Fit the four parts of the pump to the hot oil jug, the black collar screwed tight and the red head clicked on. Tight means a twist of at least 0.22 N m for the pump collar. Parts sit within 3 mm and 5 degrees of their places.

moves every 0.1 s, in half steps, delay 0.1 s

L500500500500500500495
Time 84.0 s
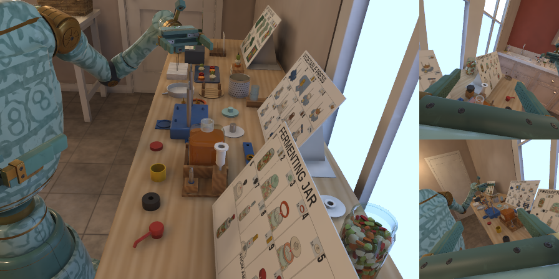C532 R443563349535506594593506465110e371610305 L492571476544507411410498456110e414614533

L505506484
L514514459500500500491
L524524435
L531532416500500500493
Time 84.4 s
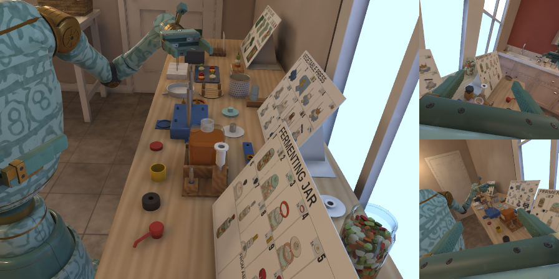C532 R443563349535506593593506465110e371610305 L495575468544507410410498456095e416615531

L534534408502498501500
L532534411504496500495
L529534424516490508500e544484497
R497498501 L527534437533480518494e560450516
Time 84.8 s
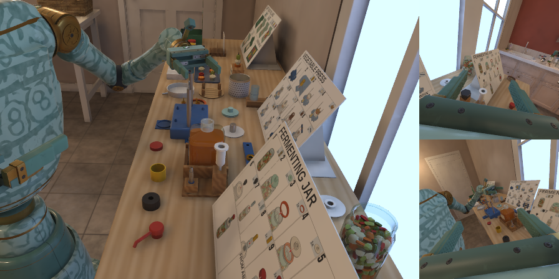C532 R443563349535506593593506465110e371610305 L502582449546513412412498453083e425615528

L525534445542472526500e579426521
L523534451543468529495e596418505
L526534455542468531500e607424479
L525532459539468532500
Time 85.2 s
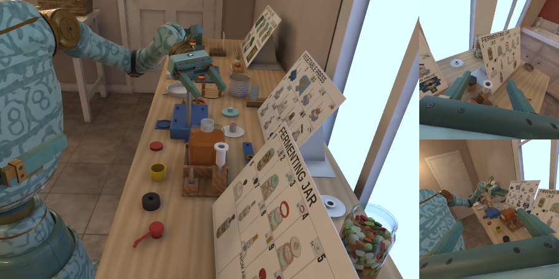C532 R443563349535506593593506465110e371610305 L508590437555549433423498436072e445599528

L523532460537468535495
L518532457535468538500e597444412
L513538456534470540494e585432412
L514544459532470543500e572426415
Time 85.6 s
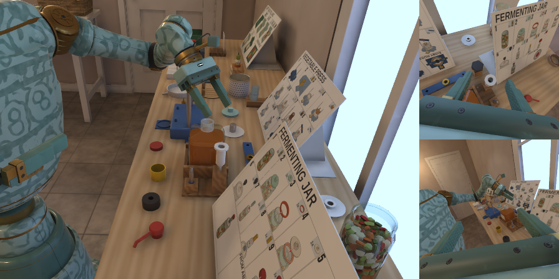C532 R443563349535506593593506465110e371610305 L512599428550578462440499420061e466587511

L508544468528470541496e555432423
L503542476523474535500e537446436
L500532486515484526500e521466454
L500514493506492513500e508484479
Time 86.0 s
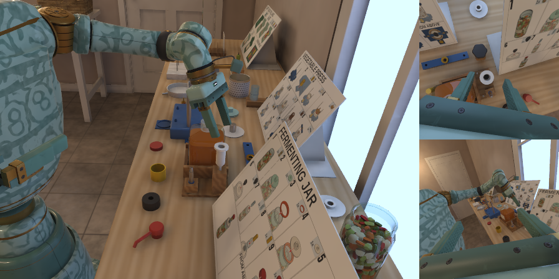C532 R443563349535506593593506465110e371610305 L513608422531594485456500410057e474575497

L498500499501498503500
L499498502
hold
L502508501
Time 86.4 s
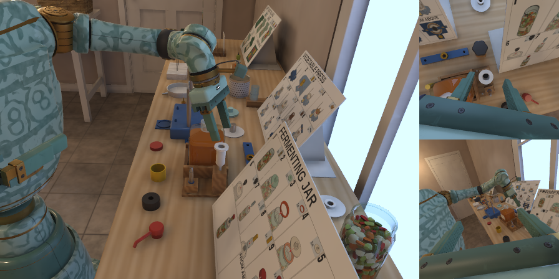C532 R443563349535506593593506465110e371610305 L513608422530594486457500410057e475575496

L502522504e497504508
L501534506498500499497e496500514
L501536506e496500514
L502532504500500500496e497504508
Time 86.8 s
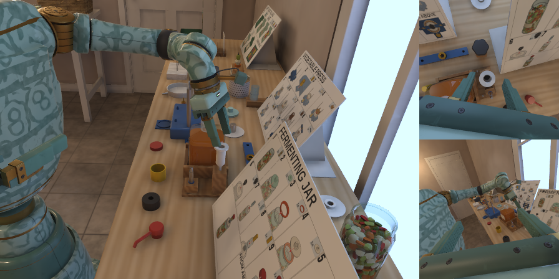C532 R443563349535506593593506465110e371610305 L514615422531594485457500410054e474575498

L501526503500500500500e498508503
L499518502
hold
hold
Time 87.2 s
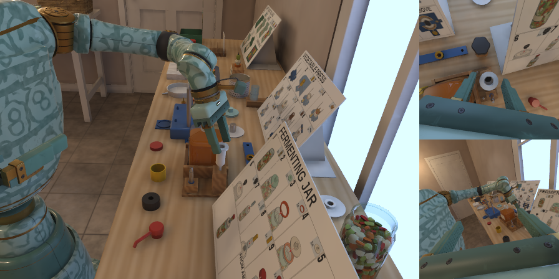C532 R443563349535506593593506465110e371610305 L514619423531594485457500410051e473576499

hold
L500500500500500500460
L500500500500500500460
L500500500500500500460
L498498499500500500490
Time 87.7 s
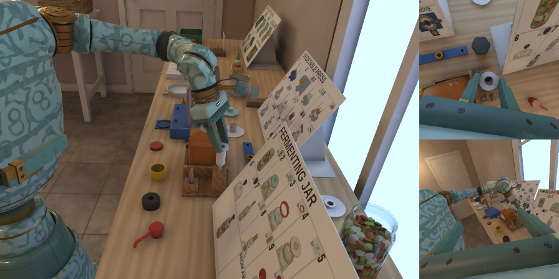C532 R443563349535506593593506465110e371610305 L514619423531594485457500410035e474576499

L498498499500500500490
L499500502500500500490
L499500502
hold
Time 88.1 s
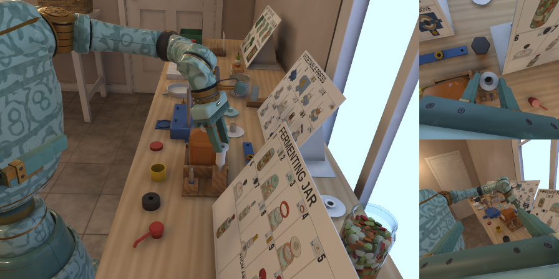C532 R443563349535506593593506465110e371610305 L514619423530594485457500410035e473576499

hold
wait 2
L500478500
L499454502
L499432502
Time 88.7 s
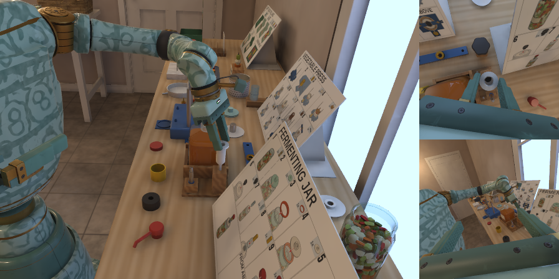C532 R443563349535506593593506465110e371610305 L514614423531594485457500410035e474574499

L497418501
L498402499
L499392502
L496390507
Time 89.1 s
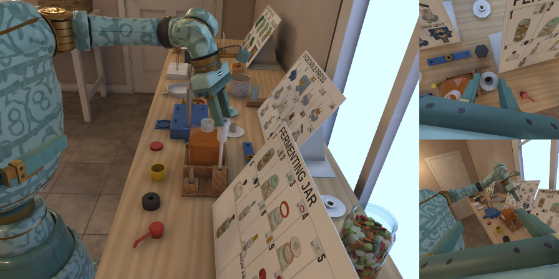C532 R443563349535506594593506465110e371610305 L514594423531594485457500410035e475562497

L490394520500498500500
L482416548500490500500
L473442577500482500500
L466470597499478502500
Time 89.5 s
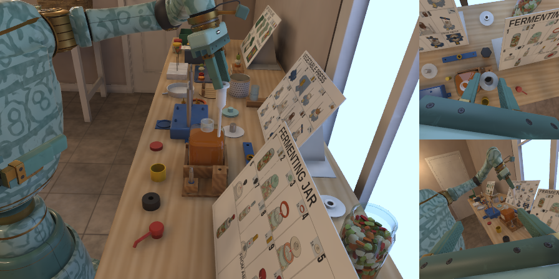C532 R443563349535506594593506465110e371610305 L511576432532594487463500407035e473552503

L464494600501476503500
L470512578502482501500
L481520549502490501500
L491516525
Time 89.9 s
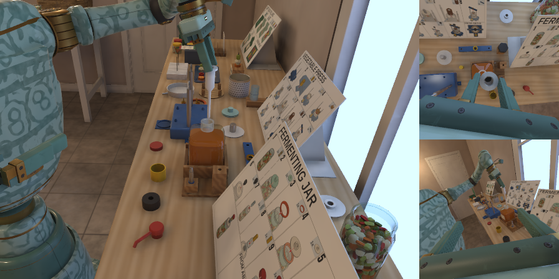C532 R443563349535506594593506465110e371610305 L505577449533594492475500403035e466553517

hold
hold
L500500500500498500500
hold
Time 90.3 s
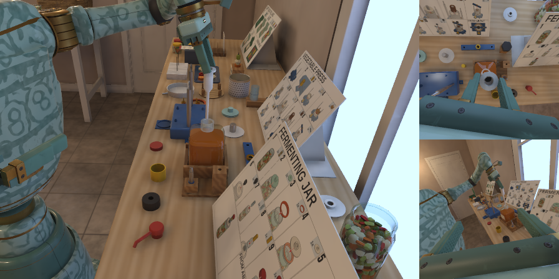C532 R443563349535506593593506465110e371610305 L504577450533594492476500403035e465554518

hold
L499526502
L499556502
L499580502
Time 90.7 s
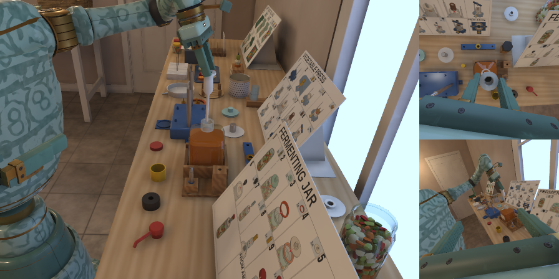C532 R443563349535506593593506465110e371610305 L504583450532594492477500403035e465557519

L500588500
L498576499
L497556501
L499544502
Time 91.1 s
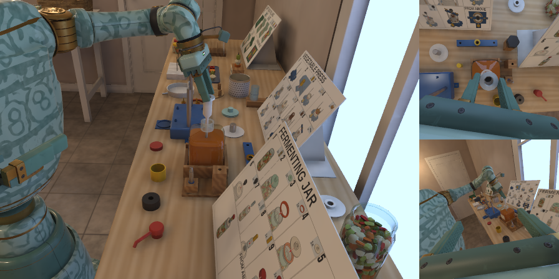C532 R443563349535506593593506465110e371610305 L504600450532594492477500403035e464564521

L500540500
L500540500
L499544502500502500500
L499542502
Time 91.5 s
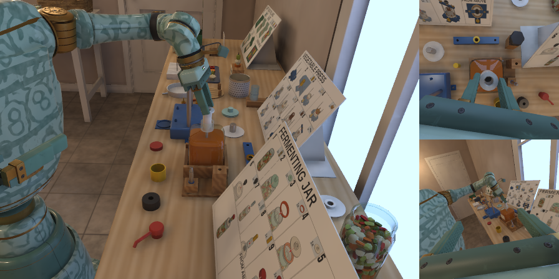C532 R443563349535506593593506465110e371610305 L505609450532594492476500403035e463568522

L499534502
L498518499
L498506499
hold
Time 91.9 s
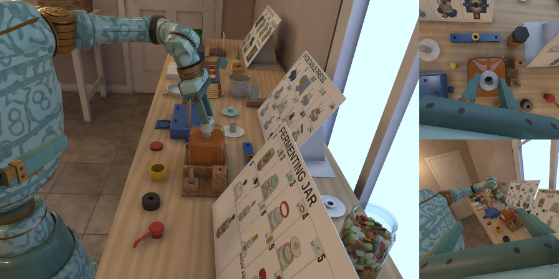C532 R443563349535506593593506465110e371610305 L504614450532594492476500403035e462571523

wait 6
L499498502500500500515
hold
hold
L498498499
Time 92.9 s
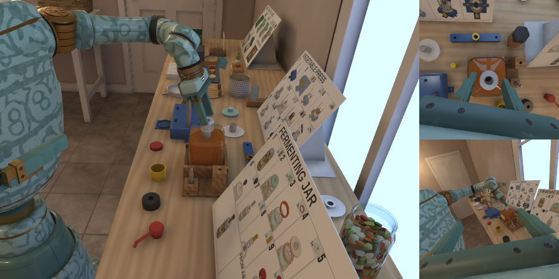C532 R443563349535506593593506465110e371610305 L504614450532594492476500403050e462570523

L498488496500494500500
L497470493500482500500
L491466480500474500500
L485478460500470500497
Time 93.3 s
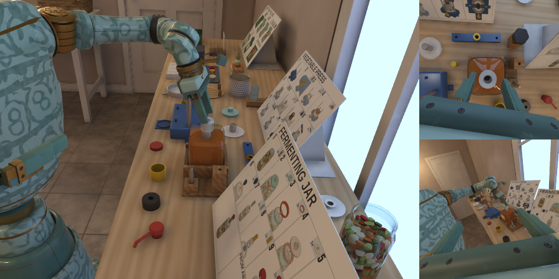C532 R443563349535506593593506465110e371610305 L504610449533594495484500401050e465569519

L480494445500468500495
L479502440500466500500e537488433
L479506440499466502500e533476431
L479510442499468502500e529474431
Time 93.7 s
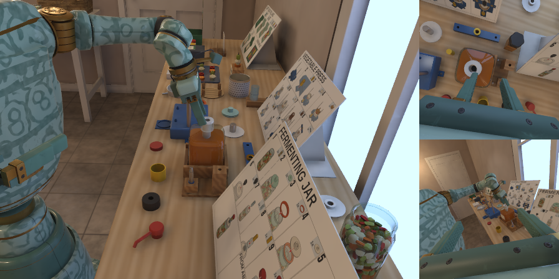C532 R443563349535506593593506465110e371610305 L500609438533594503509500400045e472566505

L480520445500470500495e524480435
L482530449500474500500e519486439
L486546458500482500497e513494452
L489568472e507514466
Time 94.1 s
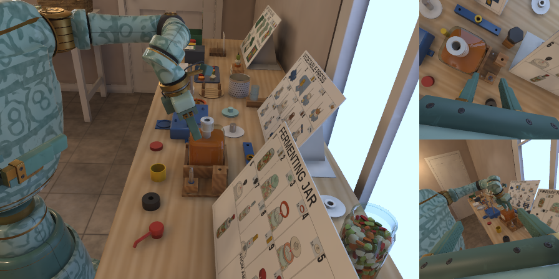C532 R443563349535506593593506465110e371610305 L496615426531594510530501405037e477563492

L495572485497498501500e502524485
L496560495e500520493
L497538501e499510497
hold
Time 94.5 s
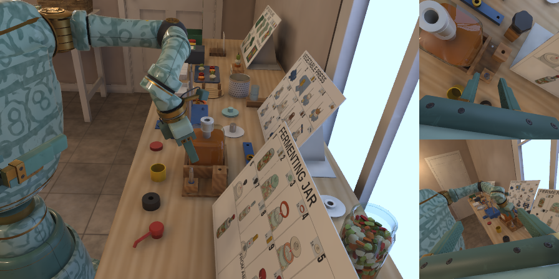C532 R443563349535506593593506465110e371610305 L495628423530595511532500405037e477566489

L500502500500500500497
L500500500500500500497
hold
hold
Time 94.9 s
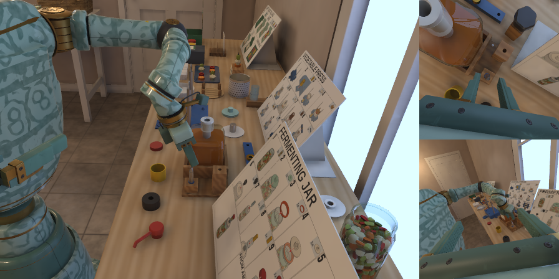C532 R443563349535506593593506465110e371610305 L495630423530595510532500405034e477567489

hold
L499518502
L499538502500500500495
L500542500
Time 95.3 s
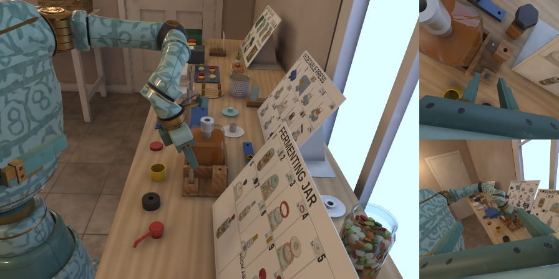C532 R443563349535506593593506465110e371610305 L495634423530595511532500405029e477569489

L500538500500500500497
L498534499e500512496
L500530500e501500494
L500516500
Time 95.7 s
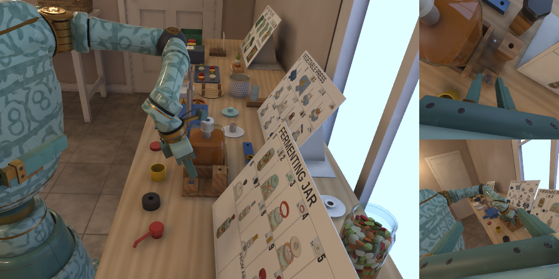C532 R443563349535506593593506465110e371610305 L495642423530595511533500405026e477572488

hold
hold
L499500502500502500473
hold
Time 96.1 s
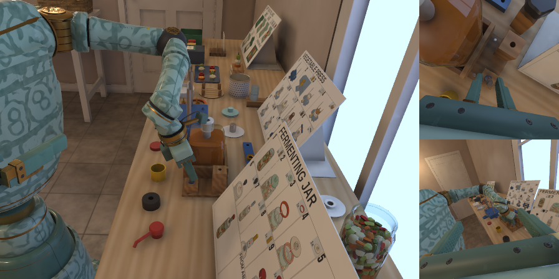C532 R443563349535506593593506465110e371610305 L495642423530595510532500405019e477572488

hold
hold
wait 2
L500480500498498499500
L500458500
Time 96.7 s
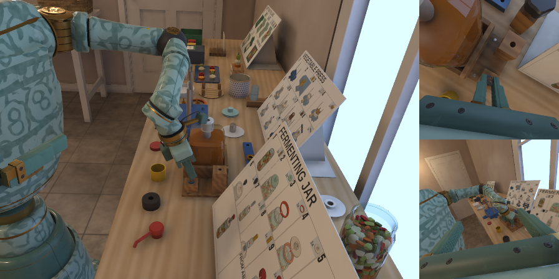C532 R443563349535506593593506465110e371610305 L495641423531595510532500405011e477571488

L497446501
L497438501
L498420499
L498404499
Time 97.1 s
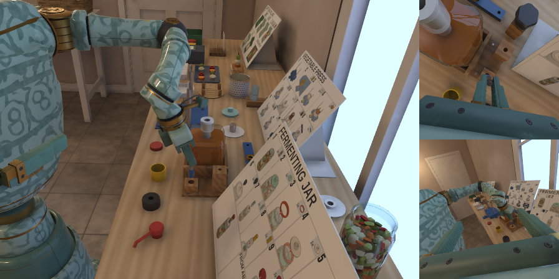C532 R443563349535506594593506465110e371610305 L495627423531595510532499405011e477563490

L499396502
L500396504
L502408515
L506422528500502500500
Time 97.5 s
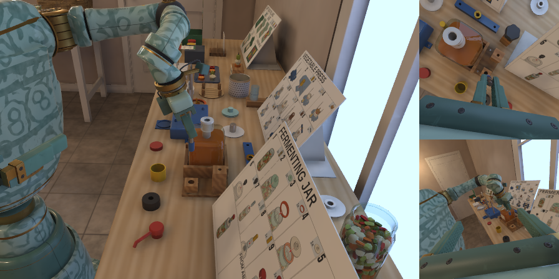C532 R443563349535506594593506465110e371610305 L495606424531595510532499405011e476551492

L513444536500516500500
L514466542502528501500
L515482544503534499500
L517492548501534498500
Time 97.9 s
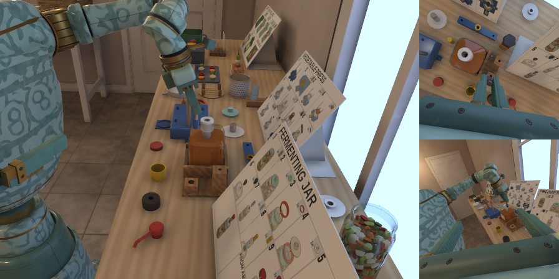C532 R443563349535506594593506465110e371610305 L498597433532595505515500401011e472547503

L516496550500534500500
L516498550500534500500
L516500550500534500500
L515504547500532500500
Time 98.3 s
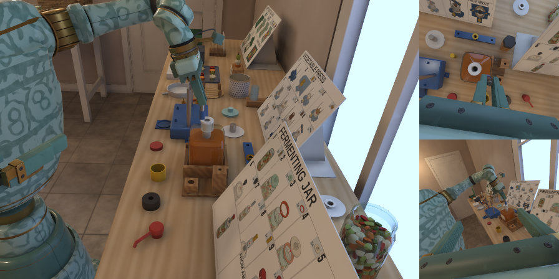C532 R443563349535506593593506465110e371610305 L502597444532595496489500401011e466550516

L513512539500524500500
L510518530501514498500
L506512518
hold
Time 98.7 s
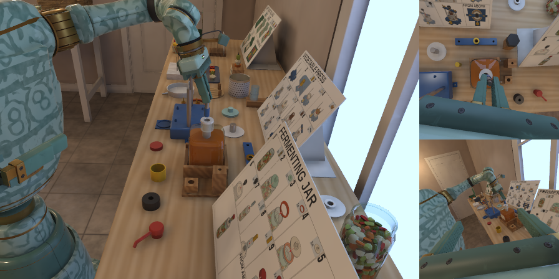C532 R443563349535506593593506465110e371610305 L504600450532594492477500403011e462553523

hold
hold
L499508502501500503500
L499516502501502503500
L499520502
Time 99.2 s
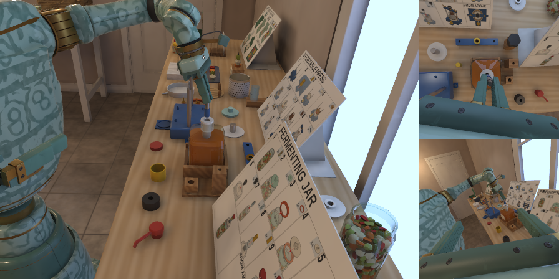C532 R443563349535506593593506465110e371610305 L504601450531595493477500403011e462553523

L499520502
L500526500
L500530500
L500528500
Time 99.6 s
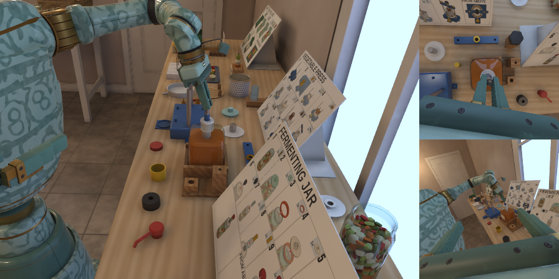C532 R443563349535506593593506465110e371610305 L504606450531595492476500403011e462555523

L497524501
L497514501
hold
hold
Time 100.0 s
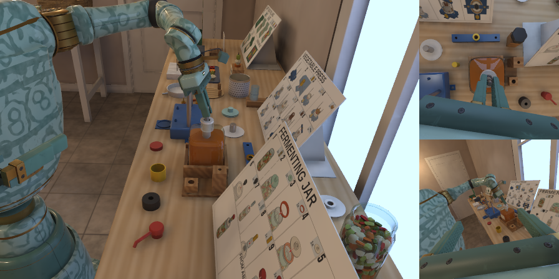C532 R443563349535506593593506465110e371610305 L504611450531595492476500403011e462557523

hold
L500498500500500500516
hold
hold
L497500501
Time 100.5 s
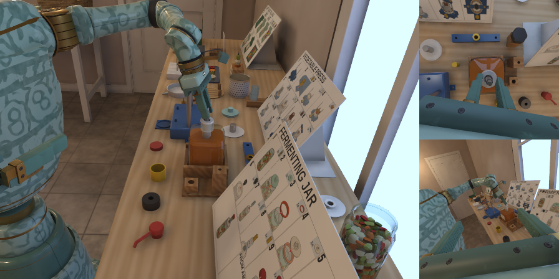C532 R443563349535506593593506465110e371610305 L504610450531595492476500403027e462557523

L497484501
L499458502
L490446489500496500500
L473452467501488503503e517470473
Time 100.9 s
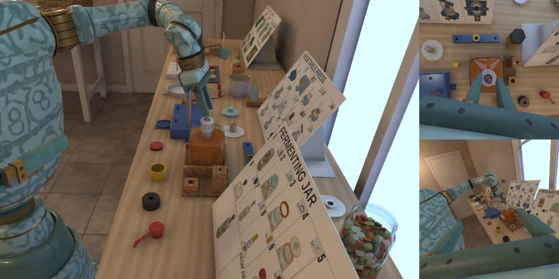C532 R443563349535506593593506465110e371610305 L504605450531595492476500403027e462554522

L460470451501478506507e528468451
L456490446502470508500
L456506446501466510505
L454514445498464511500
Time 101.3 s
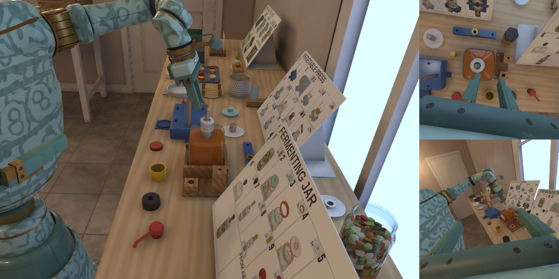C532 R443563349535506593593506465110e371610305 L496600440527596499494500400039e469549511

L456520446498464511504
L456526446499464509500
L458534450497464508505
L460540454496464510500
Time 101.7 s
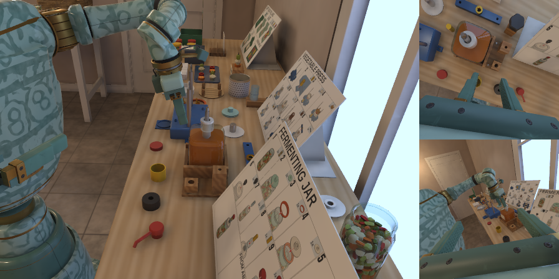C532 R443563349535506593593506465110e371610305 L486605429520598505522500402048e475552497

L464546459495464508505
L466552460495464508500
L468556464495466508504
L471558468495466508500
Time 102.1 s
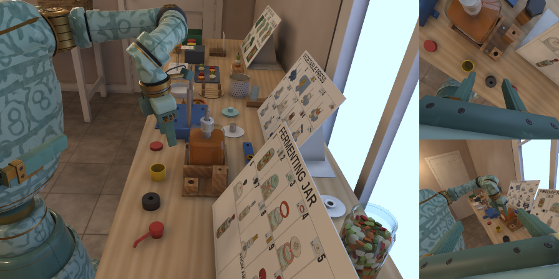C532 R443563349535506593593506465110e371610305 L478616420512599507547500412057e477561487

L474560470493464507505
L474562470493464507500
L476564471491466506505
L478566475492466505500
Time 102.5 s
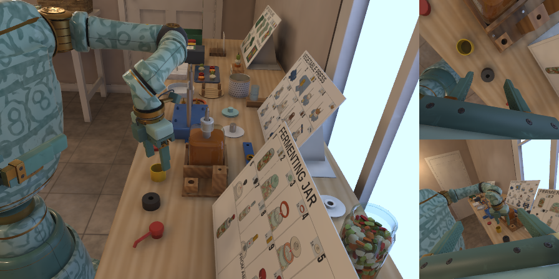C532 R443563349535506593593506465110e371610305 L472629413505600505569500428067e477573482

L483562478492468505503
L486552484492472505500
L490536489493480503500
L494516494
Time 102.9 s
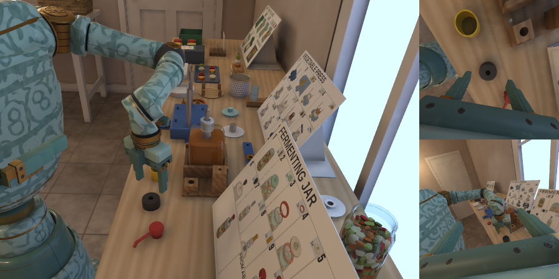C532 R443563349535506593593506465110e371610305 L469642408500600501584500446070e475583480

L498504499500498500500
hold
L499498502
L499508502
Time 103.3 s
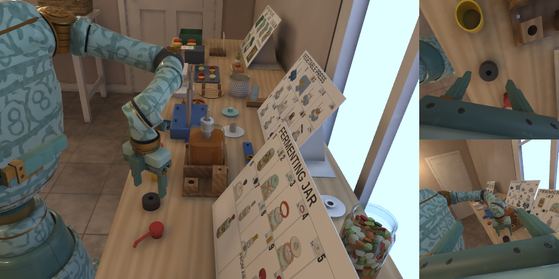C532 R443563349535506593593506465110e371610305 L468643408500600500585500448070e475584480

L499528502
L499540502498500499496
L499540502
L499534502500500500495
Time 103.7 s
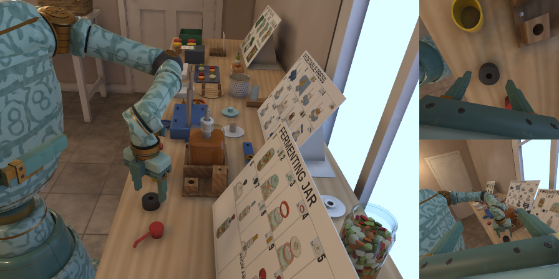C532 R443563349535506593593506465110e371610305 L468649408500600500585500448066e474588481

L500530500
L500522500
hold
L499502502
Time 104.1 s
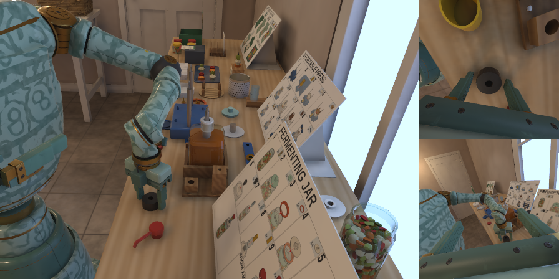C532 R443563349535506593593506465110e371610305 L468655408500600500585500448062e473591480

hold
hold
L500498500500500500460
L500494500500500500460
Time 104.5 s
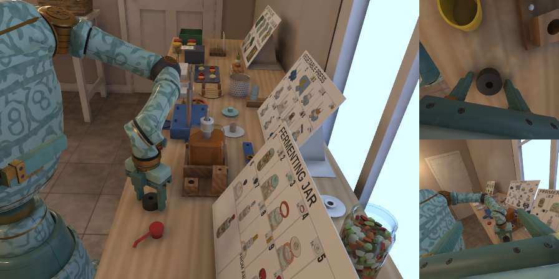C532 R443563349535506593593506465110e371610305 L468655408500600500585500448054e473591480

L500472500500500500460
L498444499500498500490
L498420499500486500490
L497408501500474500490
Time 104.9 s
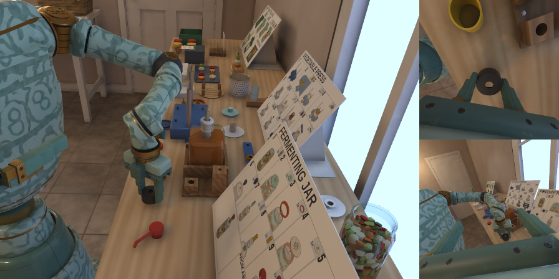C532 R443563349535506594593506465110e371610305 L468644408500600500587500451046e475585481

L497402501500466500500
L500398500500464500500
L500398500499464502500
L501400503499464502500
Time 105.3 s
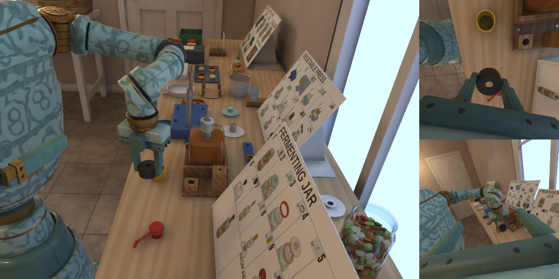C532 R443563349535506594593506465110e371610305 L469623408500600499597499475046e477575480

L505402510502464501500
L516406519502464501500
L532420536500464500500
L544436554500464500500
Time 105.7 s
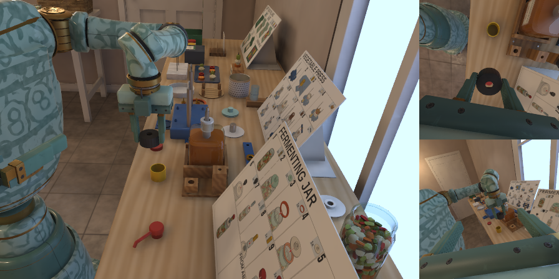C532 R443563349535506594593506465110e371610305 L472603413500600500600500502046e478564483

L555460567500464500500
L561482573500464500500
L563496577500464500500
L565500578500464500500
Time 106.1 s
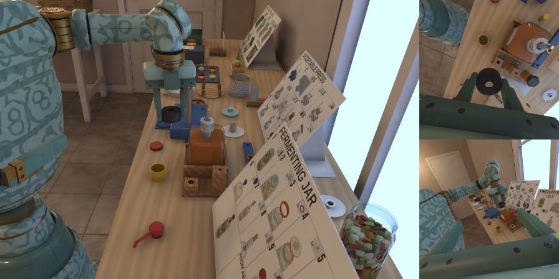C532 R443563349535506593593506465110e371610305 L485598428500600500596500529046e475561497

L566500576500464500500
L566500576501464498500
L562506574501468498500
L557516568501472498500
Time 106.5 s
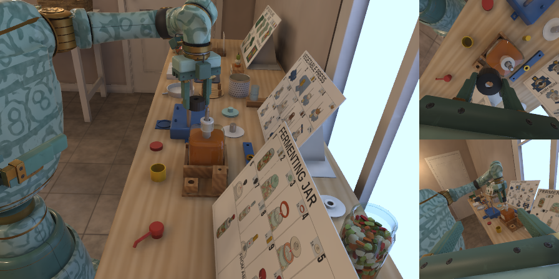C532 R443563349535506593593506465110e371610305 L500599444500600500585500553046e471562508

L535532543501482498500
L512540515
L502526501
L498508499
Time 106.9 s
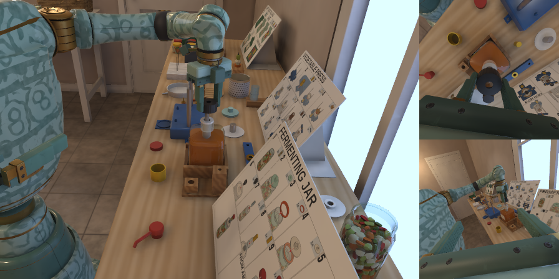C532 R443563349535506593593506465110e371610305 L505605449500600500580500559046e470565511

hold
hold
L498506503499500502500
L496516507
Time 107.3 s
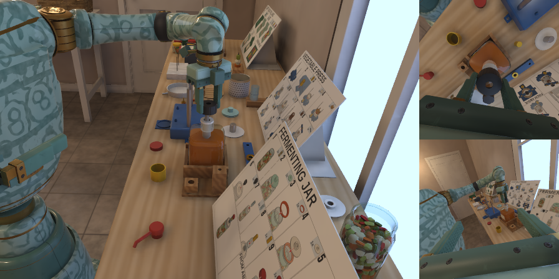C532 R443563349535506593593506465110e371610305 L504606450500600500580500559046e469565512

L496524507
L496530502
L498528499
L501524498
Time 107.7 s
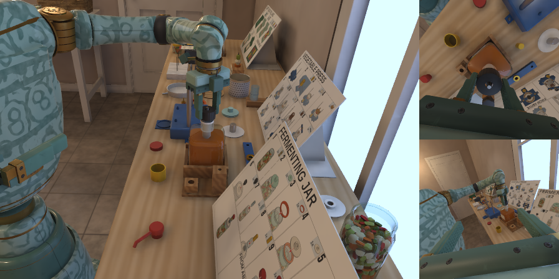C532 R443563349535506593593506465110e371610305 L504612450500600500580500559046e469569513

L500518500
L500512500
L500504500
hold
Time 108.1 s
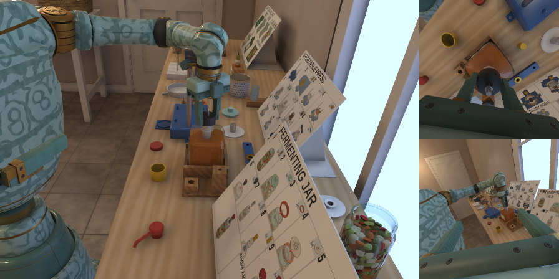C532 R443563349535506593593506465110e371610305 L504615450500600500580500559046e468570513

hold
L499506502502516501500
L499512502502536501500
L498508499500564500500
L498506499500590500500
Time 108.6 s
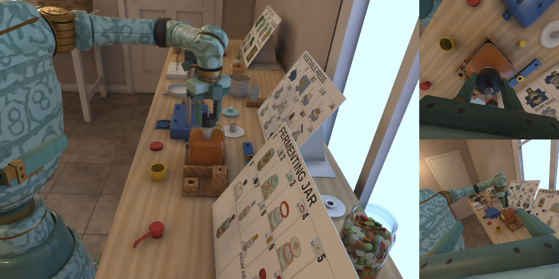C532 R443563349535506593593506465110e371610305 L504616450500600500590500543046e469569513

L498506499500600500500
L498506499500602500500
L498506499502604501500
L498506499502606501500
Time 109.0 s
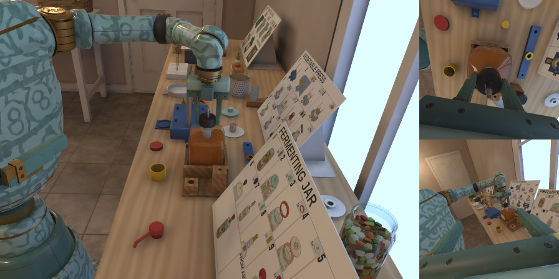C532 R443563349535506594593506465110e371610305 L504616450500600500596500471046e469566513

L498506499502604501500
L498506499502604501500
L498506499503604499500
L498506499503604499500
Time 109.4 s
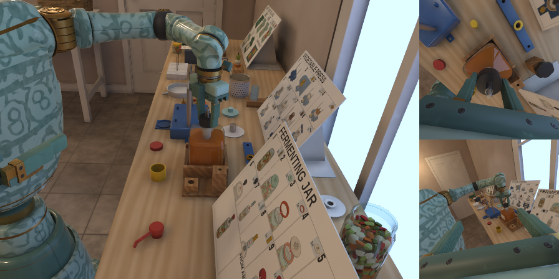C532 R443563349535506594593506465110e371610305 L504616450500600500548500412046e468563514

L498506499502604501500
L498506499502606501500
L498506499502604501500
L498506499503604499500
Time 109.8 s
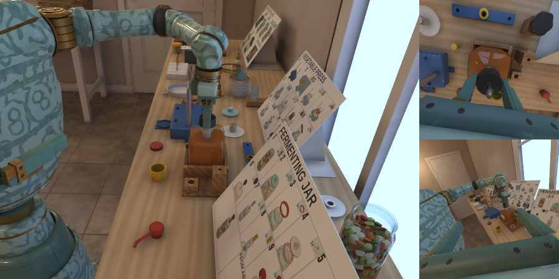C532 R443563349535506593593506465110e371610305 L504616450500600499472499404046e468561514

L498506499503604499500
L498506499503604499500
L498506499503606499500
L498506499503606499500
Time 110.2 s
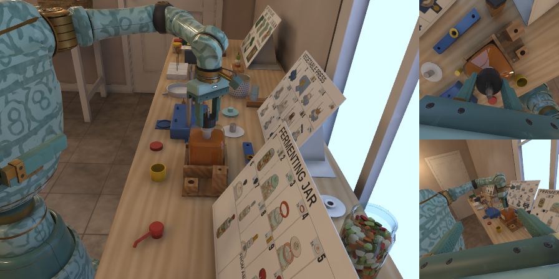C532 R443563349535506593593506465110e371610305 L504617450500600499413499451046e468558514

L498504499503604499500
L498504499503604499500
L498506499503604499500
L498506499501606498500
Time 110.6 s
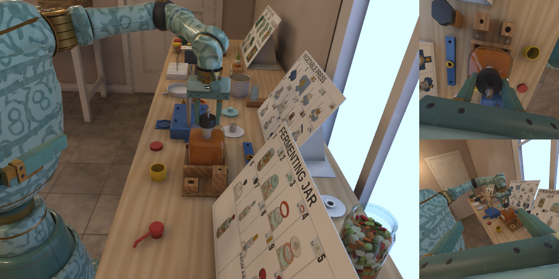C532 R443563349535506593593506465110e371610305 L504617450499600500403499526046e468556513

L498506499501604498500
L498504499501604498500e500482496
L498504499501604498500
L498504499501602498500
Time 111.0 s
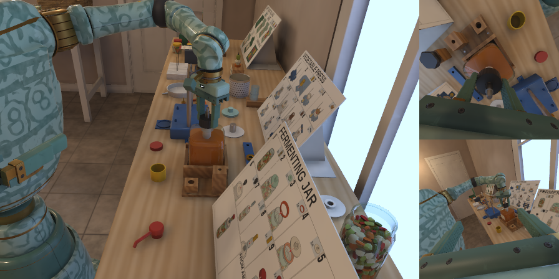C532 R443563349535506593593506465110e371610305 L504617450499600500449500586046e468552513

L498504499501586498500
L498504499501566498500
L498504499500538500500
hold
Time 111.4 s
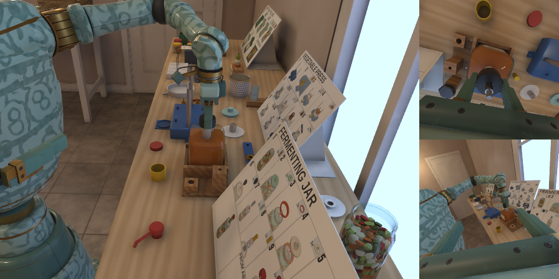C532 R443563349535506593593506465110e371610305 L504617450499600500504500600046e468551513

hold
hold
L498502499500500500513
L498500499500496500500
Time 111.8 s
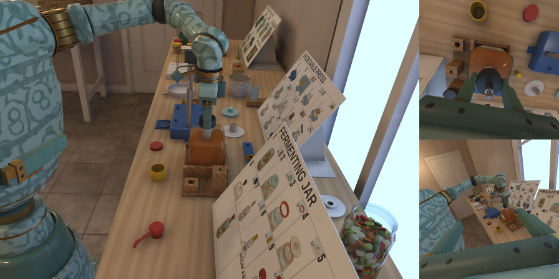C532 R443563349535506593593506465110e371610305 L504617450499600500506500600050e468551513

L500500500500470500500
L499498502498440499500
L499500502498416499500
L500500500500400500500
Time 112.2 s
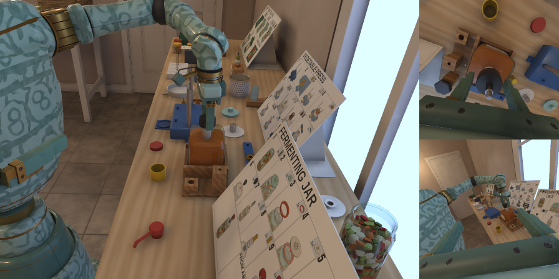C532 R443563349535506593593506465110e371610305 L504617450500600500467500594059e468552513

L500500500500394500500
L498498499498394499500
L497498501498394499500
L499500502497394501500
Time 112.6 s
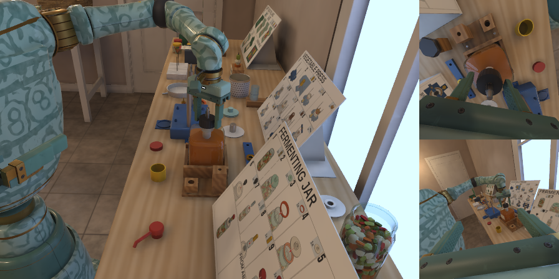C532 R443563349535506593593506465110e371610305 L504617450500600500409500542059e468555513

L500500500498392499500
L500500500500392500500
L497500501500392500500
L499500502498392499500
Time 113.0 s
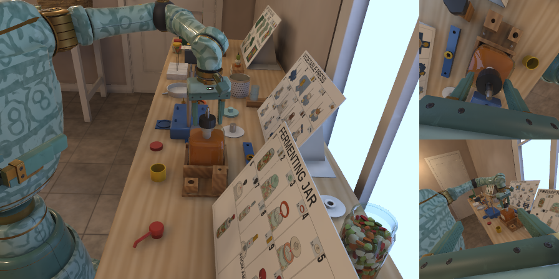C532 R443563349535506593593506465110e371610305 L504617450499600500407500464059e468558513

L500498500498392499500
L500498500500394500500
L497500501499394502500
L499500502498394499500
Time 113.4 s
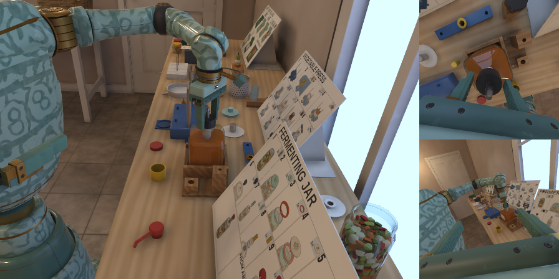C532 R443563349535506593593506465110e371610305 L504617450499600500462500407059e468561514

L499500502498394499500e500506500
L500500500500394500500
L498500499500392500500
L498500499500392500500
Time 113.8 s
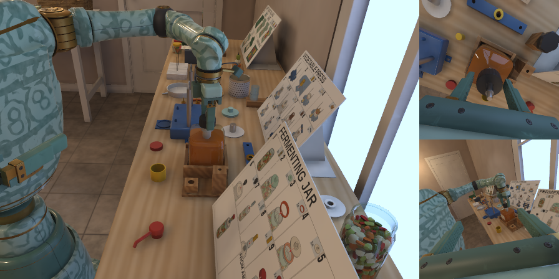C532 R443563349535506593593506465110e371610305 L504617450500600500541500409059e468563514

L500498500498392499500
L499498502498398499500
L499500502500422500500
L500500500500448500500
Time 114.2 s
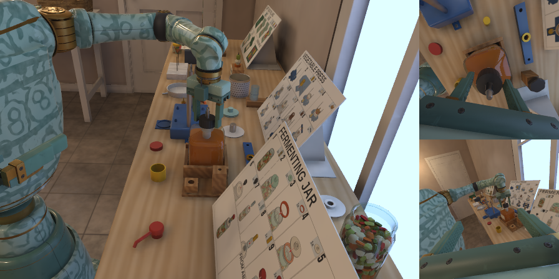C532 R443563349535506593593506465110e371610305 L504617450500600500591500458059e468566514

L498498499500474500500
hold
hold
L500500500500502500460
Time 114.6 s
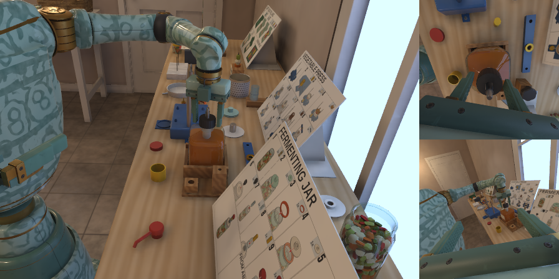C532 R443563349535506593593506465110e371610305 L504617450500600500595500469059e468566513

L500500500500500500460
L500500500500500500460
L499500502500500500490
L499500502500506500490
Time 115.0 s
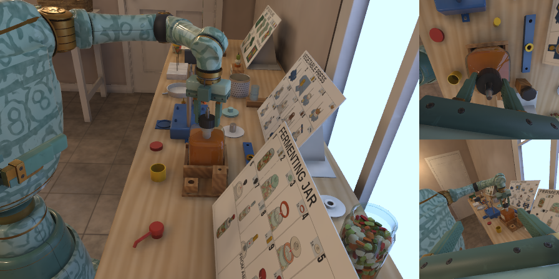C532 R443563349535506593593506465110e371610305 L504617450500600500595500469046e468566513

L499500502500530500490
L499500502500558500500
L499500502500582500500
L500500500502598501500
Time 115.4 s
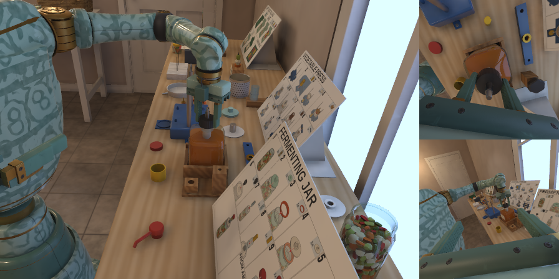C532 R443563349535506593593506465110e371610305 L504617450500600500576500435046e468565514

L500500500502604501500
L500500500502606501500
L499500502502606501500
L499500502503606499500
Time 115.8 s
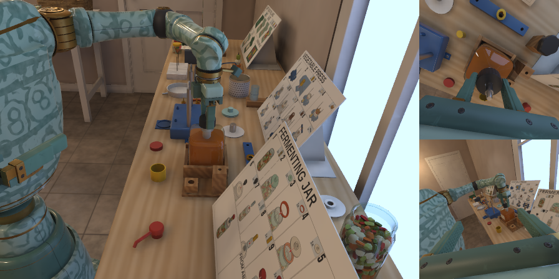C532 R443563349535506594593506465110e371610305 L504617450499600499507499400046e468562514

L500500500503606499500
L500500500503604499500
L500500500503604499500
L500500500503604499500
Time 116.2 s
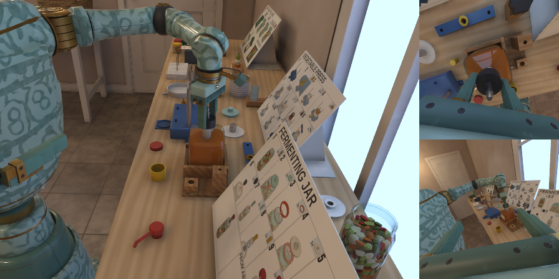C532 R443563349535506593593506465110e371610305 L504617450499600499434499425046e468559514

L500500500503606499500
L500500500502606497500
L500500500502606497500
L500500500501606498500
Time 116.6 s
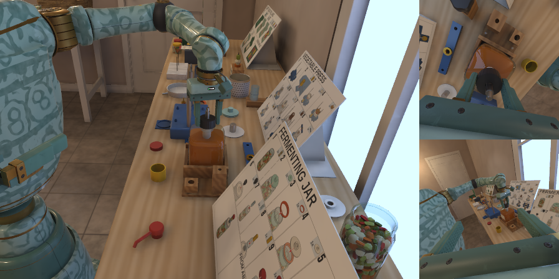C532 R443563349535506593593506465110e371610305 L504618450499600500400499494046e468557513

L500500500501606498500
L500500500501606498500
L498500499501604498500
L498500499501604498500
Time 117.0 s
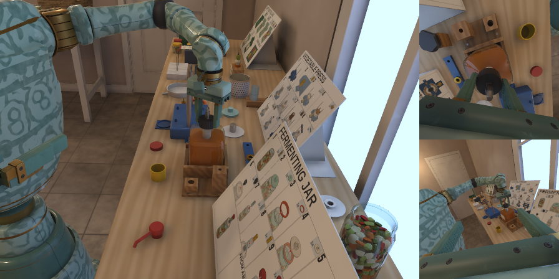C532 R443563349535506593593506465110e371610305 L504618450499600500426499567046e468555513

L498500499501606498500
L498500499501602498500
L498500499500588500500
L498500499500566500500
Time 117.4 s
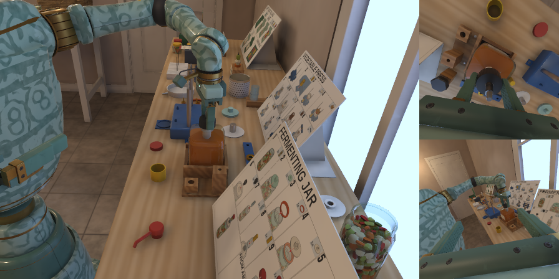C532 R443563349535506593593506465110e371610305 L504618450500600500490500600046e468553513

L498500499500536500500
L498500499500512500500
hold
hold
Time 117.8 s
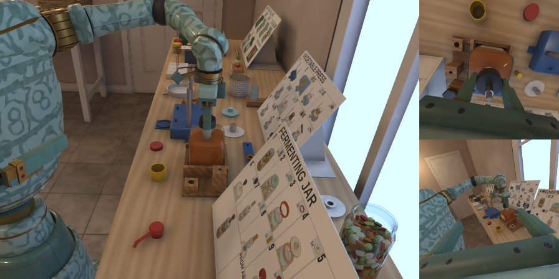C532 R443563349535506593593506465110e371610305 L504618450500600500507500600046e468552513

L498500499500500500513
hold
hold
L499500502
L501500503500482500500
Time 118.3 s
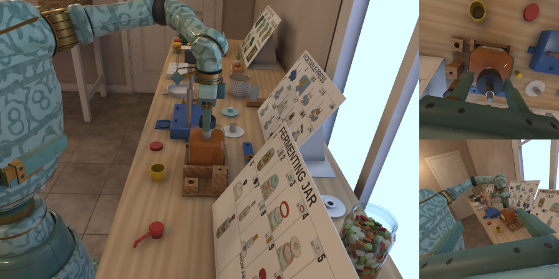C532 R443563349535506593593506465110e371610305 L504618450500600500507500600059e468552513

L499500502500454500500e499498502
L500498500500428500500
L500498500498410499500
L500498500498400499500
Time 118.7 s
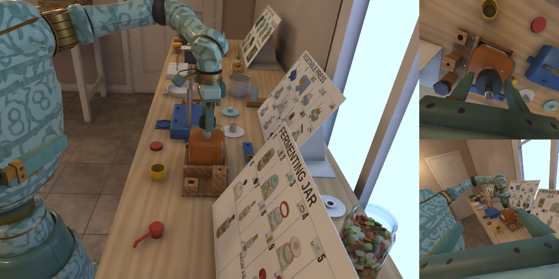C532 R443563349535506593593506465110e371610305 L504618450499600500468500595059e468553513

L497500501500396500500
L497500501500396500500
L500500500498396499500
L500500500498394499500
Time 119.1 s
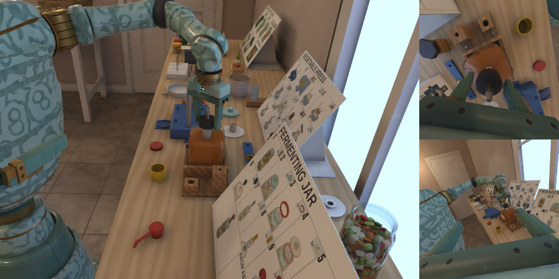C532 R443563349535506593593506465110e371610305 L504618450500600501411499545059e468556513

L499498502498394499500
L499498502498396499500
L499500502498396499500
L500500500497396501500
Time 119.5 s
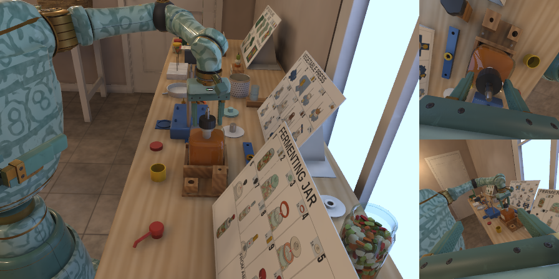C532 R443563349535506593593506465110e371610305 L504618450500600500405500467059e468558514

L498500499499396502500
L500498500500396500500e501504498
L498498499500396500500
L497498501498394499500
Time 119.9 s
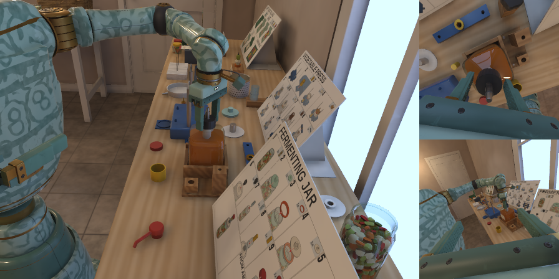C532 R443563349535506593593506465110e371610305 L504618450499600500456500410059e468560514

L499500502500394500500
L499500502500396500500
L500500500500396500500
L500500500498396499500
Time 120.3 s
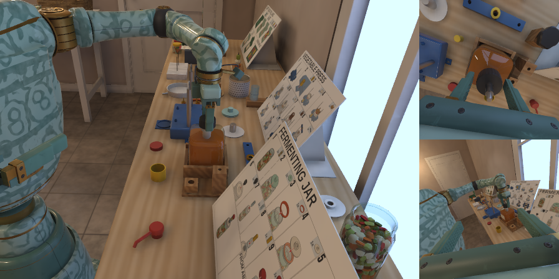C532 R443563349535506593593506465110e371610305 L504618450499600500533500406059e468563514

L500500500498394499500
L497500501500394500500
L498498499500396500500
L500500500500396500500
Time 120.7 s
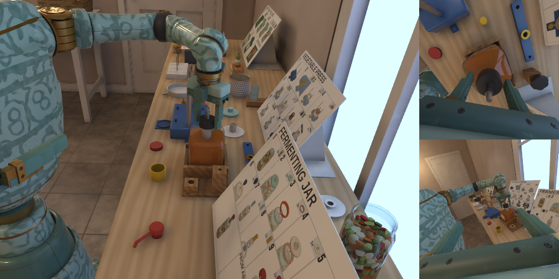C532 R443563349535506593593506465110e371610305 L504618450500600500591500458059e468567513

L499500502499394502500
L499500502498396499500
L498498499498398499500
L498498499500410500500
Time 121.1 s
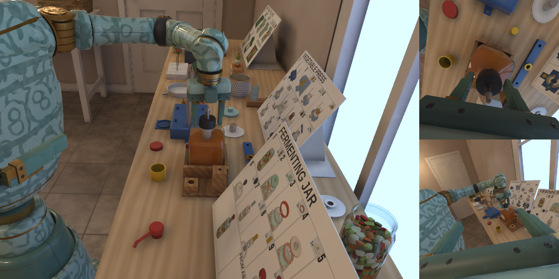C532 R443563349535506593593506465110e371610305 L504618450500600500594500534059e468570513

L500500500500436500500
L500500500500462500500
hold
hold
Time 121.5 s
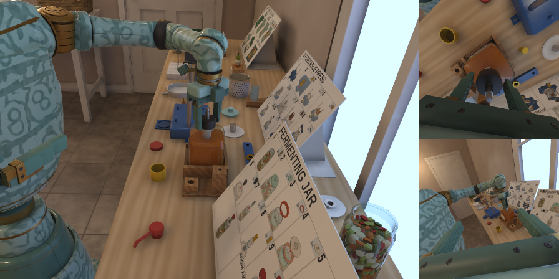C532 R443563349535506593593506465110e371610305 L504618450500600500572500570059e468572513

hold
L499498502500500500460
L499498502500500500460
L498500499500500500460
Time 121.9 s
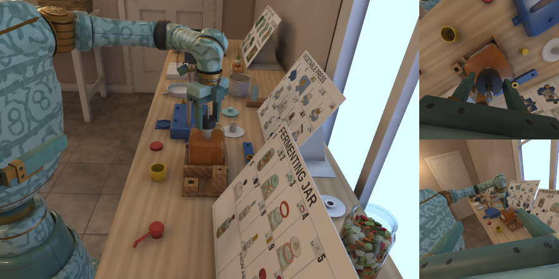C532 R443563349535506593593506465110e371610305 L504618450499600500572500570047e468572513

L500500500500500500490
L500500500500516500490
L500500500500544500490
L500500500500570500500
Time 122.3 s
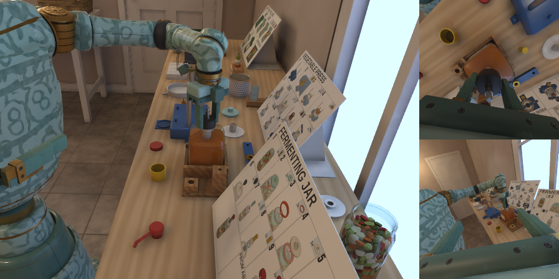C532 R443563349535506593593506465110e371610305 L504618450500600500581500559046e468571513

L500500500500590500500
L498500499500600500500
L498500499500602500500
L498500499502604501500
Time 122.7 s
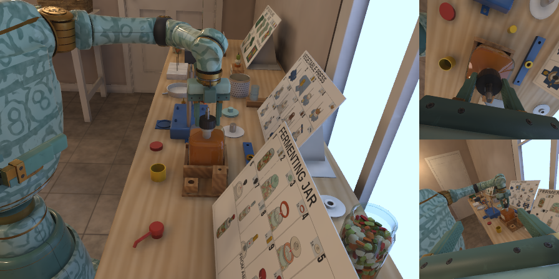C532 R443563349535506593593506465110e371610305 L504618450500600500600500491046e468568513

L498500499502604501500
L498500499502604501500
L498500499502602501500
L497500501503604499500e501478498
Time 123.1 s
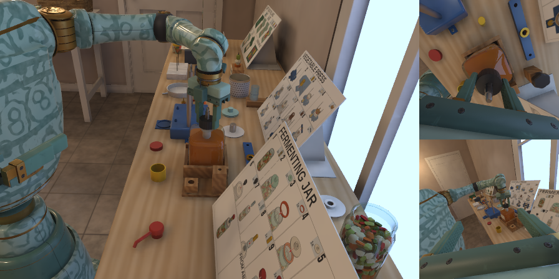C532 R443563349535506593593506465110e371610305 L504618450500600499564500423046e468565514

L497500501503604499500
L497500501502604501500
L497500501502602501500
L497500501503594499500
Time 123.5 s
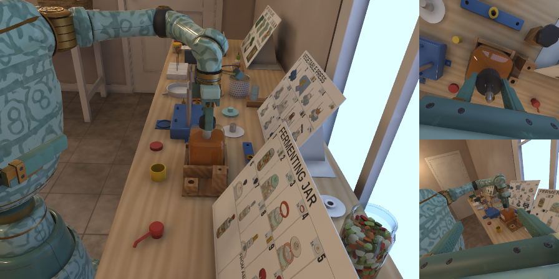C532 R443563349535506593593506465110e371610305 L504618450500600499492499400046e468561514

L497500501503580499500
L497500501503564499500
L497500501503554499500
L499500502503546499500
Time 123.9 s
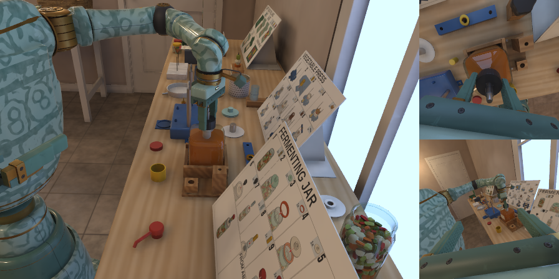C532 R443563349535506593593506465110e371610305 L504618450499600499445499416047e468560514

L499500502503542499500
L500500500500538500500
L500498500500534500500
L500498500501524498500
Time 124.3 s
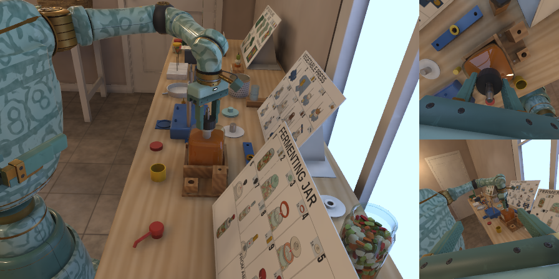C532 R443563349535506593593506465110e371610305 L504618450499600500424499435046e468559514

L500498500501512498500
hold
hold
L500498500500504500516
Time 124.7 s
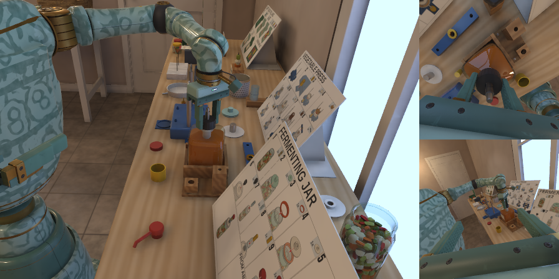C532 R443563349535506593593506465110e371609305 L504618450499600500422499437046e468559514

L500496500
hold
L497492501501500498500
L498470499499492497500
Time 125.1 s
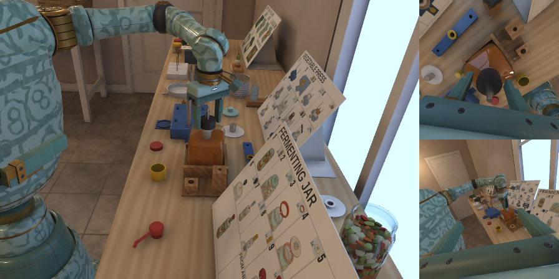C532 R443563349535506593593506465110e371609305 L504618450499600500421500438062e468558514

L499444497496484495500
L496424488493476496500
L488420474494470494500
L478444441494468494500
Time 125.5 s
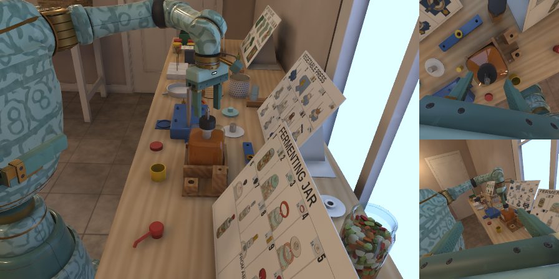C532 R443563349535506593593506465110e371609305 L503603447504600496433500426062e468553514

L467478413493466493500
L460502402494466491500
L460514402495468492500
L460524405495468492500
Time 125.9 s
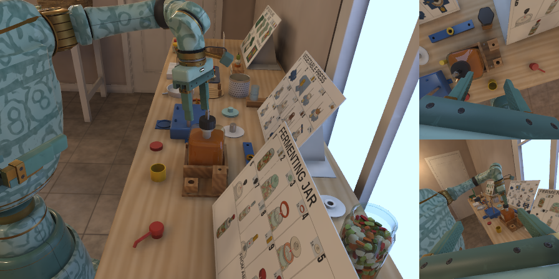C532 R443563349535506593593506465110e371609305 L495602428511599495454500411062e473554501

L461534407495468490497
L463542411495468490500
L466550415496466491500
L468558419496466491500
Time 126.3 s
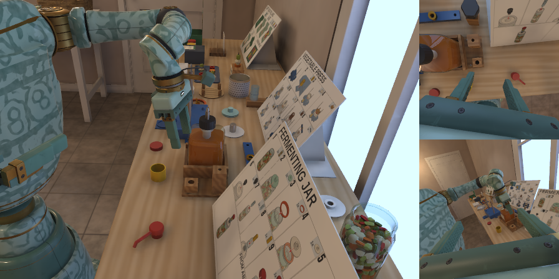C532 R443563349535506593593506465110e371609305 L487611408519598496477501403059e478559483

L468566423497468489500
L471570430497468489500
L471572433497468489500e491530412
L475578438499468490500e486518409
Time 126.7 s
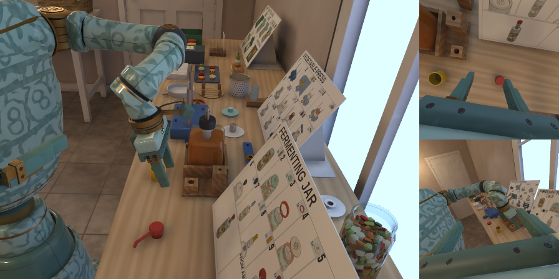C532 R443563349535506593593506465110e371610305 L480626392527596501502500400059e477567464

L479580447499468490500e481518417
L484568464501474491500e481518436
L491550480500482493500e485518460
L497526493
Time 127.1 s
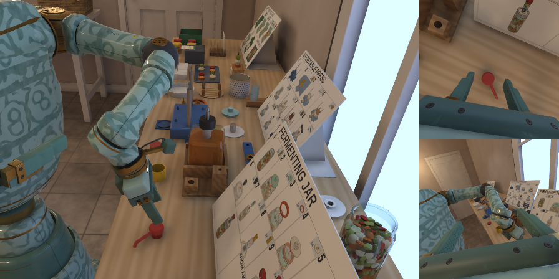C532 R443563349535506594593506465110e371610305 L476640384532595507521500402059e473571449

L500508500
L501500503500500500500
hold
L500502500
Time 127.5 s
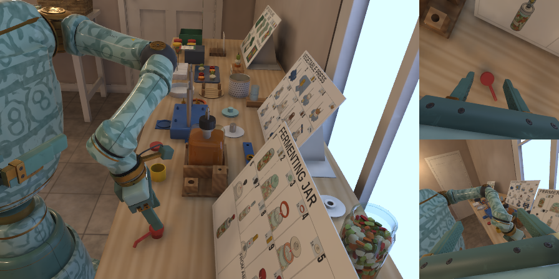C532 R443563349535506593593506465110e371610305 L477642384532594507522500402059e473571449

L500520500e499504497
L502538501500500500494e497508493
L502542501e496516495
L500538500500500500497
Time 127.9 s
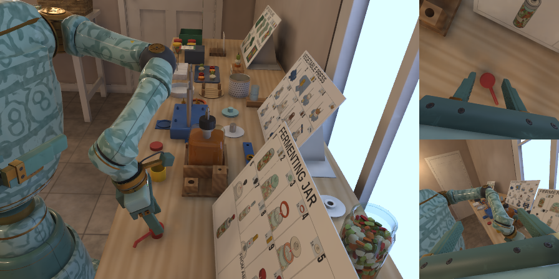C532 R443563349535506593593506465110e371610305 L477648384532594508522500402053e472573448

L499536502
L499528502
L499516502
hold
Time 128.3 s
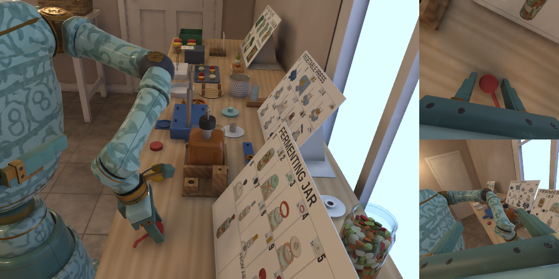C532 R443563349535506593593506465110e371610305 L477654384532594508522501402049e471577447

L500500500
hold
L500498500498500499460
L499498502498500499460
L499494502498502499464
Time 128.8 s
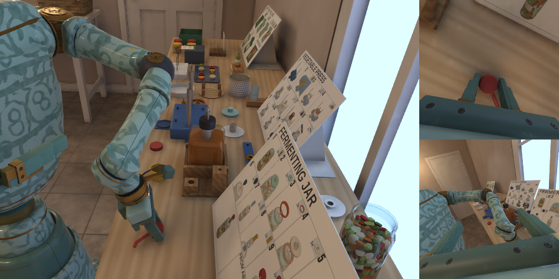C532 R443563349535506593593506465110e371610305 L477654384532594507522500402033e471578447

L500472500
L500442500500506500500
L501416503500514500500
L501400510500522500500
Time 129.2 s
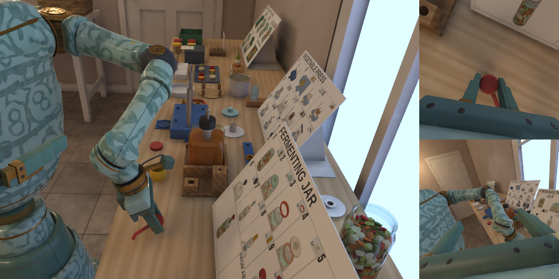C532 R443563349535506594593506465110e371610305 L477643384533594504516499401033e474570450

L508396521502526501500
L514398535502528501500
L519408552502528501500
L524416564503526499500
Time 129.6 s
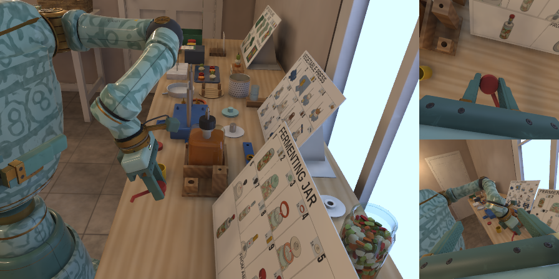C532 R443563349535506594593506465110e371610305 L480622391533594497496499400033e477555462

L529428575503526499500
L534438582502528501500
L536444586502528501500
L536450590502526501500
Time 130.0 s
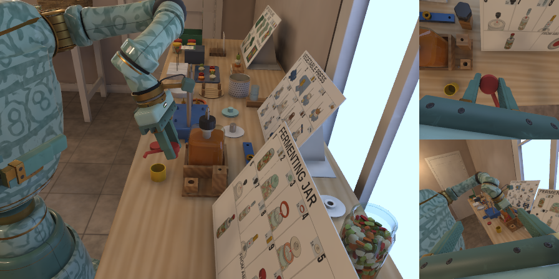C532 R443563349535506593593506465110e371610305 L487608408533594491475499403033e476547485

L536456593502526501500
L538460594500528500500
L540468595500528500500
L539476597502526501500
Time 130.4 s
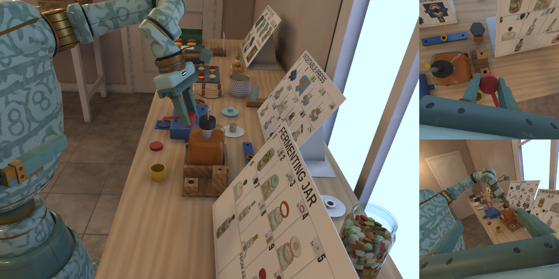C532 R443563349535506593593506465110e371610305 L496599428530594484455499410033e469546509

L539486600503526499500
L538494594501526498500
L530508573500518500500
L518518547502510501500
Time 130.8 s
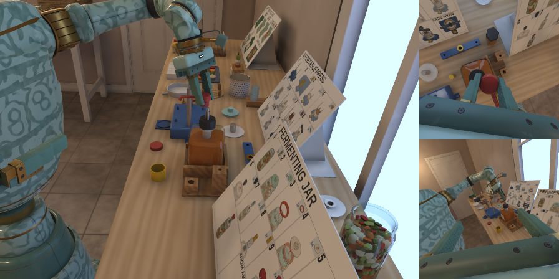C532 R443563349535506593593506465110e371610305 L504598447527594479440499420033e460550525

L508514521
hold
hold
hold
L500502500
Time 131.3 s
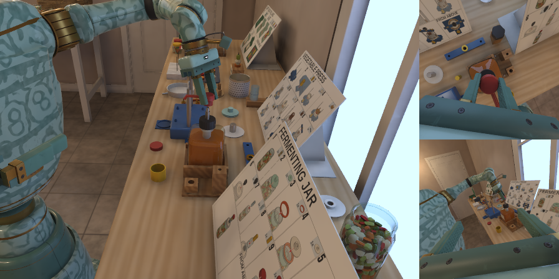C532 R443563349535506593593506465110e371610305 L505600450526594479439500421033e459552526

L500510500501498498500
L500514500
L498514499
L497514501
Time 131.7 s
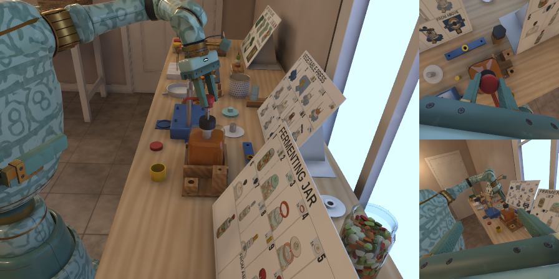C532 R443563349535506593593506465110e371610305 L505602450527594480440500420033e459552526

L499512502
L499514502
L499514502
L499514502
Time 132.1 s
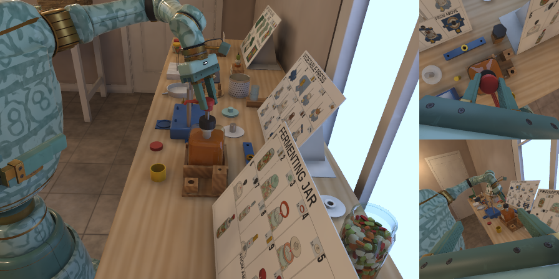C532 R443563349535506593593506465110e371610305 L505604449528594480440501420033e459553527

L499516502
L499518502
L499518502
hold
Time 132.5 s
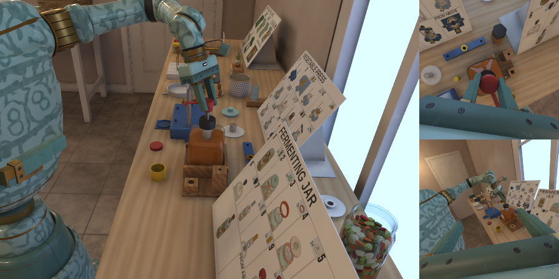C532 R443563349535506593593506465110e371610305 L505605449528594480440501420033e459554527

L499512502
hold
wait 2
L499508502
L499504502501500503520
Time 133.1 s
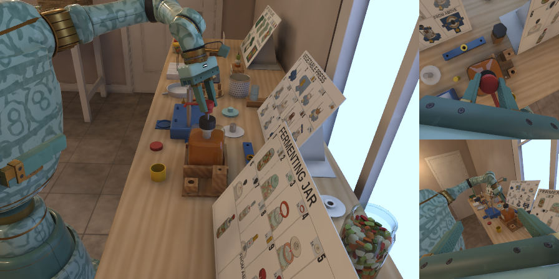C532 R443563349535506593593506465110e371610305 L505605449528594480440501420033e459554527

hold
hold
hold
L500494500500500500504
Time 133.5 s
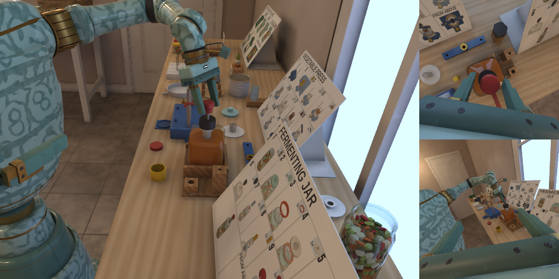C532 R443563349535506594593506465110e371610305 L505606450527594480440500420053e459554526

L500474500
L496452502500500500509
L479436515
L461430528500500500509
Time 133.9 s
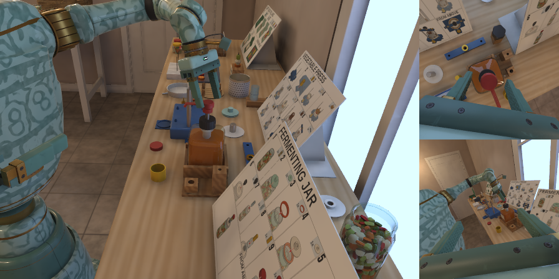C532 R443563349535506594593506465110e371610305 L504597451527594480440500420066e458551528

L444438541
L435450547500500500505
L444466541
L461478528
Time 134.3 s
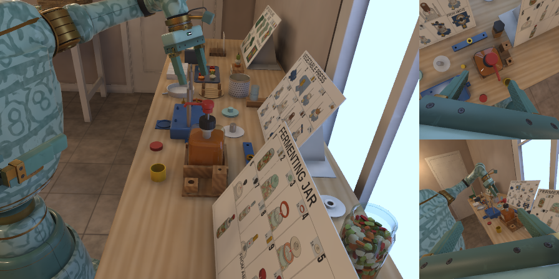C532 R443563349535506594593506465110e371610305 L492586460528594479440500420080e449552536

L482488514
hold
hold
hold
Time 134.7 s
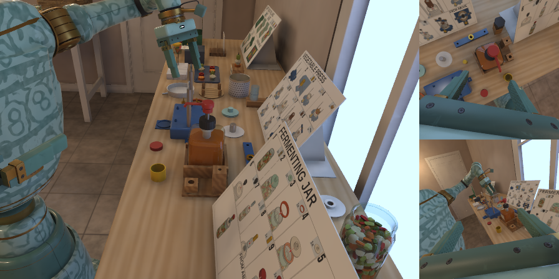C532 R443563349535506593593506465110e371610305 L490584462527594480440500420080e447552537

L497500501
hold
hold
hold
hold
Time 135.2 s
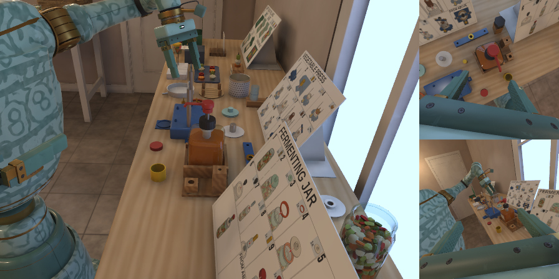C532 R443563349535506593593506465110e371610305 L489584462527594480440500420080e447552537

hold
hold
hold
hold
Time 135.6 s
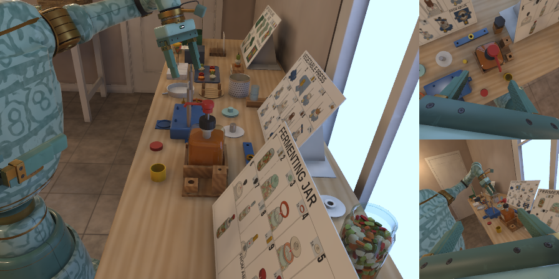C532 R443563349535506593593506465110e371610305 L489584462527594480440500420080e447552537

hold
hold
hold
hold
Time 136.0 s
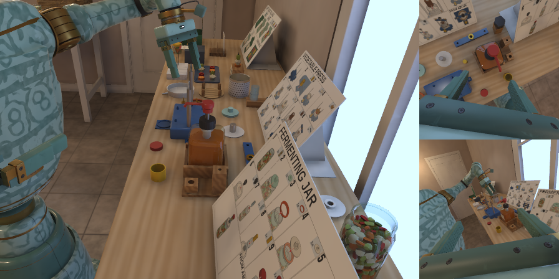C532 R443563349535506593593506465110e371610305 L489584462527594480440500420080e447552537

done
